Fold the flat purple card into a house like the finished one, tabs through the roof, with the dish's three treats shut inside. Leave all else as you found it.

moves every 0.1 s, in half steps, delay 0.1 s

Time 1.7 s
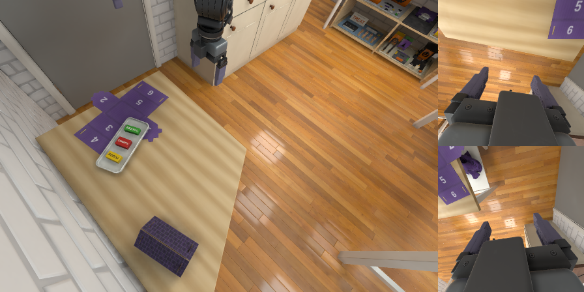C561 R417606441500600500428500570094e441562527 L503619378500600500428500570094e536572462

hold
B500503500
B501509501
B502518501
B503528502
B503536503
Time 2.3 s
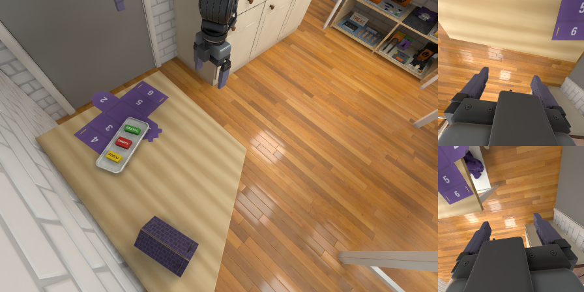C561 R420606437500600500428500570094e444562524 L506619374500600500428500570094e538572459

B504544503
B505551504
B505557504
B505561504
B506564505
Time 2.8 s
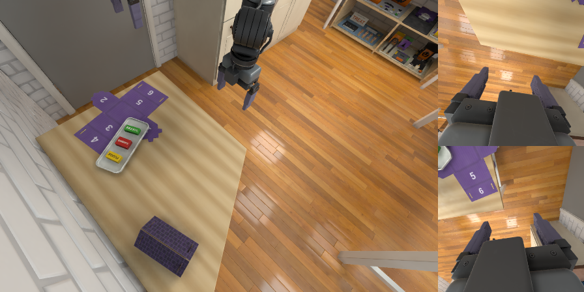C561 R439606415500600500427500569094e460562504 L527619353500600500427500569094e556572440

B506567505
B506569505
B506569505
B506567505
B506564505
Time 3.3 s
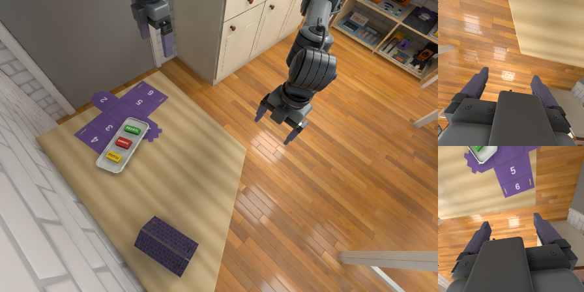C561 R466606385500600500426500567094e485562475 L555619325500600500426500567094e582572413

B506560504
B505555504
B504549504
B504542503
B503535502
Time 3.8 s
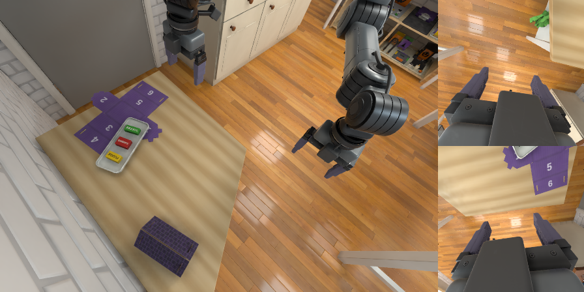C561 R489606362500600500425500566094e507562451 L578619303500600500425500566094e605572390

B502526502
B502517502
B501508501
hold
hold
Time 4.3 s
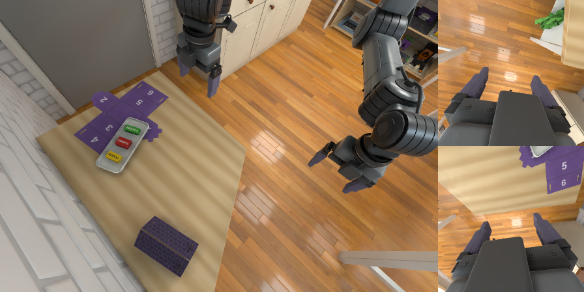C561 R497606353500600500425500566094e516562441 L586619295500600500425500566094e614572381

hold
hold
hold
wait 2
R498500499501504502500
R495498495502508506500
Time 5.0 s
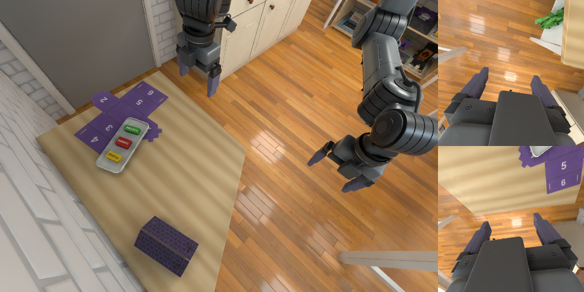C561 R496606354500600500425500566094e516562441 L586619295500600500425500566094e614572381

R491498492502512508500
R488498489503514512500
R484498488504520515500
R478496488505524517500
R471496487504528520500e479482483
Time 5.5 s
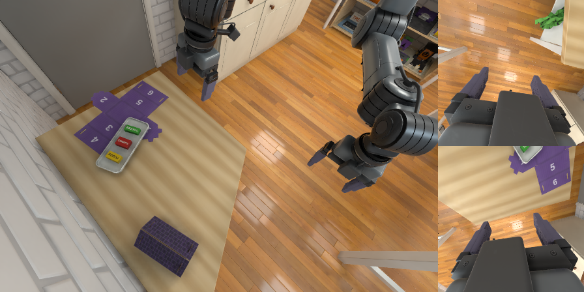C561 R493605351489599504436490576094e512559438 L586619295500600500425500566094e614572381

R467494487502532522500e477482484
R462494490499534525500
R456492490497536528500
R450490491496538530500
R446488493494538531500
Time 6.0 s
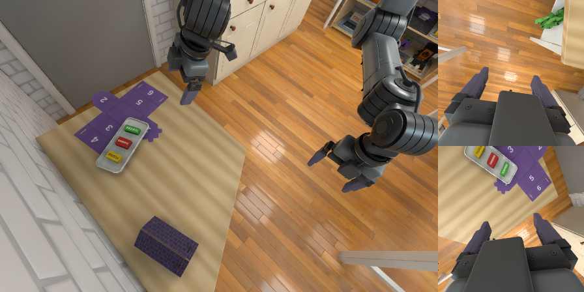C561 R483604348469594511467478592094e505554433 L586619295500600500425500566094e614572381

R443486497492538531500
R440484500490536532500e468468484
R438482503488534532500e469468486
R435480506487534533500e469466486
R440480507485532529500e475470486
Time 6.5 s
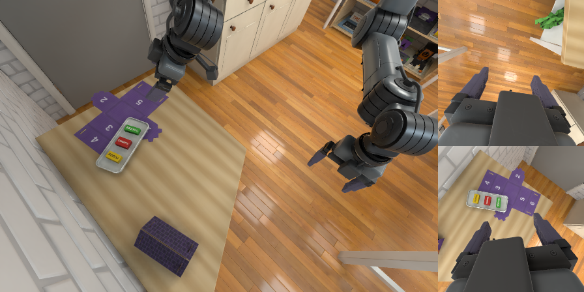C561 R466599348446582518506482598094e497545428 L586619295500600500425500566094e614572381

R448480507486528525500e480474489
R454480505487522520500e483478490
R462484505490518517500e488482493
R471488506492514515500e490486494
R481492505494510510500
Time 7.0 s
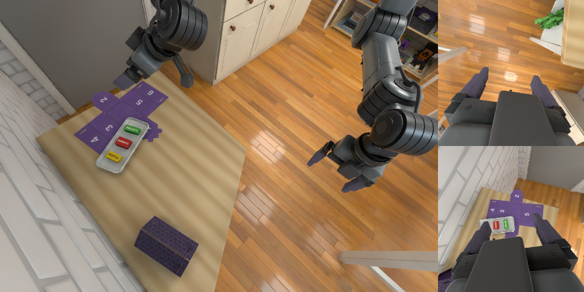C561 R454594349435572523530497595094e492538425 L586619295500600500425500566094e614572381

R488494501
hold
hold
hold
R500500500500500500493 L477494498490512501496
R500500500500500500487 L454488499480526502492
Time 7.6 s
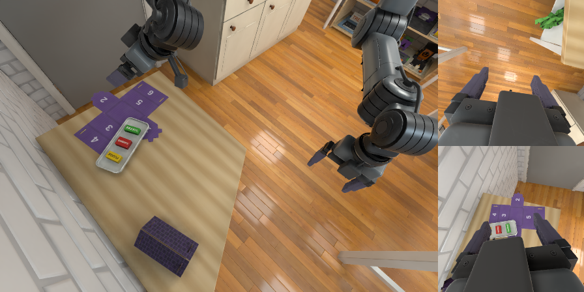C561 R451593349433571523533500594094e491536424 L586619295500600500425500566094e614572381

L442486500475532501500
R500500500500500500480 L439484499473534499486
L432480494471538500500
R500500500500500500489 L426480496470540502490
L424478497468540503500
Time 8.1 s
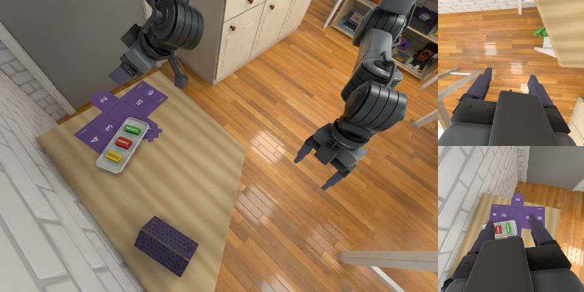C561 R451593349433571523533500594074e491536424 L571615294497597477447518583080e617573385

R502502501500500500494 L423478499467540501495
R502500499 L423478499469542501500
R500500500500500500493 L423476499470542502494
L419474500468542503500
R500500500500500500494 L419476500468542503495
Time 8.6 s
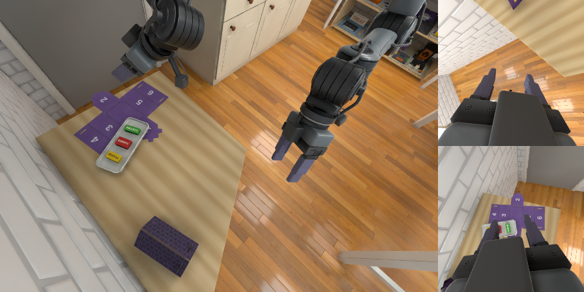C561 R452593349433571523533500594055e491537424 L549609294482587453481543588063e624573382

L421476500468542503500
R500500500500500500493 L421476502467542501494
L422474503467542501500e503486468
R498500501500500500493 L420476504468542503495
L418476505468542503500
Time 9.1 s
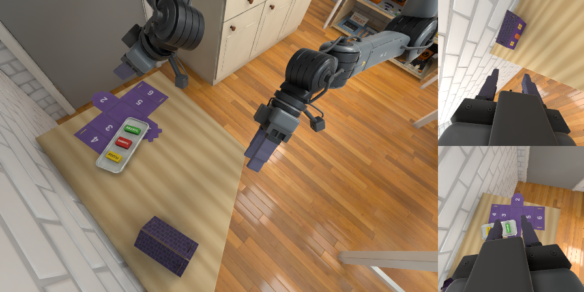C561 R452593350433571523533500594042e491536424 L527602294459569441514569571052e628569372

R500500500500500500494 L422474503469540501496
L433478505473536501500
R500500500500500500493 L441482504476530503497
L447484505478528502500
L452484505482526501500
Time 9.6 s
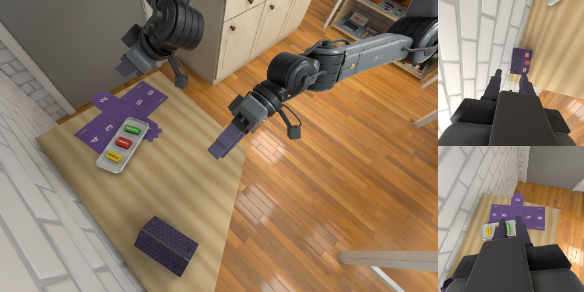C561 R452594350433571523533500594022e491536424 L507596295438552442533585541040e624565364

L472490504487516499500
L490496501
hold
hold
hold
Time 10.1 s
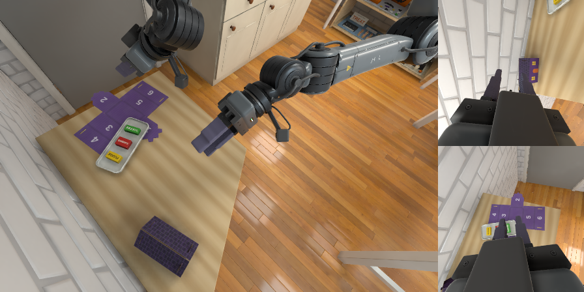C561 R451593350433571523533500594022e491536424 L501594296431547445537588528040e622563361

R500506500e499508502 L500506500e501508502
R500516500e499518502 L500516500e501518502
R500526500e498528501 L501528502e500528500
R500536500e500536500 L501536502e502536499
R500544500e500540500 L500544500e500542500
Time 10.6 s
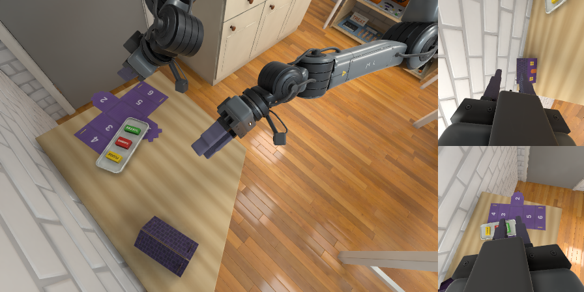C561 R451598350433571523533500594022e491540424 L501598296431547445537588529040e622567361

R500554500e501542498 L502552499e499544502
R500550500e501542498 L500552500e499544502
R500544500e500542500 L500544500e500542500
R500540500e498542501 L500540500e500540500
R500542500e500540500 L501540498e500540500
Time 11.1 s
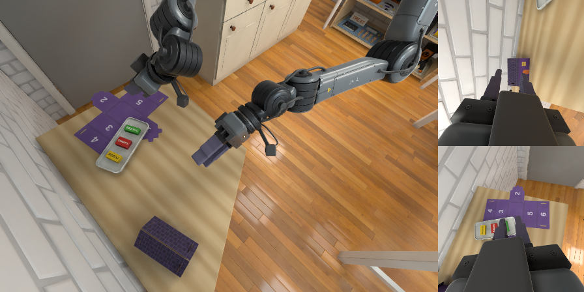C561 R451611349433571523533500594022e492551424 L500611296431547445537588529040e622579362

R500538500e498540501 L500540500e500540500
R500538500e498540501 L500540500e500540500
R500538500e498540501 L500538500e500540500
R500540500e500540500 L500540500e500540500
R500540500e500540500 L500540500e500540500
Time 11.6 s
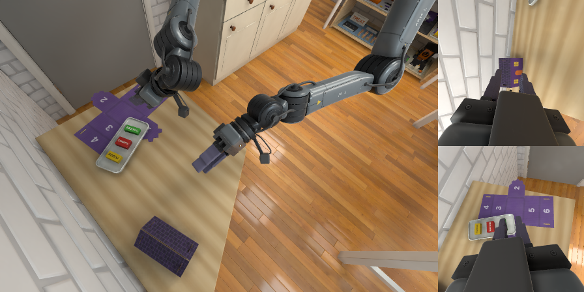C561 R452622350433571523533500594022e492563424 L501623296431547445537588529040e622590362

R500542500e500540500 L500540500e500540500
R500540500e500540500 L500538500e500540500
R500538500e498540501 L500538500e502540499
R500540500e498540501 L500540500e500540500
R500538500e498540501 L500540500e500540500
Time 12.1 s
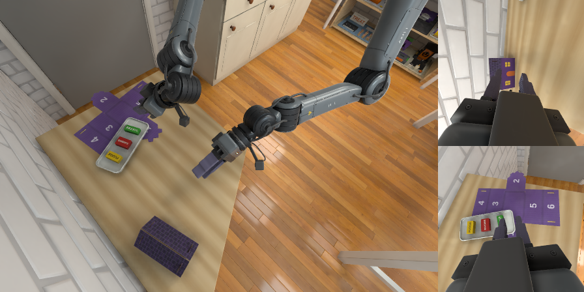C561 R451633350433571523533500594022e492574424 L501634296431547445537588529040e622601362

R500538500e498540501 L500538500e500540500
R500536500e498540501 L500536500e502540499
R500530500e497542503 L500530500e501540498
R500520500e497530503 L500520500e501530498
hold
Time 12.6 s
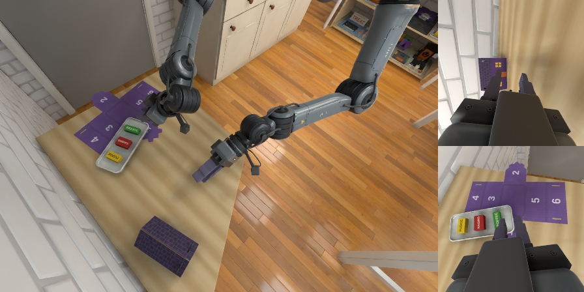C561 R452643350433571523533500594022e491585424 L501643296431547445537588529040e622612361

hold
hold
hold
hold
R488518503
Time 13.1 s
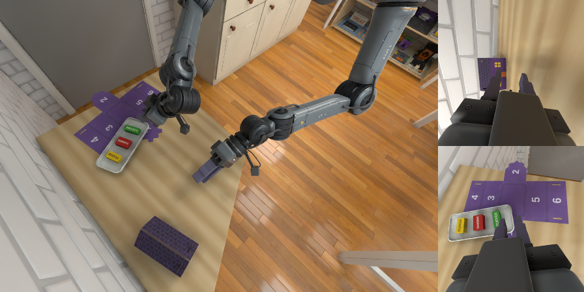C561 R451643350433571523533500594022e491586424 L501643296431547445537588529040e622613361

R479532508
R476536511
R477532508
R479530506
R483526505
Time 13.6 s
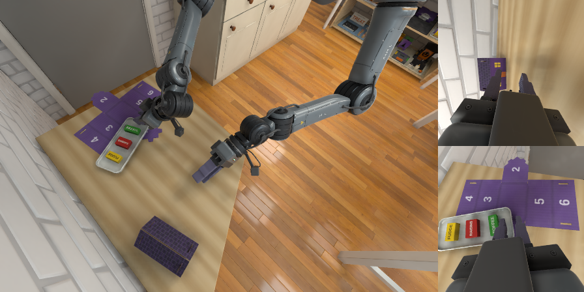C561 R446651352433571524533500594022e491586424 L501644296431547445537588529040e622613361

R488516503
hold
hold
R500500500498500501478
hold
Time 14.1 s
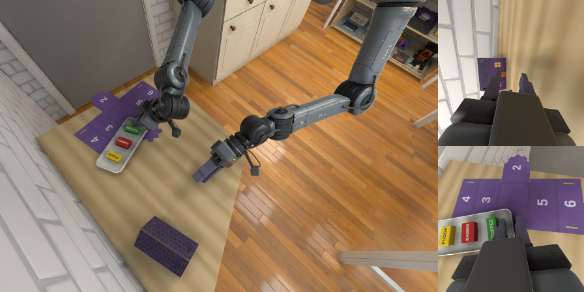C561 R444654352433571523533500594022e491585423 L501644296431547445537588529040e622613361

hold
hold
hold
hold
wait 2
R500484500502498499500
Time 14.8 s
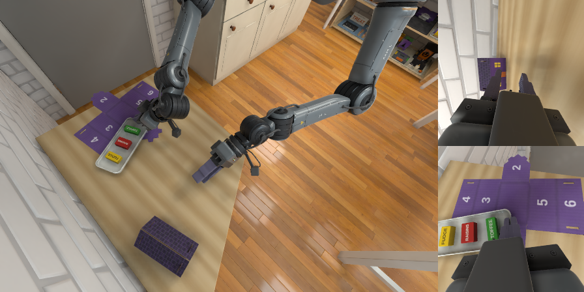C561 R444654352433571523533501594002e491586424 L501644296431547445537588529040e622613361

R496468501502494499500
R480470504498484501500
R465482508498474501500
R459492510498468501500
R462498507498470501500
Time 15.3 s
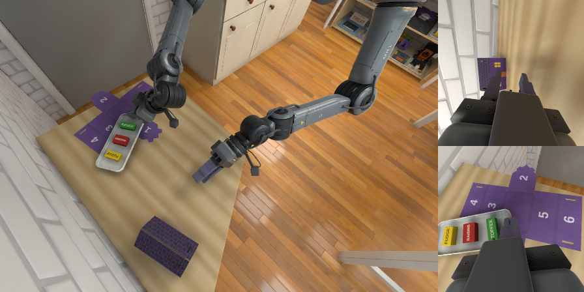C561 R439648353431571513518499598002e484589431 L501644296431547445537588529040e622613361

R478500504498482501500 Le507488479
R494498502498494501500 Le513474459
R501498498 L501498496500500500500e515466450
Le512464453
Le508462456
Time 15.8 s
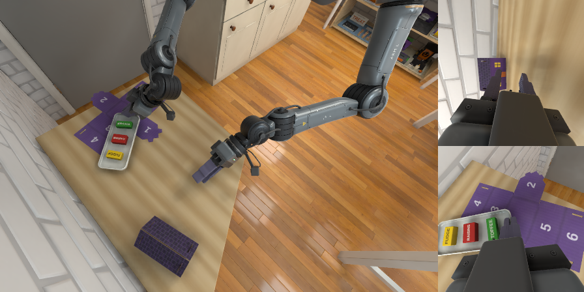C561 R435648354430571505506500600002e477590438 L501644296431547445537588529040e624609354

Le506462457
Le503462460
R494498500498494501500 L494500508e496470470
R478498504496482501500 L472500527e478490490
R463500508498472501500 L453500547
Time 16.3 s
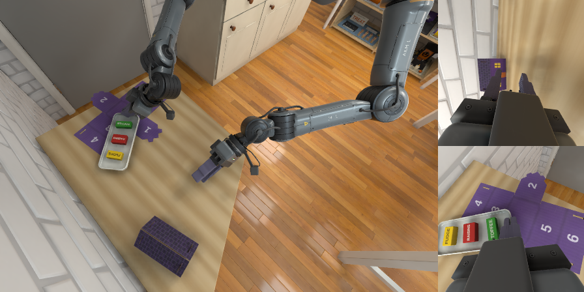C561 R435648354429571502503500600002e477590439 L500644297431547445537588529040e625599343

R459500508498468501500e455484540 L440500559
R461498503498466501500 L438500561
R462498498498466501500 L435500562
R464500498500468500500 L434500567
R464498498500468500500 L432498567
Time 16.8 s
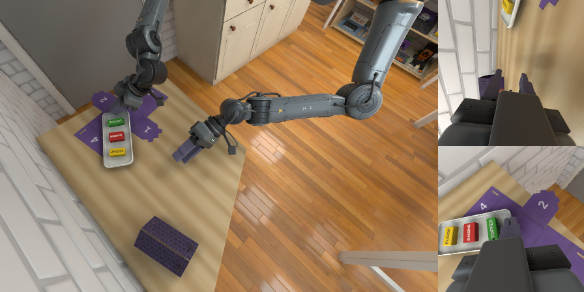C561 R424648355432570480472500596002e465586450 L483644313431547446537588529040e612603347

R465498495498466499500 L432500567
R465498495498466499500 L432500567
R465496495498468501500 L432500567
R467498493498468501500 L433498565
R470498488498466501500 L434498567
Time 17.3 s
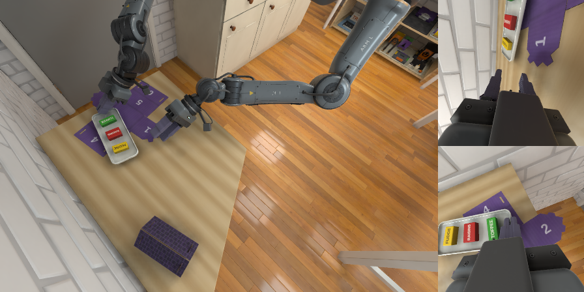C561 R415648354442571460443500582002e457579458 L464644332431547446537588529040e593605356

R471498487498468499500 L432500567
R471500487498468499500e490480501 L434500567
R471498487498466501500 L440498561
R473498487498468501500 L444500553e441478542
R478498488499472498500 L453502547e448478536
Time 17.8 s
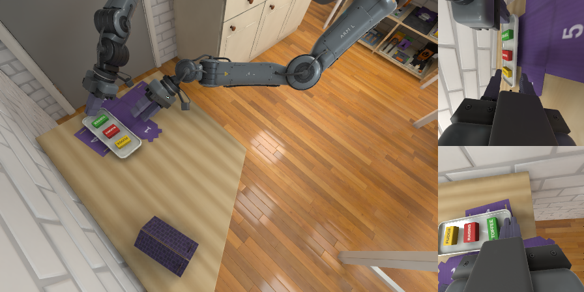C561 R406648351457570443420499560002e454574460 L446644349431547445537588529040e573601369

R482498488499478498500 L463498538e459482532
R490498494498488499500 L481500520e481490520
hold
L502500499
hold
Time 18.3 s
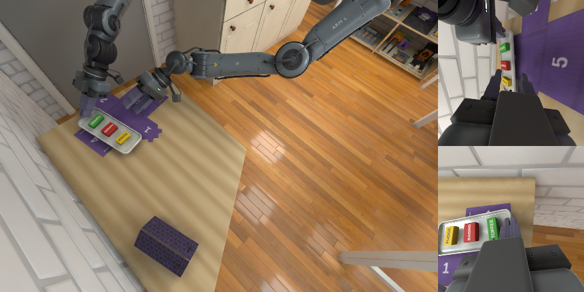C561 R404648349465570438413500549002e454572458 L440644356431547445537588529040e565598376

L498504499
R500498500499500498500 L499518498
L500528500
L500530500
L499528498
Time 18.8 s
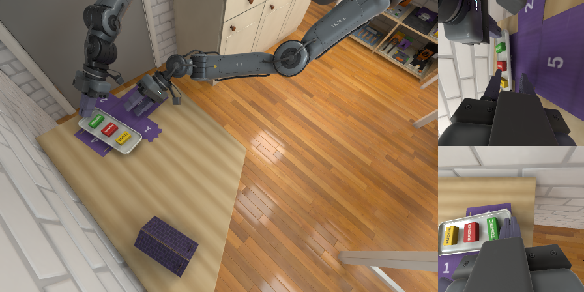C561 R404648349465570438413500549002e454572458 L440648356431547445537588529040e564598378

L500522500
R500498500499500498500 L507516496500504500500
L529512485502510499500
L555512474501516498500
L573512465499520498500
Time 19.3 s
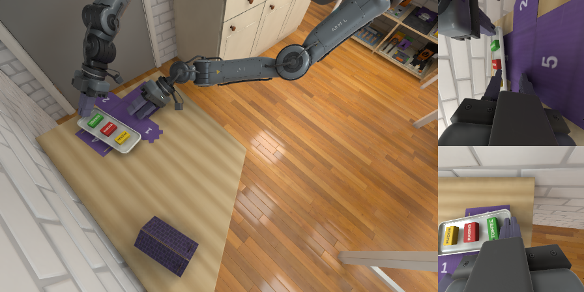C561 R403648349465571438413500549002e454572458 L443651354427546450537589528039e567600376

L577512464499522498500
L574512467499522496500
L574512468499522496500
L576512468499522498500
L576512466501522498500
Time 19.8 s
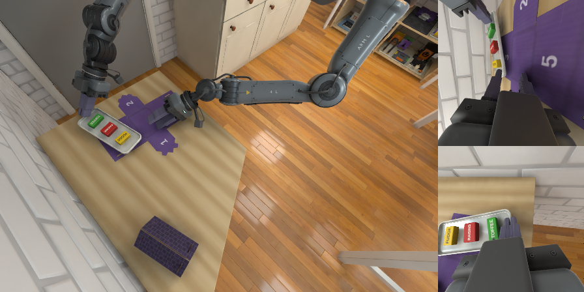C561 R403648349466571438413500549002e454572458 L461651346418546465542589519039e591604357

L576512466501522496500
L576512468499522496500e576474451
L577512470499522496500
R502500499 L576512468501522496500
L576512468501524496500
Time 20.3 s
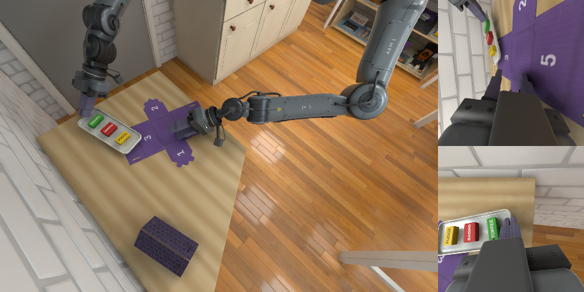C561 R403648349466571438413500549002e454572458 L479651338413546482545589509039e612599344

L576512468499522498500
L569512472499520498500
L555514480501516496500
L532512489
hold
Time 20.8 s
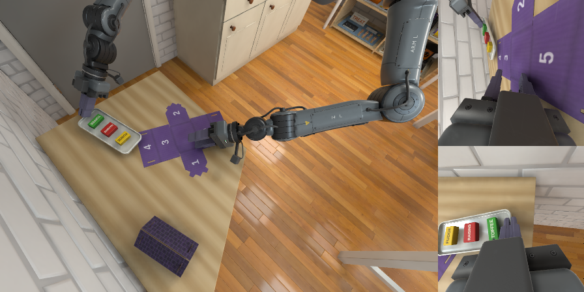C561 R403648349466571438413500549002e454572458 L494651332411545498545589501039e627592338

hold
L508512500
L508504500
L507488502
L500476506499492498500
L485476513500480500500
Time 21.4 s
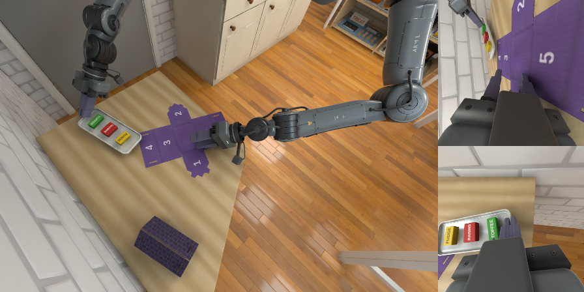C561 R403648349466571438413500549002e454572458 L496650332412547498547588502040e628591337

L476488524500470500500
L475496528500466500500
L476496526500466500500
L477496523500466500500
L479502523500468500500e459532530
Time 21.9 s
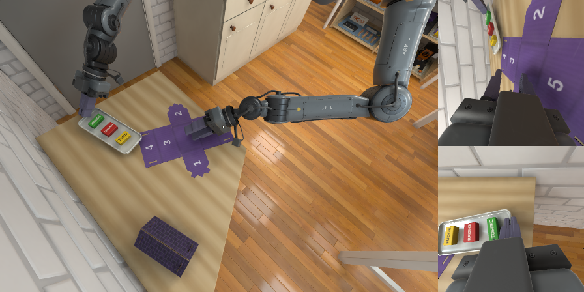C561 R404648349466571438413500549002e454572458 L490647337415547476545588514040e624598342

L485516519500474500500
L491526511499482498500
L497528505
L510522497
L539512485498504501500
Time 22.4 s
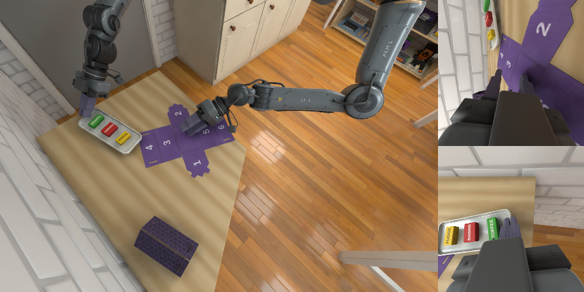C561 R403648349466571438413500549002e454572458 L487651341422547459542588522040e616605349

R511502503 L568512476499506498500
R541506513 L588512473499506498500
R560510522 L590512474501508496500
R563514526 L588512475501508496500
R553518518 L588514473501508496500
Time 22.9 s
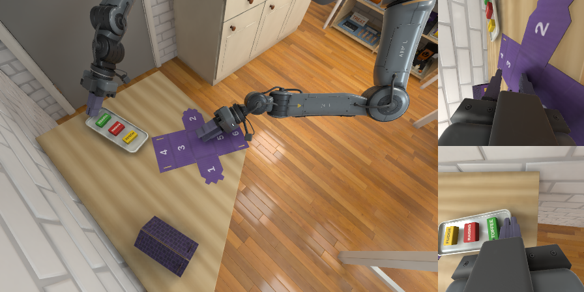C561 R410649351465571438413500549002e453573463 L502651336419546463541589520039e632600345

R530520510 L588514475501508498500
R512520505 L587514475501506496500e568452485
R504512501 L581514477501506496500
R502506499501500502516 L567512481501506496500
L541514490
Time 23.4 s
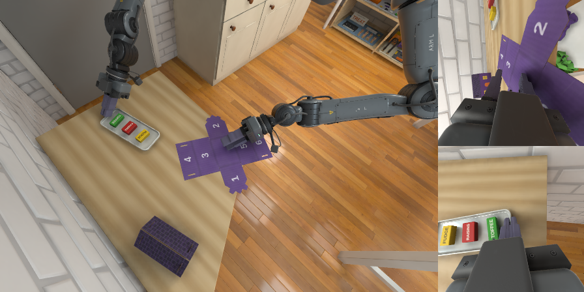C561 R417654354466570438413501549002e453576468 L523651330417545468542589517039e650588341

hold
L507512502
hold
hold
hold
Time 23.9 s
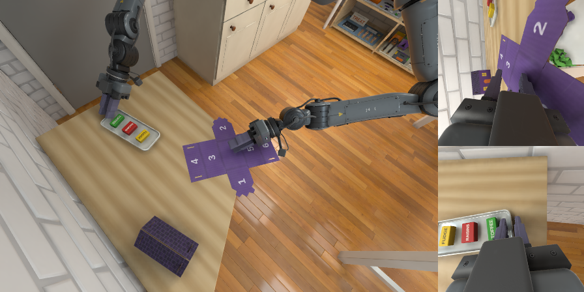C561 R417654354465570438413500549018e453576467 L527651328417546469542589517039e654586341

hold
hold
hold
R503502503
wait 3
R504474507 L507492502
R514446513502498499503e482470524 L510474499503498497496
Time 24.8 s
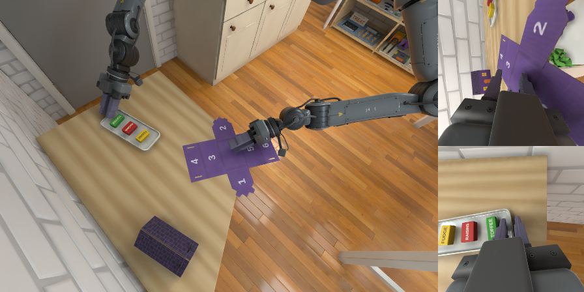C561 R418653354465570438413500549018e453576468 L527651328417546469543589517040e654586341

R534440503504490499500e482466518 L513474488517488501500
R556452486504482501509e488474503 L521486477533478505489
R584478468506472500500e499490482 L529498471541474507500
R602502456510466499515e507498460 L531500470543472506492
R608512448510464499500e512500447 L531500470543472506500
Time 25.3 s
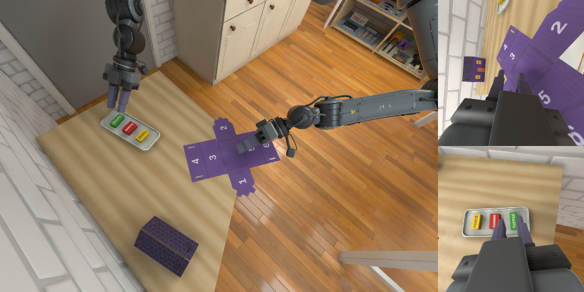C561 R433642351475573436406498534033e450570470 L533647323420551468535582545024e658581340

R606514449510462499506e517500441 L529500471544472508495
R607516451510462499500e520500438 L529500471544470508500
R607514451510464499506 L529502471543470506495
R607514451510464499500 L530506473544472508500
R605514453510462499505 L529512471544472508495
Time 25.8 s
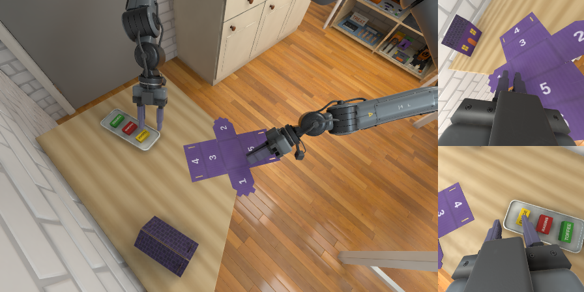C561 R462646338498579439400497499045e455570454 L541647316425559469511557581014e663575340

R605512453510462499500 L530520473543472506500
R605512453510464499506e548488422 L529524471544470508500
R601512455508464500500 L530528473544470508500
R597512460509466502504 L528528473543472506491
R584510466509470502500 L524528476539476506500
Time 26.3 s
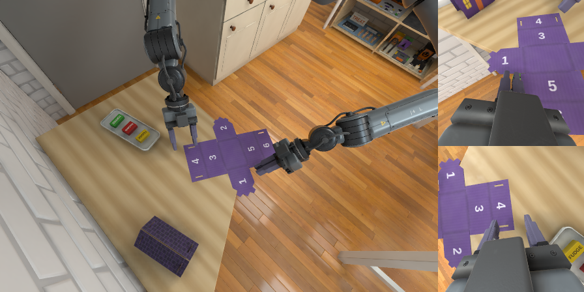C561 R491650325518584449407498464060e467569433 L549653308428565475483519597002e665573340

R568508470508476500500 L521522479533478505500
R539506483504486499500 L512512490520488503500
L503504497
hold
hold
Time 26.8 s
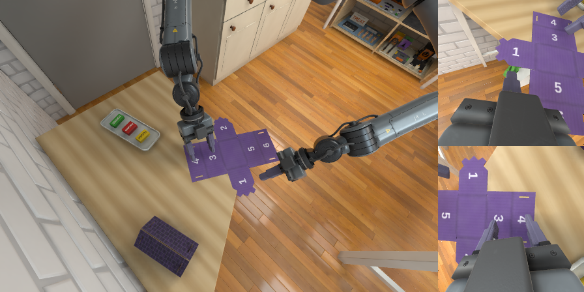C561 R503651320525586456413500451060e479568421 L553657304429567479471499596000e665573340

hold
hold
hold
R499498498
hold
hold
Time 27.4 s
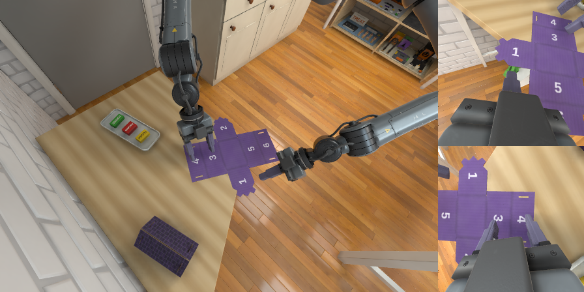C561 R503651320525586456413500451060e479568421 L553657304429567479471500596000e665573340

hold
R502518499 L487514498
R502532501 L471528492500498500500
R502532501 L464534491
R498524501 L469526492
R500518500 L485496490
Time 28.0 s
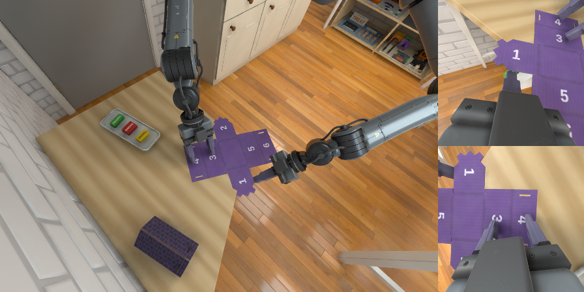C561 R503655320525586456413500451060e481570421 L548662303429567478470499596000e660579340

L500464492
R501518502502500501500 L501446502
L492446517
L483454530e506480492
L479462537
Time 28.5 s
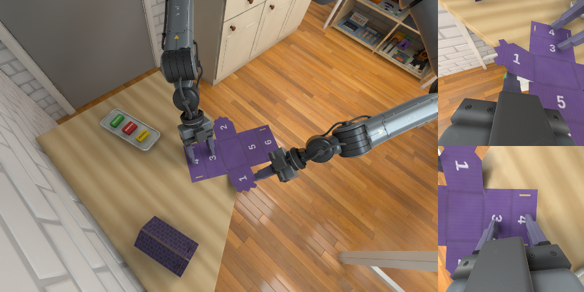C561 R503656320525587456413500451060e482570420 L545654303429567478470500595000e661576339

L476466540
L475470543
L473480545
L474494549
L477512550
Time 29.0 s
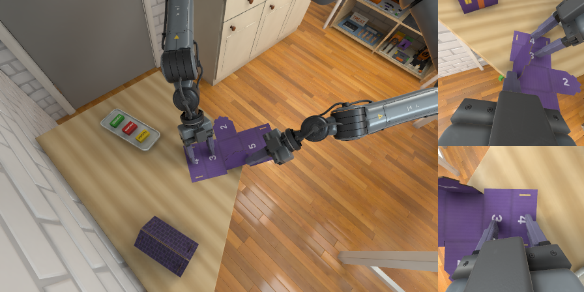C561 R503656320525587456413500451060e482570420 L538645314429567478470500595000e660575338

L484526546
L489536541
L492536531
L497524518
hold
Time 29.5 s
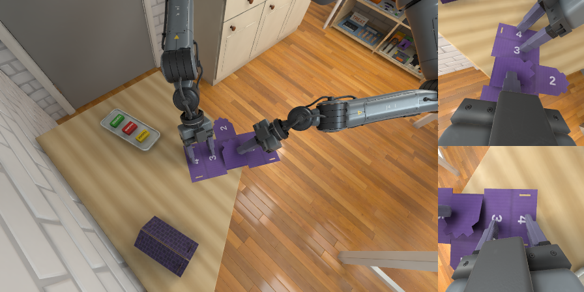C561 R503656320525587456413500451060e482570420 L534652326429567478470500596000e657582340

L502500499
hold
hold
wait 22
L523478508
L547458518
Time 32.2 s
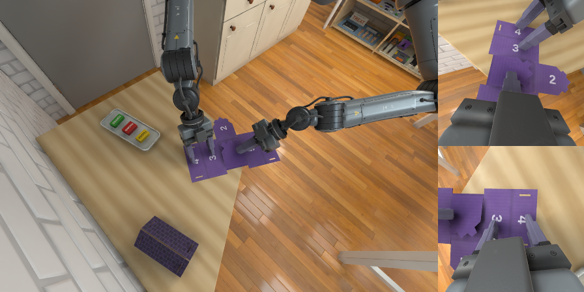C561 R503656320525587456413500451060e482570420 L533653326429567478470500596000e656583340

L552462537
L537480558
L510510578
L488538589e484546517
L474550593
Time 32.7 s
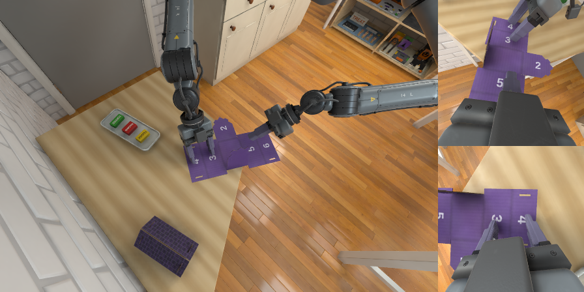C561 R503656320524587456413500451060e482570420 L543647338429567478470500596000e665577342

L472550585
L468550555
L463546523
L465538500
L469530494
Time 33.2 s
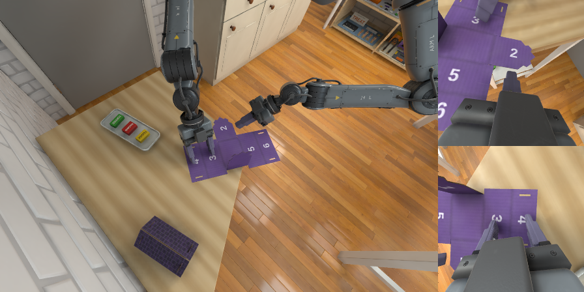C561 R503656320525587456413500451060e482570420 L534660356429567478470500596000e656594349

L482516495
hold
hold
L502500499
L500498500
L499478502
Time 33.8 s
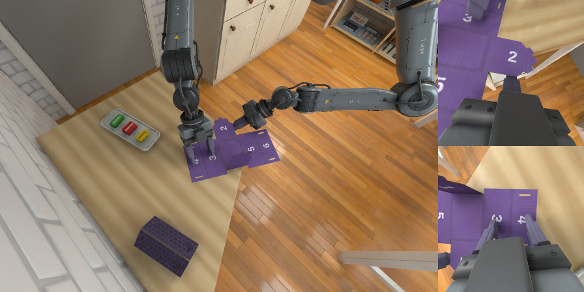C561 R503656320525587456413500451060e482570420 L529664355429567478470500596000e652597350

L499458502
L500448494
L503448482
L503454468e507466475
L503462458e503466474
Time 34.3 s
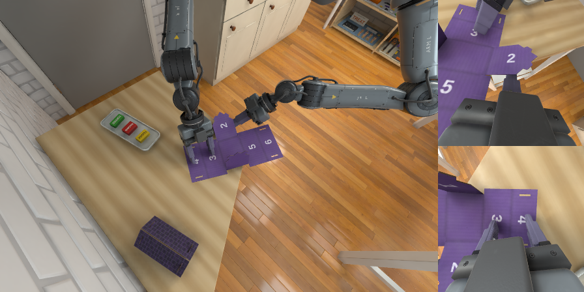C561 R503656320525587456413500451060e482570420 L529654353429567478470500596000e654593347

L501466452
L503472451
L504482447
L507496444
L509510445
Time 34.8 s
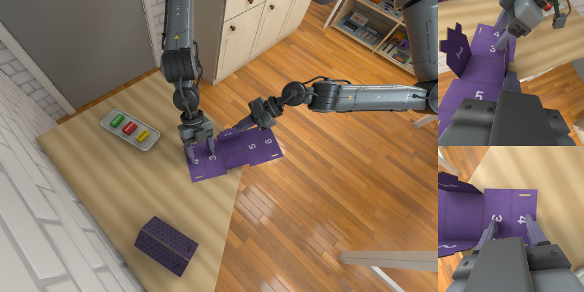C561 R503656320525587456413500451060e482570420 L530645341429567478470500596000e655585341

L512526455
L512536461
L510538470
L508524485
hold
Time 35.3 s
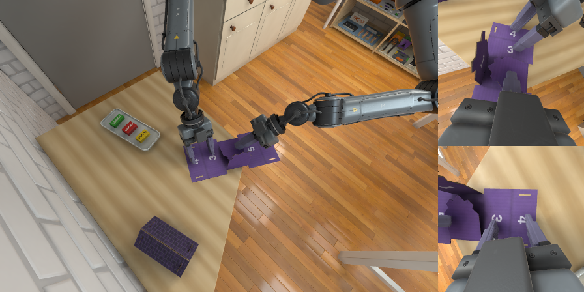C561 R503656320525587456413500451060e482570420 L532652328429567478471499596000e656584341

L502502499
hold
hold
hold
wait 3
L523480508
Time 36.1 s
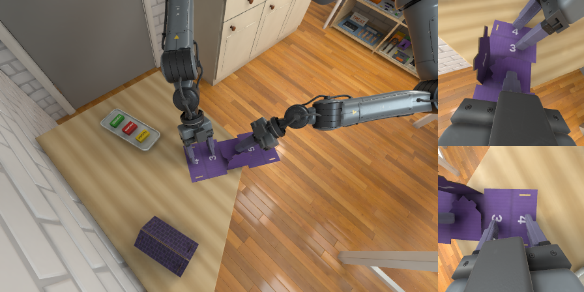C561 R503656320525587456413500451060e482570420 L532653328429567478470500596000e656584341

L543460513498500501510
L555452505499500502509
L552452493499500504526
L539464470498500509500
L523478450498500513537
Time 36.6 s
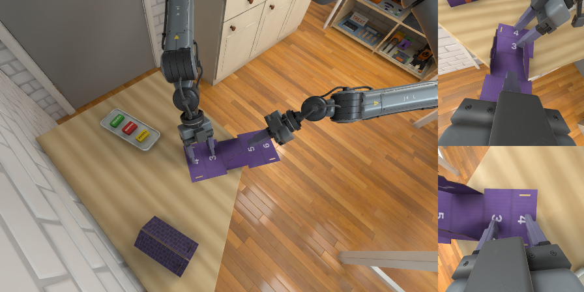C561 R503656320525587456413500451060e482570420 L543643329428566477470500595003e666573341

L516486446496500514500
L511490451495500512500
L505494474
hold
L502500499
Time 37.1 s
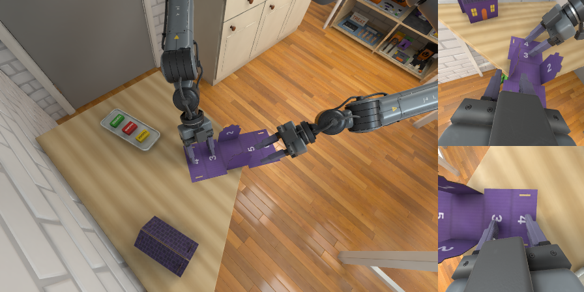C561 R503656320525587456413500451060e482570420 L547639317422557476470500596040e671568342

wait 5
L501502502
hold
hold
hold
R501492504 L484514496500500500497
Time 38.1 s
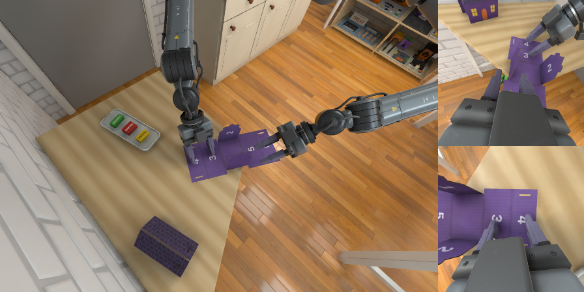C561 R503656320525587456413500451060e482570420 L547639317422557476470500595040e671568342

R498466509498502499481 L468526490500500500494
R482448524488508495500e430488553 L457530489e464538491
R465448545481514493461e406500587 L462526490500500500460
R461456561476516490500 L478516496
R460464565476516488460 L496508499
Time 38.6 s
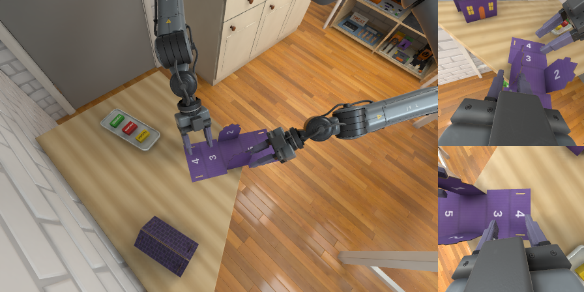C561 R499647325524582449410499456060e469569431 L539645314422557476470500596025e664576340

R460476565474518489460
R461488559476516490461
R474520541483510492500
R490546515
R501540502498502499500
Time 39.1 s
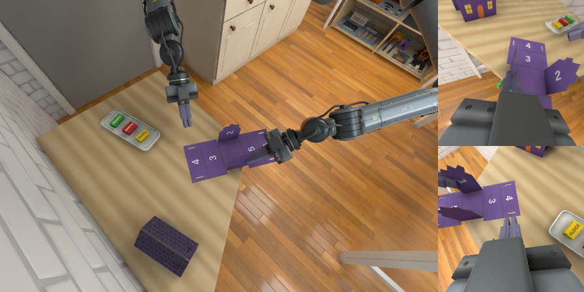C561 R489642341522568430405500470000e455576460 L538646314422557476470500596001e663576340

hold
hold
R498502501
hold
hold
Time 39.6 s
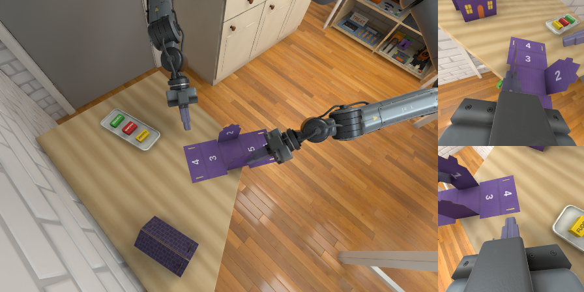C561 R489647341522567429404500471000e456579461 L539646314422557476470500595001e663576340

L500500500500500500523
hold
hold
hold
hold
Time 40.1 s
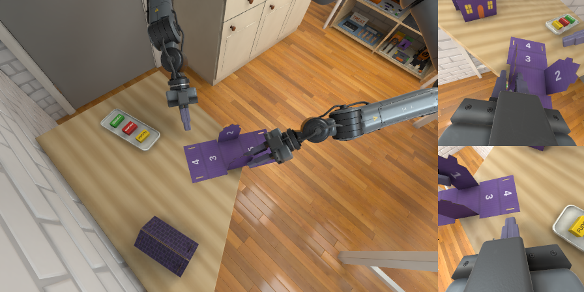C561 R489647341522567429404500471000e456579461 L539646314422557476470500595024e663576340

hold
L502498501
L519486507
L535474513
L541470526500500500503
L532472541500500500508
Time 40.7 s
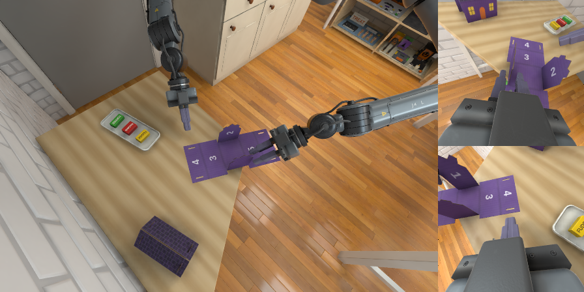C561 R489647341522567429404500471000e456579461 L544642316422557475470500595024e667572341

L508484558
L485496571500500500513
L474502576
L473502574500500500504
L477502567
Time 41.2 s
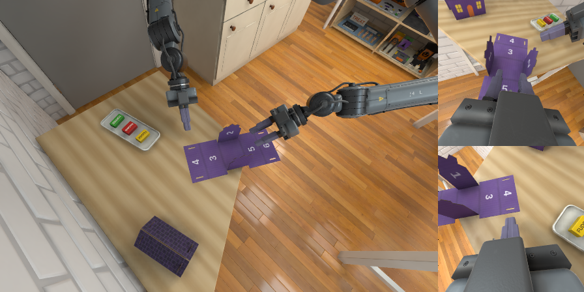C561 R489648341522567429404500471000e456579461 L543639334422557475470500595041e670572343

L480502555
L488502532
hold
hold
R500500500
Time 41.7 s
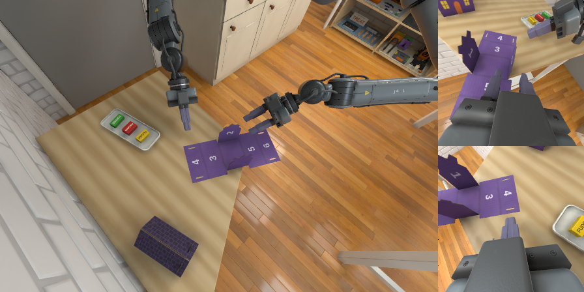C561 R489647341522567429404500471000e456579460 L539639343422557475470500595041e667578345

hold
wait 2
L498498499
hold
L500500500
hold
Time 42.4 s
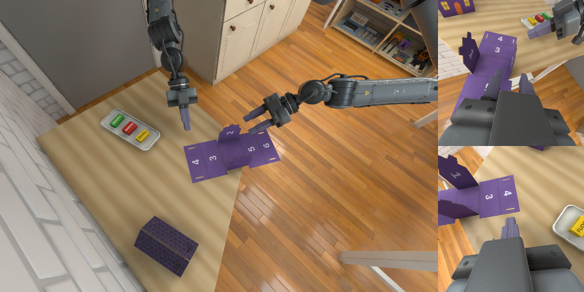C561 R489647341522567429404500471000e456579461 L539639343422557475470500595041e667578345

hold
L482512495500500500496
L466526489500500500493
L457530487
L464526490
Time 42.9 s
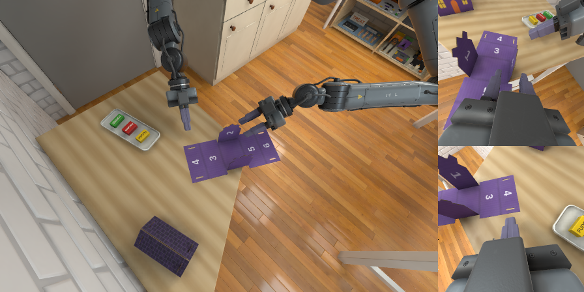C561 R489648341522567429404500471000e456579461 L534643342422557475470500595041e664582345

L479516493
hold
L500502500500498500500
L500500500500498500466
hold
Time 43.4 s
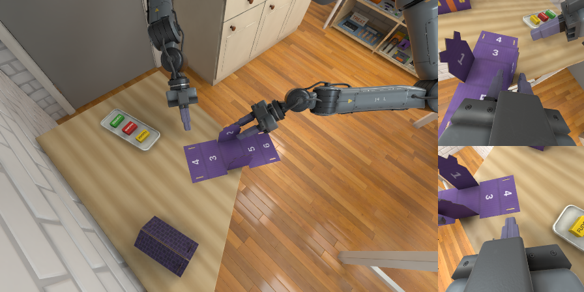C561 R489648341522567429404500471000e456579461 L530646340422557475469500595027e659587345

hold
hold
hold
hold
L504498501498500509500
L509496502495500518500
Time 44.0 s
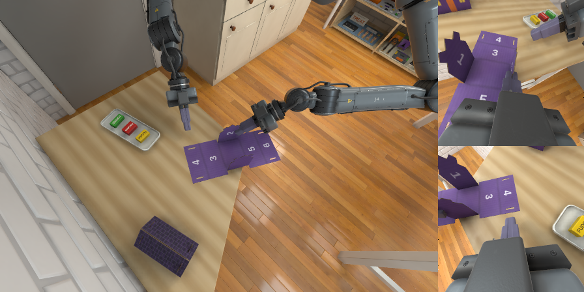C561 R489648341522567429404500471000e456579461 L530646340422557475469500595001e659587345

L512494505492500523500e518500513
R501502498 L511492503493500525500
R503512489500498500500 L511492501492500523500
R508522477 L511494503493500519500
R510522470500498500500 L507496502495500512500
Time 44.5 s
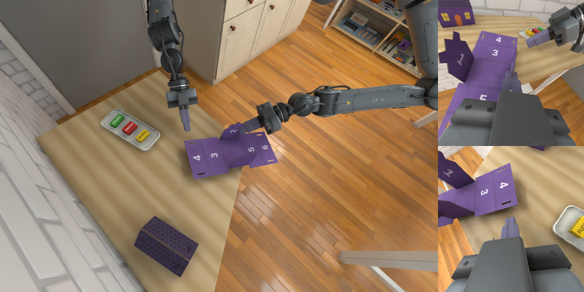C561 R489649340522567429405500470000e457579459 L533644341412539472470500595001e664588349

R511516466e516502462
R509508466
R508504471
R506502484
hold
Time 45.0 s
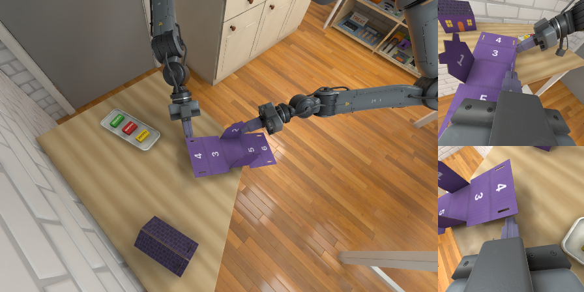C561 R492653332523567429405500469000e461580450 L534643341410534471470501595001e664589350

hold
hold
hold
R502480499500498500500
R504460499500494500500
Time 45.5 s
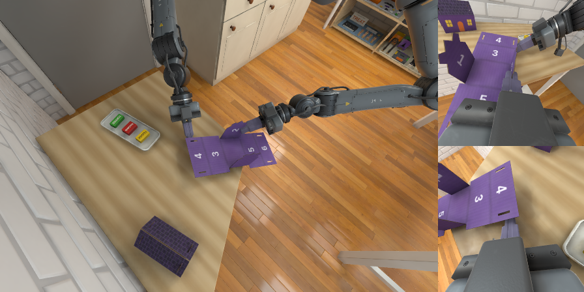C561 R493652331523567429405500469000e462581450 L534643341410534471470500595001e664589350

R512452499500484500500
R521454502500476500500 L498502501502500499500
R530456502500472500500 L496504501502500493500
R536460502500468500500 L494504500504500486500
R541464499500468500500 L491504498506502484500
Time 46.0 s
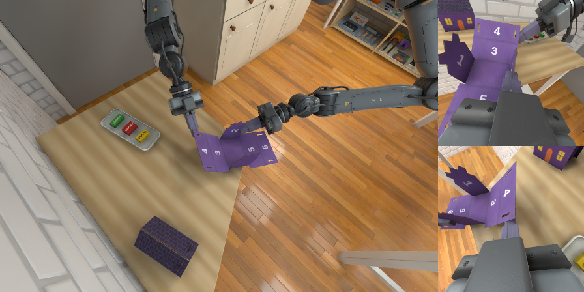C561 R498640331536567435413500451000e459574448 L533644341412537471469500595001e664589350

R545468496500470500500 L493508496505502482500
R548474493502474499500 L493508498505500482500
R549480488502482499500e513478467 L493506498507500481500
R548486484499490498500 L492506500507502481500
R545490483499494498500 L494508500506502484500
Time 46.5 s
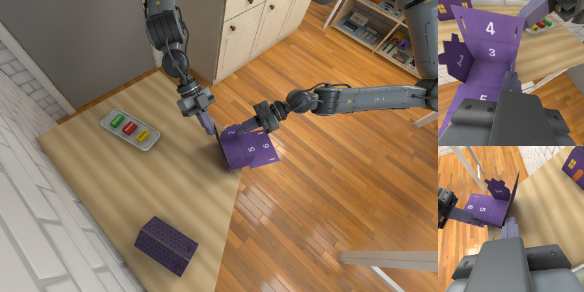C561 R511633330550567445426500433000e461568440 L531645341419553474469500595001e661587346

R537494492500498500500
R529494494
R525496499
R523496500
R521498500
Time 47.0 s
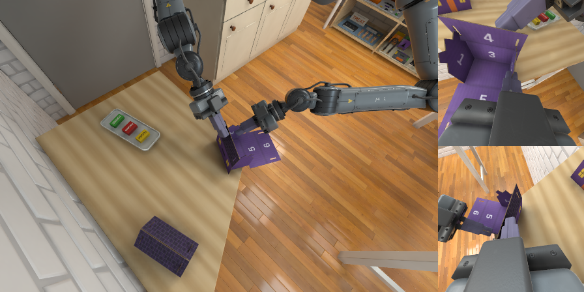C561 R519631328551567446427500432000e464568436 L531645340422557475469500595001e659586345

R523500502
R523502502
R521504502
R513504501
hold
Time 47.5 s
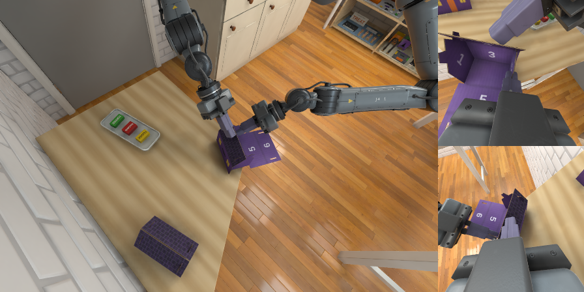C561 R524631328550567446427500432000e465569435 L531645340422557475469500595001e659586345

hold
R504502501
R502500501
R483486499500502500500
R460474497500506500510
R427482508500518500508
R409500524502530499511e462500557 L494500500
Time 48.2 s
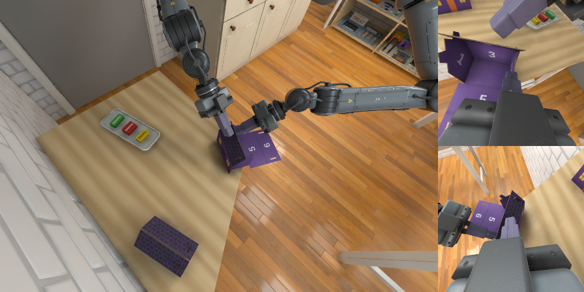C561 R520628327549567444425500433000e464568437 L531645340422557475469500595001e659587345

R401510532502536499500e461506567 L480502504500494500500
R401510532500538500507e467508566 L461500503500488500500
R401510532500538500500 L447500503500486500500
R401510532500538500505 L440500502500484500500
R403512532500536500500 L440500502500482500500
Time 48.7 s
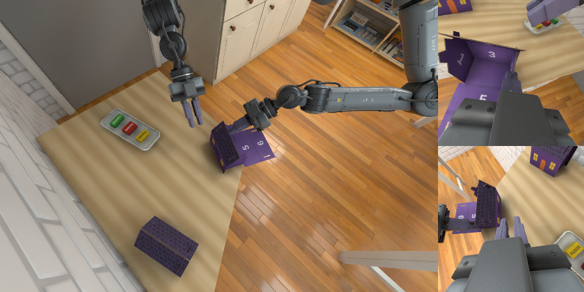C561 R494630335529567432408500461016e454569454 L523645341424557470463500593001e652593346

R403508532500536500506 L442500502500482500500
R404510534500538500500e485498548 L440500502500484500500e431536513
R402510534500538500505 L442500502500484500500e429530512
R402510534500536500500 L449500502500484500500
R402510536502536499505 L459500503500488500500
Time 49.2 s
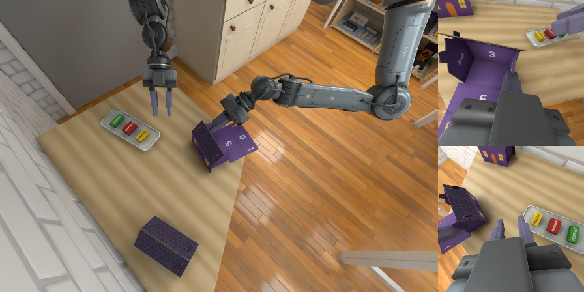C561 R467632344504568426400500495031e450570468 L507646341430557458449500586001e634604350

R402510536502538501500 L478500502500494500500
R404510536501538502505 L493500498
R406514535500536500500e496498524
R412520533500534500500e498500515
R436536524501524502500e504510507
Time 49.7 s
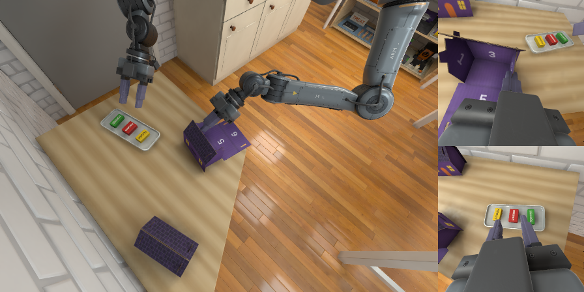C561 R441636354479568430405500530041e448570477 L501646341432557454444500583001e627607352

R468550513500512500500 L501500502500500500519
R491536505500506500500
L500500500
hold
hold
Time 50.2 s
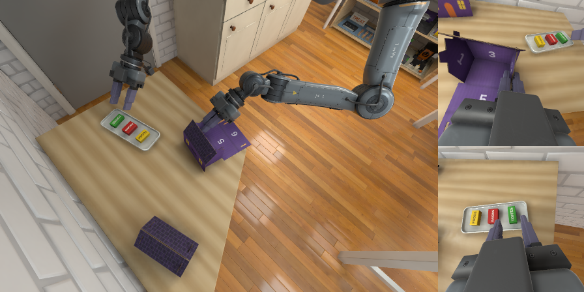C561 R431644357470568434409500542041e450573477 L501646341432557454444500583016e626607352

hold
hold
hold
R495512491500498500500 L520482513
R491524482 L544468523
R493532475500498500500 L566472519
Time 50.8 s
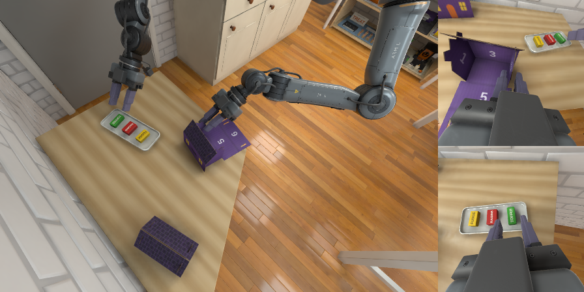C561 R430645356470568433409500541041e450574476 L504643343432557454444499583020e628606352

R490532474 L579482507
R489530476500498500500 L590494489e582462483
R493526481500498500478 L596508473500500500497e590450481
R495514489 L595516462e589442485
R499504496 L591520455500498500500e582436489
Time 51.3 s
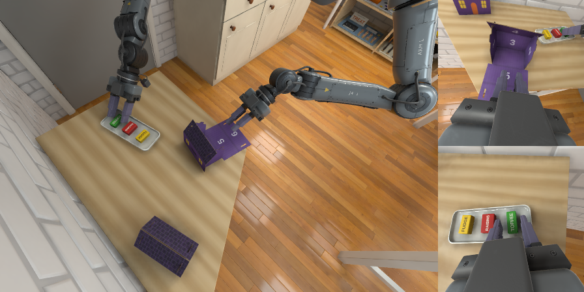C561 R428653350471568433408500539041e453578468 L527641341432557454444500583020e648598348

L582524445e570434489
L575528435500498500491e557438490
L573530429e547440491
L570530430500498500495
L561528437
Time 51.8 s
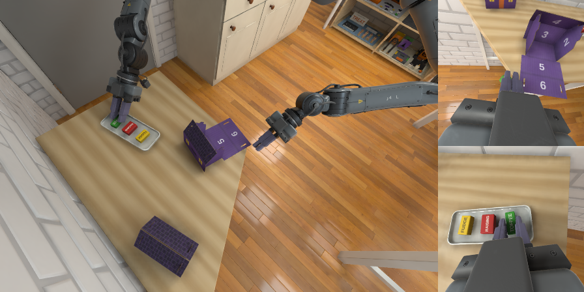C561 R428653350471568433408500539021e453578468 L549648325433557453442500582000e666580345

L549522446
L531514468
hold
hold
hold
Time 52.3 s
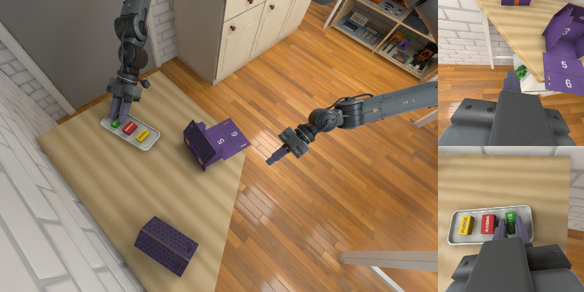C561 R428653350471568433408500539021e453578468 L558652316433557453442500582000e671573345

hold
hold
R505474509
R513448517
R535446519500506500500e484478532
R565460517500512500500e491490521
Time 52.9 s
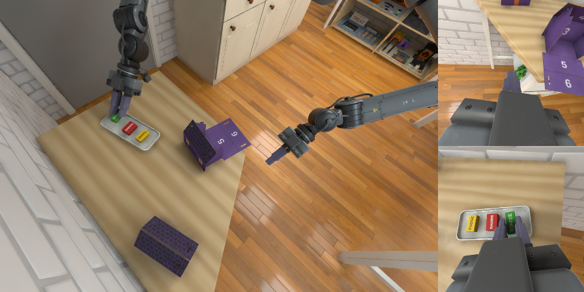C561 R430646353470568433408500540021e452576471 L558652316433557453442500582000e671573345

R591480514500514500500e501506510
R601496511500516500500e510520497
R603502510500518500500e515528487
R603500510500520500500e519532480
R603500510500520500500e525536472
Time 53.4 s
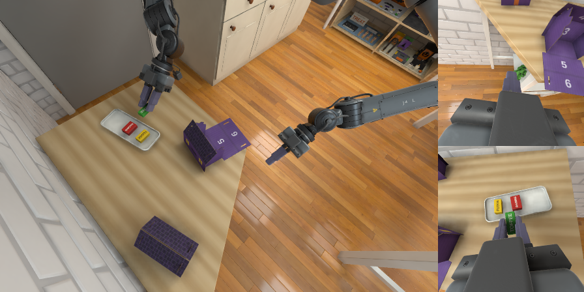C561 R455642356461568438416500554021e452578473 L558652316433557453442500581000e671573345

R603500510500518500500e531542468
R603500512500518500500e538548466 L500500500
R601502513500518500500
R603502510500518500500
R602500508500518500500
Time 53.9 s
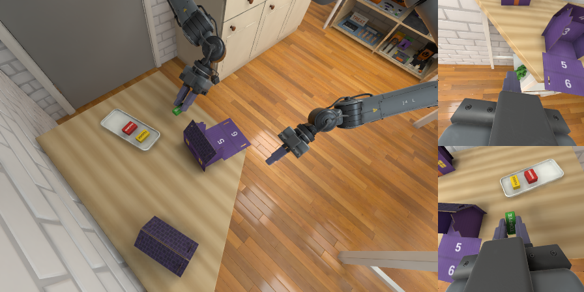C561 R484642360451568446426500567021e462590464 L558652316433557453442500581000e671573345

R603500498500518500500
R599502482500518500500
R592504459500516500500
R581504440500512500500
R570502426500510500500
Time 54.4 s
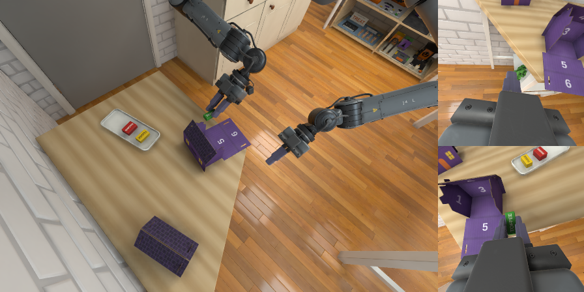C561 R511643355443568455438500578021e480600449 L558652316433557453442500581000e671573345

R558504417500508500500
R539510416500506500500
R515516421500504500500
R484520438
R459524451
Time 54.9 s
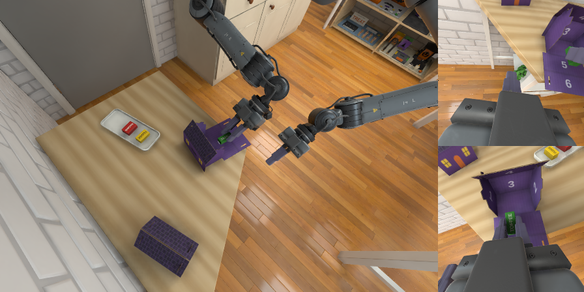C561 R521646333440568459443500583021e500597428 L558652316433557453442500581000e671573345

R445528461
R446528465
R459524474
R475520484500500500507
R490512493
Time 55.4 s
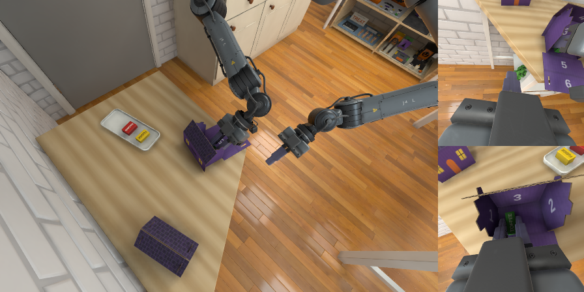C561 R509653324440568459443500582021e501592424 L558652316433557453442500581000e671573345

hold
R500500500
hold
hold
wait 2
R518480513
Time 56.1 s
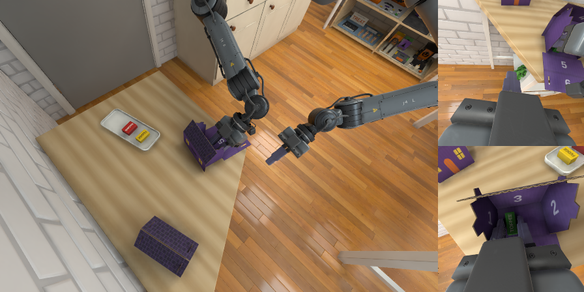C561 R508654323440568459443500582028e502592423 L558652316433557453442500581000e671573345

R539458528
R560454543
R564462557500500500505
R536474575500498500500
R494484589500498500510
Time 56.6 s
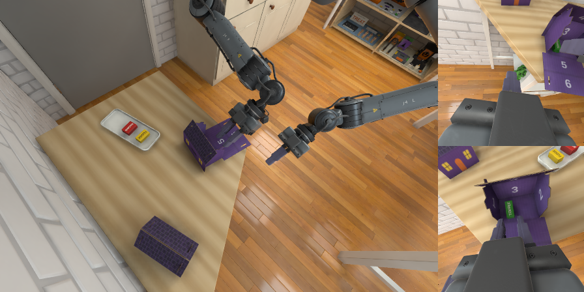C561 R520645332440568458443500582028e500596427 L558652316433557453442500582000e671573345

R458494595500496500500
R440498588500494500512e429518580
R423498572501492502500
R410496550501490502500
R400494520500486500500
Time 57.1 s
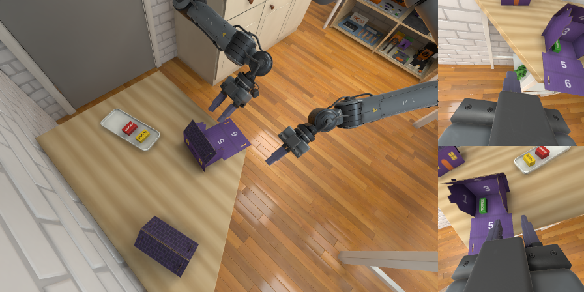C561 R509642355442568455438500579043e482601447 L558652316433557453442500582000e671573345

R396490492500484500500
R399488473500482500500
R400488464500482500500
R400486462500482500500
R400486462500480500500
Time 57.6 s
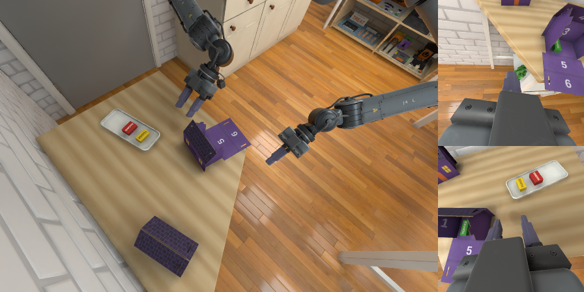C561 R482639353450568446427500568043e466593459 L558652316433557453442500582000e671573345

R404490463500482500500e467458507
R411498465500484500500e471460502
R437522476500488500500
R466542489500492500500
R489534497
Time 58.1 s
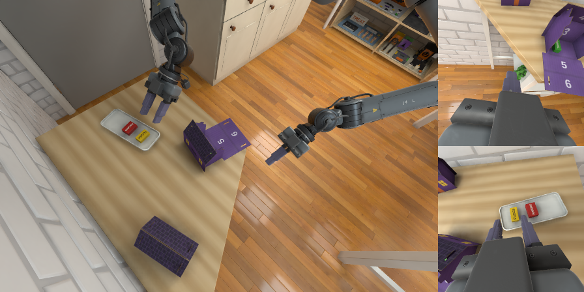C561 R458639343459568440417500556043e459584461 L558652316433557453442500581000e671573345

hold
hold
hold
hold
hold
R495512491
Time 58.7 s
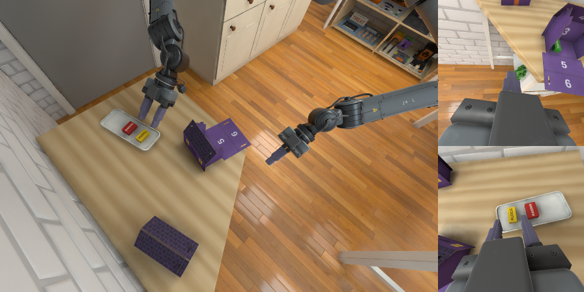C561 R456643343460568439416500555043e459584461 L558652316433557453442500581000e671573345

R489526482500498500500
R488532479
R486530479500498500500
R486530479
R488526480500498500500
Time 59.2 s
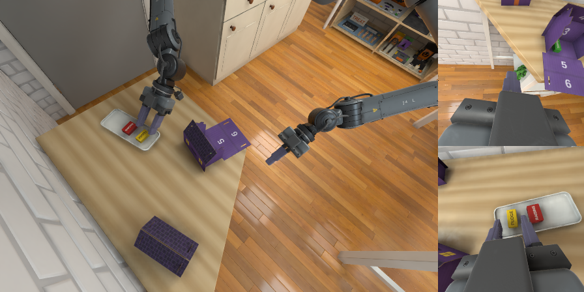C561 R454650339460568438416500554043e461585457 L558652316433557453442500581000e671573345

R495516489
hold
L500500500
R498500501500500500478
hold
hold
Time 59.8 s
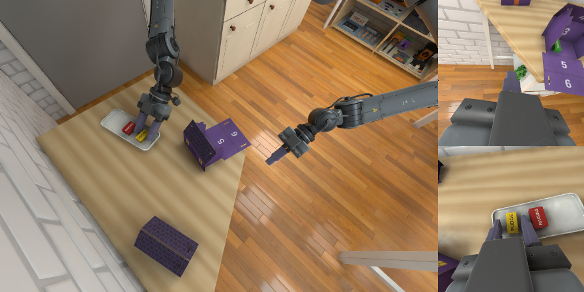C561 R452653336461568438415500553043e463586454 L558652316433557453442500581000e671573345

hold
hold
hold
hold
hold
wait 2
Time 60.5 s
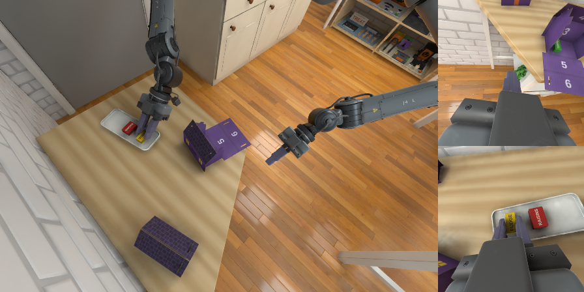C561 R452653336461568438415500553023e463586454 L558652316433557453442500581000e671573345

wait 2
R507472509e486488510
R518446518
R539444528500506500500
R565464538500512500500
R586482540500516500500e511522509
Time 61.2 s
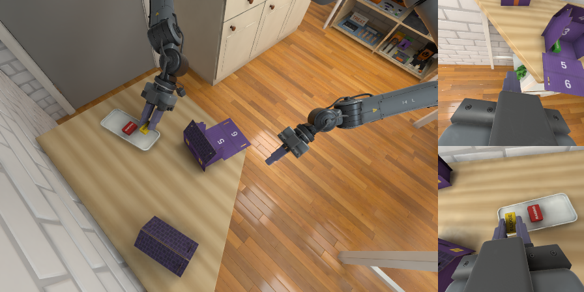C561 R458644341459568439417500556023e460584458 L558652316433557453442500582000e671573345

R595496542500518500500e521530500
R599500540500520500500e529536494
R601502542500520500500e535538490
R601500542500518500500e538536487
R599502540502518499500
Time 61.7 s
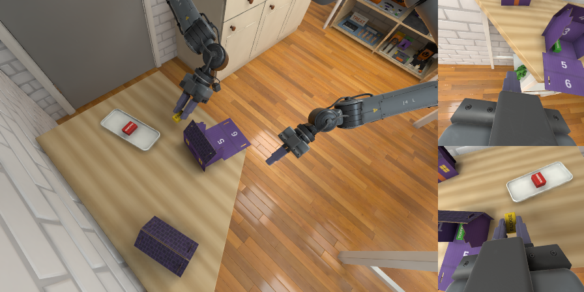C561 R484642353450568447428500569023e466593459 L558652316433557453442500581000e671573345

R600502530500520500500
R601502511500518500500
R593502478500516500500
R580506446500514500500
R553510425500510500500
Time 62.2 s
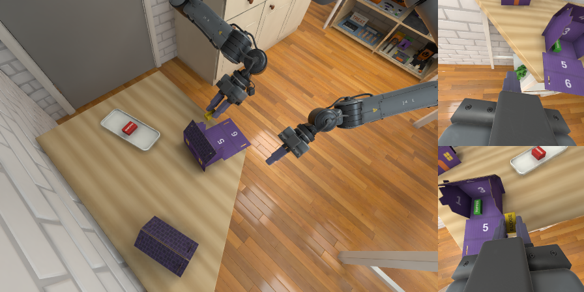C561 R511643354442568456440500580023e481600448 L558652316433557453442500581000e671573345

R523516421500506500500
R488522435
R461526451500500500500
R447528459
R446526463
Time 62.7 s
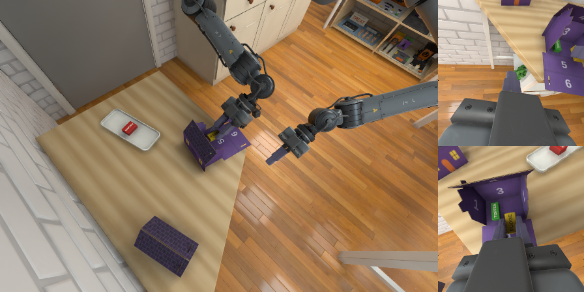C561 R511649337439568459444500583023e493597433 L558652316433557453442500581000e671573345

R459524472
R472522483500500500507
R488514493
hold
hold
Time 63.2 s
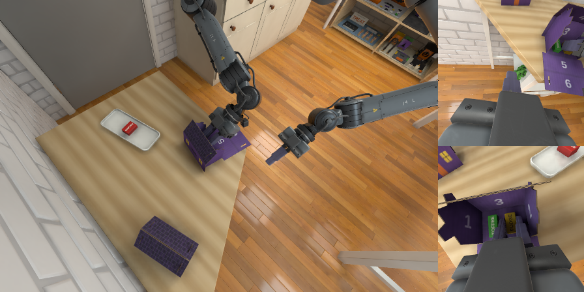C561 R503654331439568459444500583023e493595430 L558652316433557453442500581000e671573345

hold
hold
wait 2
R518478513
R541458528
R560454543
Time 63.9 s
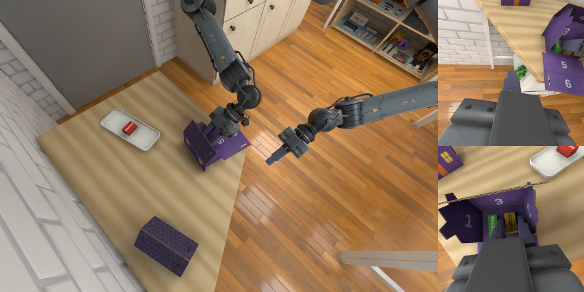C561 R504652333439568459444500583030e493596431 L558652315433557453442500581000e671573345

R564462559500498500510
R535472578500496500500
R490484590500494500518
R447492586501490502500
R422496568501486502520
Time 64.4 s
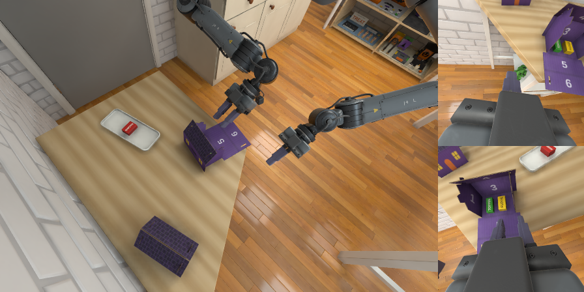C561 R514643350441568457441501581030e486600441 L558652316433557453442500582000e671573345

R403496538500484500500
R395492511500484500500
R394490493502482499500e451478554
R396490484500480500500e457472546
R393490481500480500500e456466542
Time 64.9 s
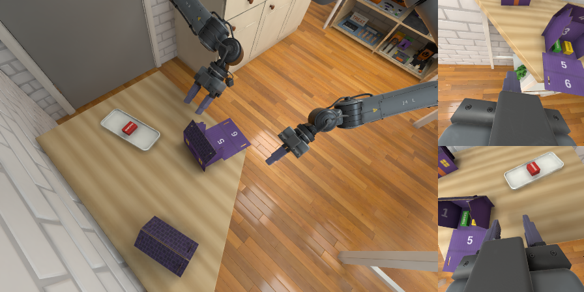C561 R489641359448568448429500571050e468596461 L558652316433557453442500582000e671573345

R393490481500480500500e460462534
R395486480500480500500e465458529
R396490480500482500500e469460523
R397494481500482500500e472462518
R404500484500482500500
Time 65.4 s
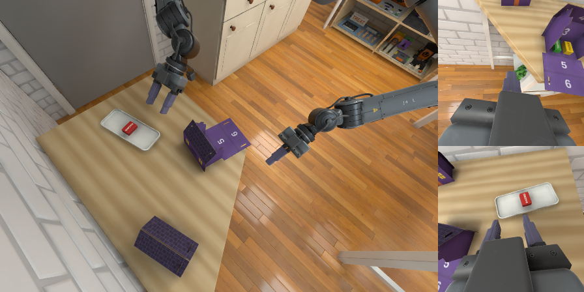C561 R460638353459568440417500556050e457585470 L558652316433557453442500581000e671573345

R432520488500486500500
R465542493
R489534497500498500500
R498512499
R498500501
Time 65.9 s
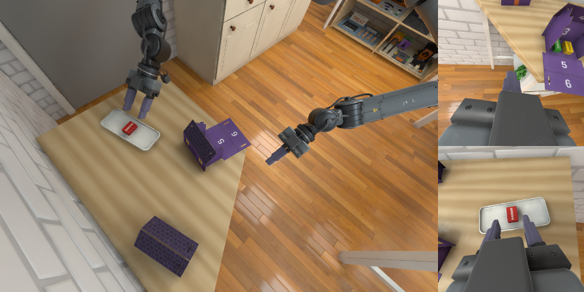C561 R444644350465568436412500548050e455583471 L558652316433557453442500581000e671573345

hold
hold
hold
R495512491
R491524482
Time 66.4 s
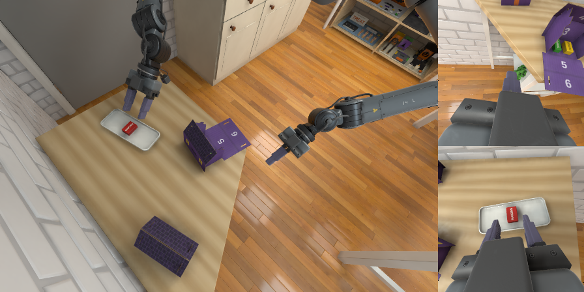C561 R444644350465568436412500548050e455583471 L558652316433557453442500581000e671573345

R489530476
R487532477
R488530479
R490526480
R492514488
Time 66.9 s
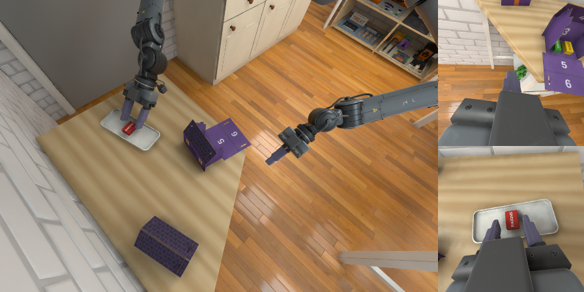C561 R441651345465568436412500548050e458585465 L558652316433557453442500581000e671573345

R497504497
hold
R501500502499500498477
R500500500
R500500500
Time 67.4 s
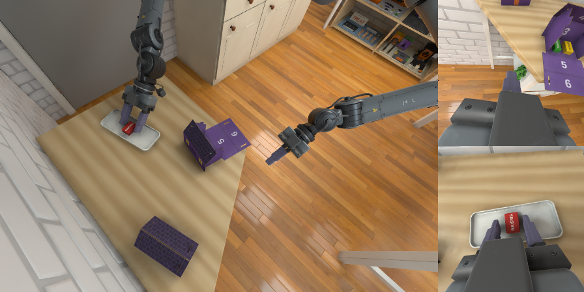C561 R440653343465568436412500548050e459586463 L558652316433557453442500581000e671573345

hold
hold
hold
hold
hold
R505472509e487486512
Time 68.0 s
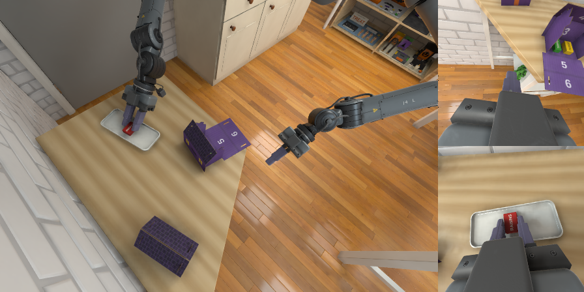C561 R440653343465568436412500548029e459586463 L558652316433557453442500581000e671573345

R516446518e480480524
R540444524500506500500e487490527
R572460525500512500500e499506519
R594480525500516500500e510518507
R603492525500518500500e520528496
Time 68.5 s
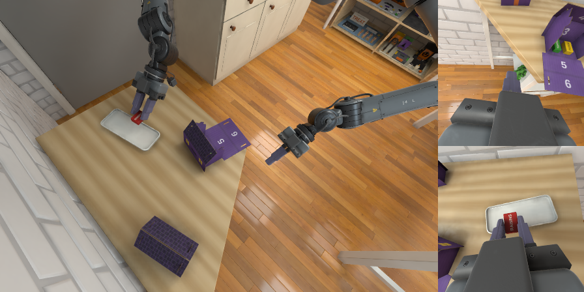C561 R451642349461568438415500553029e457584468 L558652316433557453442500581000e671573345

R605496524500518500500e525534487
R607498524500518500500e530536481
R607498524500518500500
R605498524500520500500
R605498524501520502500
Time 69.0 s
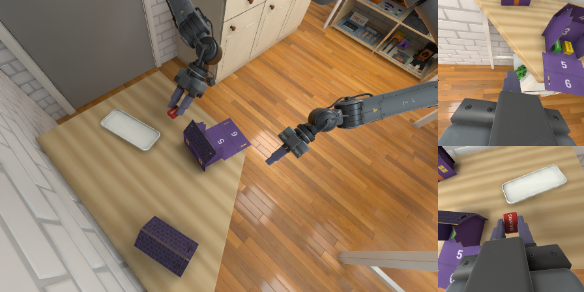C561 R480641356451568445426501567029e464593465 L558652316433557453442500581000e671573345

R605498520501518502500
R605498503500518500500
R601500482500518500500
R591502453500514500500
R575504429500510500500
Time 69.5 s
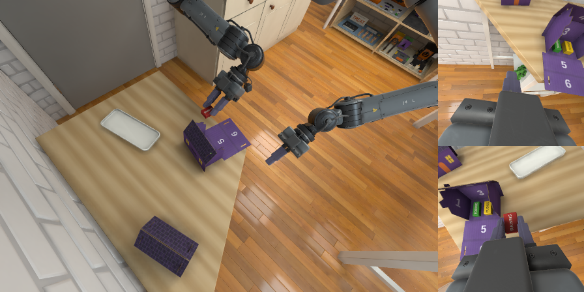C561 R509641356442568455438500579029e478600450 L558652316433557453442500581000e671573345

R554506418500508500500
R532510416500506500500
R496516428500504500500
R465520441
R446522455
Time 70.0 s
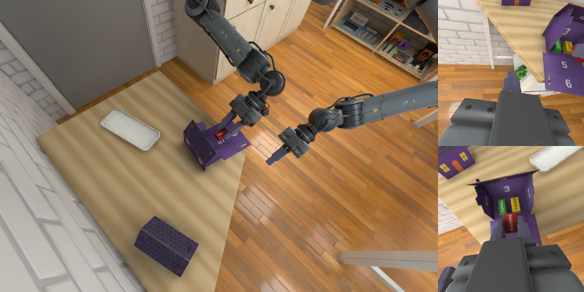C561 R517644336439568459444500583029e496597431 L558652315433557453442500581000e671573345

R443522462
R454522471
R470520482499500498507
R487514491
hold
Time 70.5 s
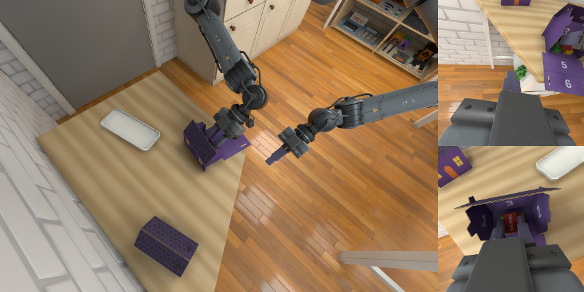C561 R506650328440568459444500583029e496594428 L558652316433557453442500581000e671573345

hold
R498500501
hold
hold
hold
R518478513
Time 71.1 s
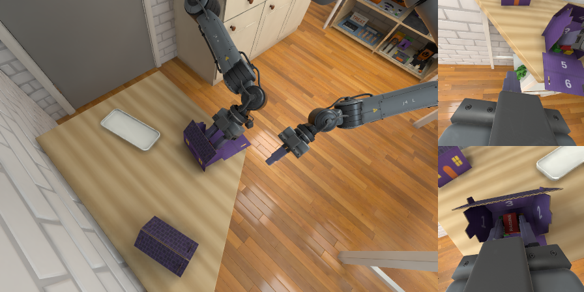C561 R506650327440568459444500583036e496594428 L558652316433557453442500581000e671573345

R542458530
R563460546
R568474562500500500493
R533494580
R487512593502500501485
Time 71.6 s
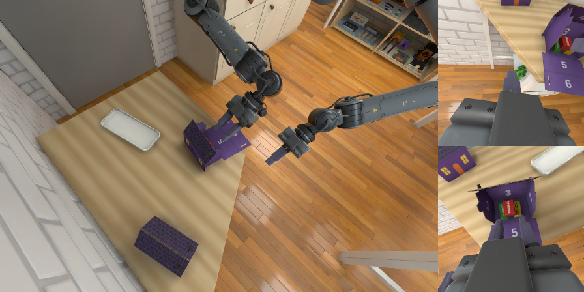C561 R518642337440568458443501582036e495597431 L558652316433557453442500582000e671573345

R452520595502496501500
R439520584500488500479
R434508554502472499500
R438492524504456501495 L499502504
R449480498504448501500e436472566 L497506528
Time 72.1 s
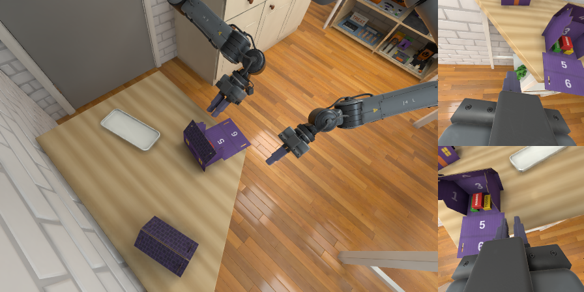C561 R507645359445569452434500575015e476599451 L558652316433557453442500582000e671573345

R460476482502446499500e448468550 L496510557
R464474477504446499500e452466543 L492514573
R465474479504446499495 L491514577500502500500
R467474478504446499500 L489514580
R468474476504446499495 L489514580
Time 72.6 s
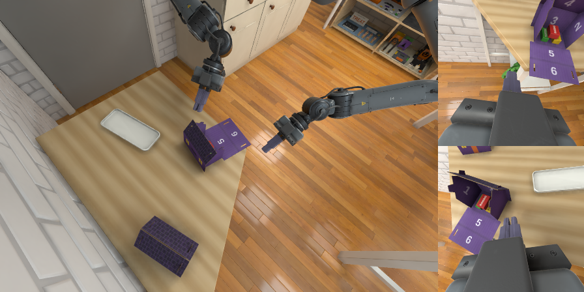C561 R495639355475570434406498534001e461590465 L556655330433558453443499582000e670579348

R473470472504446499500 L475512580500502500500
R482466468504446499500 L461510574
R492462459501446498500e482452468 L449504560e458564529
R498462451501446498500 L448502544e457554523
R504464443504446499500 L467500522
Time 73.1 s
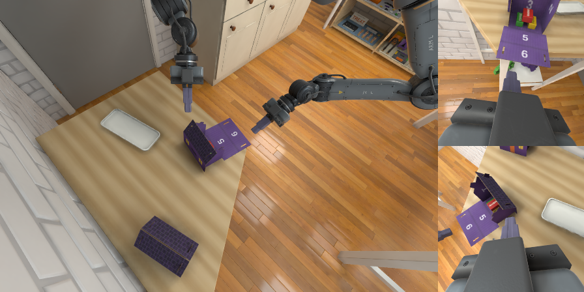C561 R489630347510573432401498483000e454578464 L548658351432558454444500583000e664595356

R515470437504448499500 L489500505
R533488432502460499500
R542508430502472499500
R543520434502480499500
R536518442500486500500
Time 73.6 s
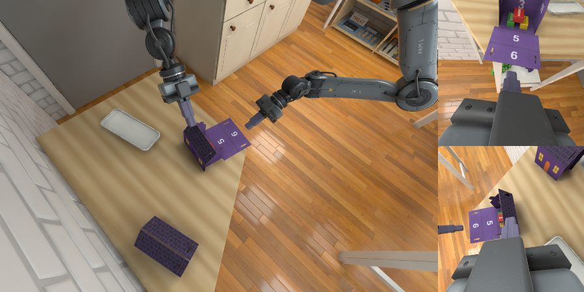C561 R495625329537574444417500444000e460569442 L544658354432558454444500583000e660599358

R520512467500494500500
hold
hold
R501500502
R502500499 L498500499
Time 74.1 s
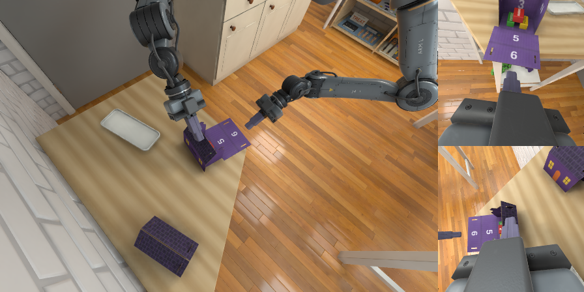C561 R500628322541574447421500439000e467567432 L544658354432558454444500583000e660599358

R500510500 L487510491
R498520501 L474520482
R500524500 L469520478
R499522498 L471510479
R500514500 L482482487501500498500
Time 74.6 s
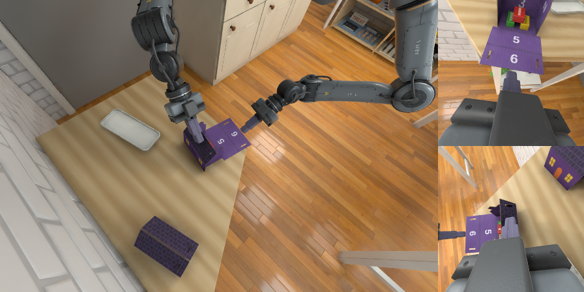C561 R500631322541574447421500439000e468569432 L539661350432557454444500583000e657601358

L492456494503500495500
L493446496502500493500
L488444493505500495500e495480474
L482446488505500495500
R501506502 L479448485504500493500
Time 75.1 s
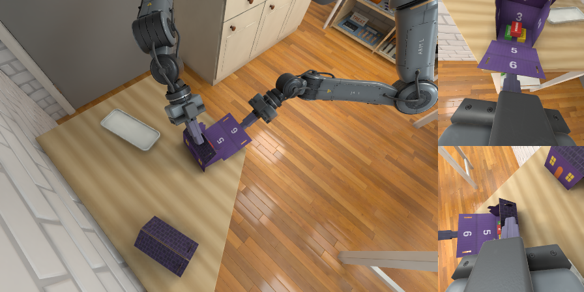C561 R500632321541574446420500439000e468570432 L535650348435561455443500582000e655598353

L473454485505500495500
L469458480505500495500
L464462477504500493500
L462466476504502493500
L459474474506502492500
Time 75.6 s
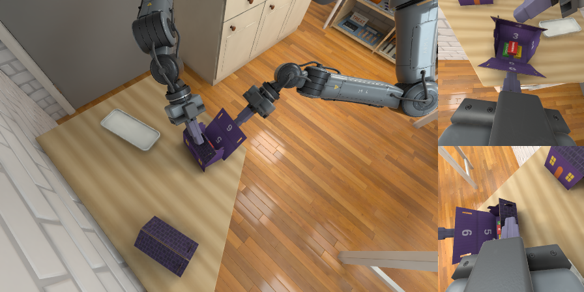C561 R500632321541574446420500439000e468569432 L527638342439567458443500582000e650597349

L461482472506500492500e434538515
L459486474504500493500
L462492476504500493500
L469498480
L475502484
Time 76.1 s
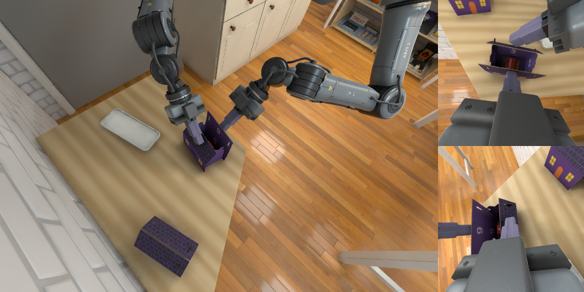C561 R500632321541574446420500439000e468570432 L516632335443572461443500582000e633606353

L480504487
L480508489
L482510488
L484514488
R503508503 L487514491
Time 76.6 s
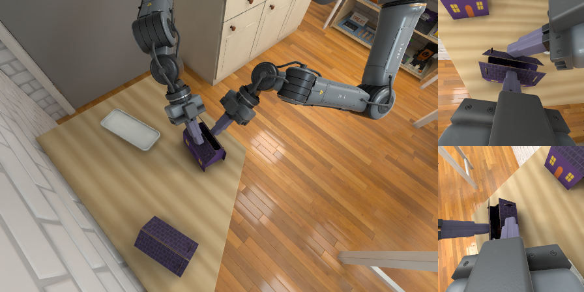C561 R500632321541574446420500439000e468570432 L510634331444573461443500582000e627606352

R504510505 L492514494
R504510505
L500506500
hold
hold
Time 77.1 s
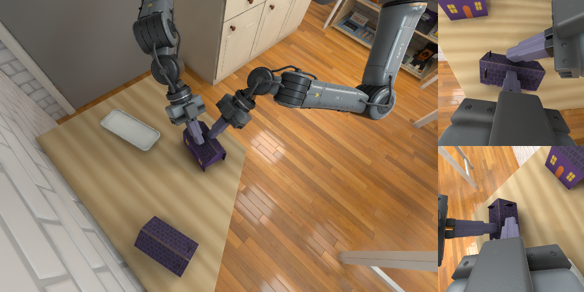C561 R500633322541574446420500439000e468570433 L508636329443572461443500582000e626606351

R481492505502506499500 L513484509501500498510
R455478511502514499510 L528468519501500498521
R423480528498530501507 L537472529e518510513
R402494549498542501509 L544488531500500500540
R395504561498548501500e450518595 L549500532
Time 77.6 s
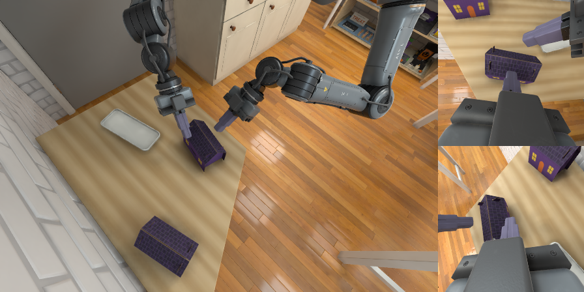C561 R488630326531574440412500453002e463570439 L514631333444573461443500582000e628607353

R392506560498548501500e459512591 L547506532500500500540
R396510557498546499507e472514583 L544508529500500500538
R399514554498544499509e480514574 L544508529500500500540
R402520551498542501500e487512564 L544510531500500500529
R404524550498542501503e491512557 L544510529500500500529
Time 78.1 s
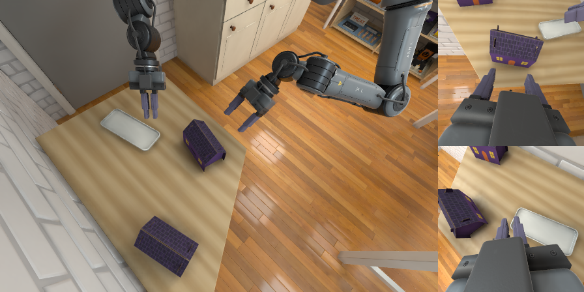C561 R459633342503573431400500495014e453574462 L527632342443573461443500583072e641606355

R405526548498540501500e495512549 L540506524
R405528548498540501503e497510542 L533506522
R405528548498540501500e498508538 L518504513
R410526549498538501500e499508532
R417524544498536501500e501508525
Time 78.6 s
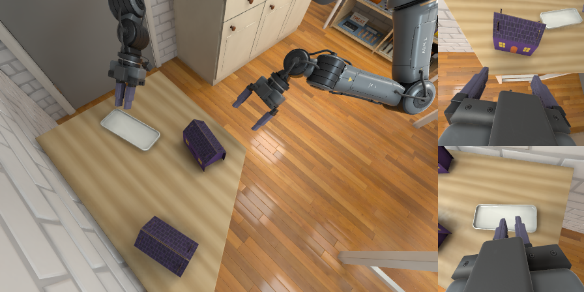C561 R433640355477571434406500533020e452577475 L535634348443573461443500582094e653600354

R431518536498530501500
R462512521498516501500
R488504508500506500503
hold
R501500498
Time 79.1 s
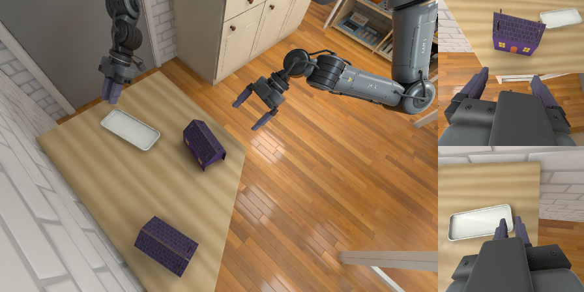C561 R421643361465571438413500549020e452579479 L535634348443573461444500583094e653600354

hold
hold
hold
R496512485500498500500
R489526470
R489532468
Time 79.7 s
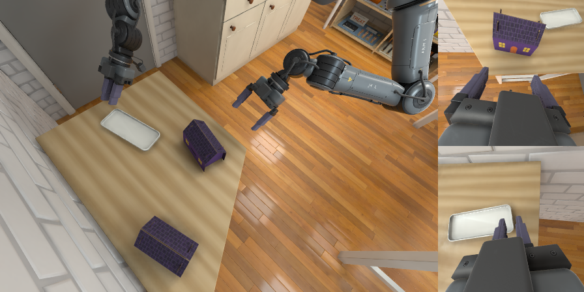C561 R421644360466571438413500549023e452579478 L535634348443573461443500583094e653600354

R488532474
R488532480
R489526482
R493514490
R499504496
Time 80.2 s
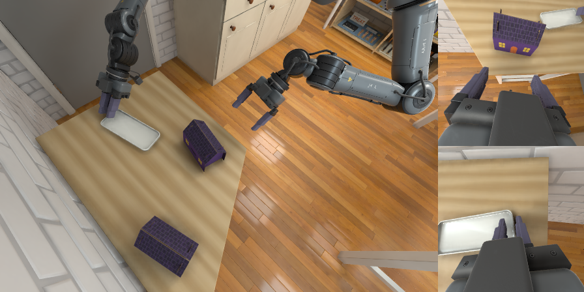C561 R418653353466571438412500548023e456582468 L535634347443573461443500582094e653600354

hold
R500500500500500500477
hold
hold
hold
hold
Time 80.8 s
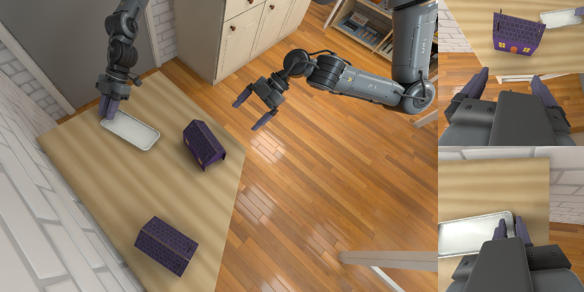C561 R418653352466571438413500548022e456583467 L535634347443573461443500583094e653600354

hold
hold
hold
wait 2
R502486501500504500500
R505476505500512500500
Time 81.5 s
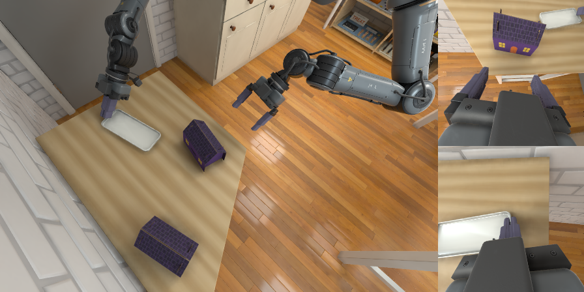C561 R418653353466571438413500549002e456583468 L535634347443573461443500583094e653600354

R508480506500524500500
R511492509500532500500
R515498510498534501500e509512493
R515500510498536501500e509512489
R515500508500536500500
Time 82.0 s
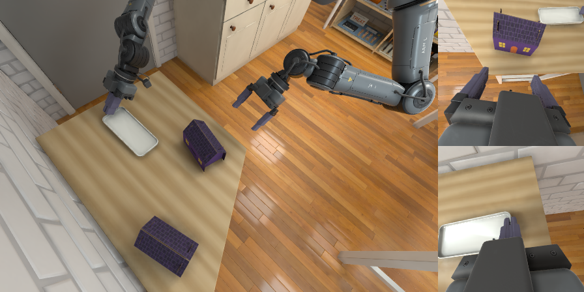C561 R421650355451570449428500569002e457584468 L535634348443573461444500583094e653600354

R517500508499536498500
R519500507499536498500
R520500505500534500500
R519498501500534500500
R521500500500536500500
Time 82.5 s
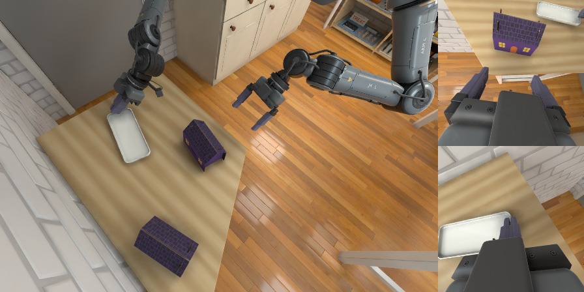C561 R426650357437571468455500589002e462590462 L535634348443573461443500582094e653601354

R523500500498536501500
R525500499498536501500
R524500495500536500500
R525500493500534500500
R526498490500534500500
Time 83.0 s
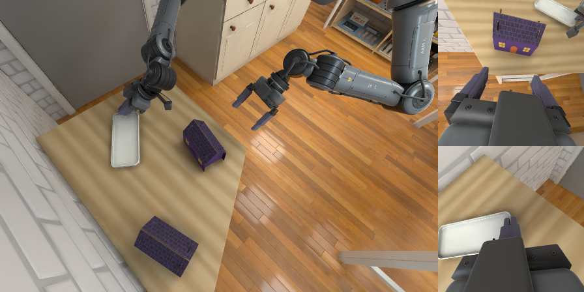C561 R432650357430571491487500599002e471594451 L535634348443573461443500582094e653601354

R526498488500536500500
R525500487498536501500
R525500485498534501500
R525502487500534500500
R523504487500530500500
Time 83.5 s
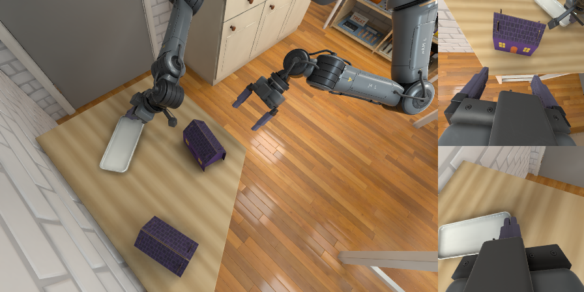C561 R439650354431571515521500598002e482592435 L535634348443573461443500582094e653601354

R517514493500518500500
R506520498498508501516
R501516502
hold
hold
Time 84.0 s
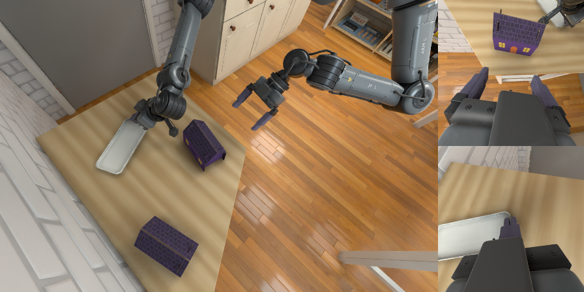C561 R442653352433571523533500594002e491588426 L535634348443573461443500582094e653601354

hold
hold
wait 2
R504478499
R506456498502500499508
R501442502
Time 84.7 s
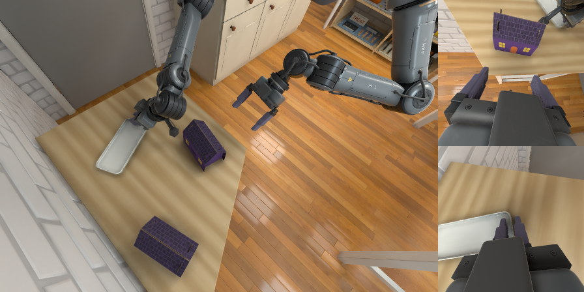C561 R442652352433571523532500595018e490588426 L535634348443573461444500583094e653601354

R498440507501500502527
R490444517
R484452523500500500540
R478458525500500500534
R480458524500500500537
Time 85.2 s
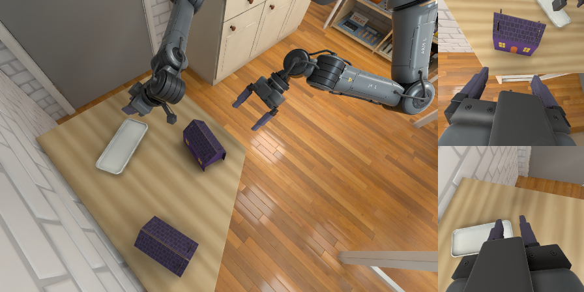C561 R441637355433571523532500595044e483590433 L535634348443573461444500583094e653601354

R480458524
R479458523500502500521
R483464519
R486470516
R493484510
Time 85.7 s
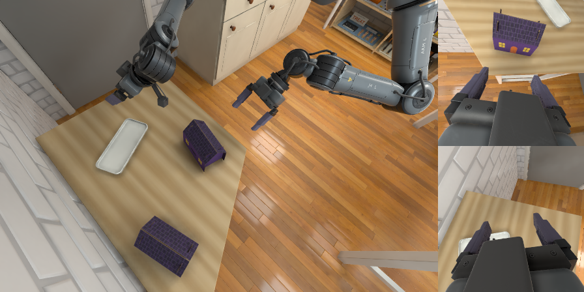C561 R435626361433571523533501595094e477590439 L535634348443573461444500583094e653601354

R497494505
hold
hold
hold
hold
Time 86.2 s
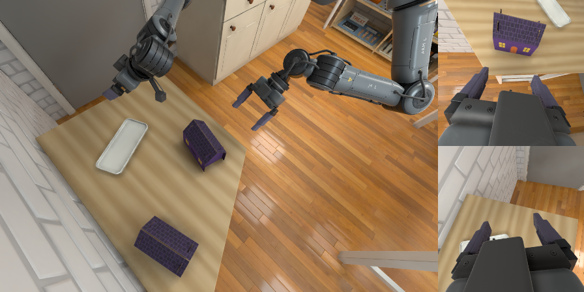C561 R434623363433571523533500594094e476590440 L535634347443573461443500583094e653601354

hold
hold
hold
hold
hold
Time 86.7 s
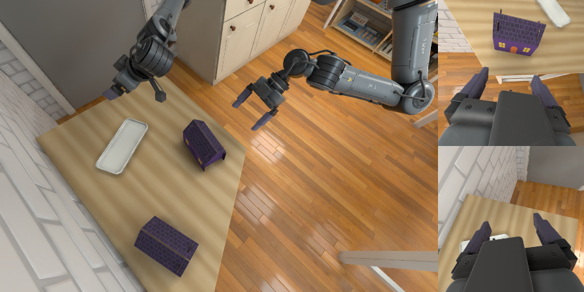C561 R434623363433571523533500594094e476590440 L535634347443573461443500583094e653601354

done
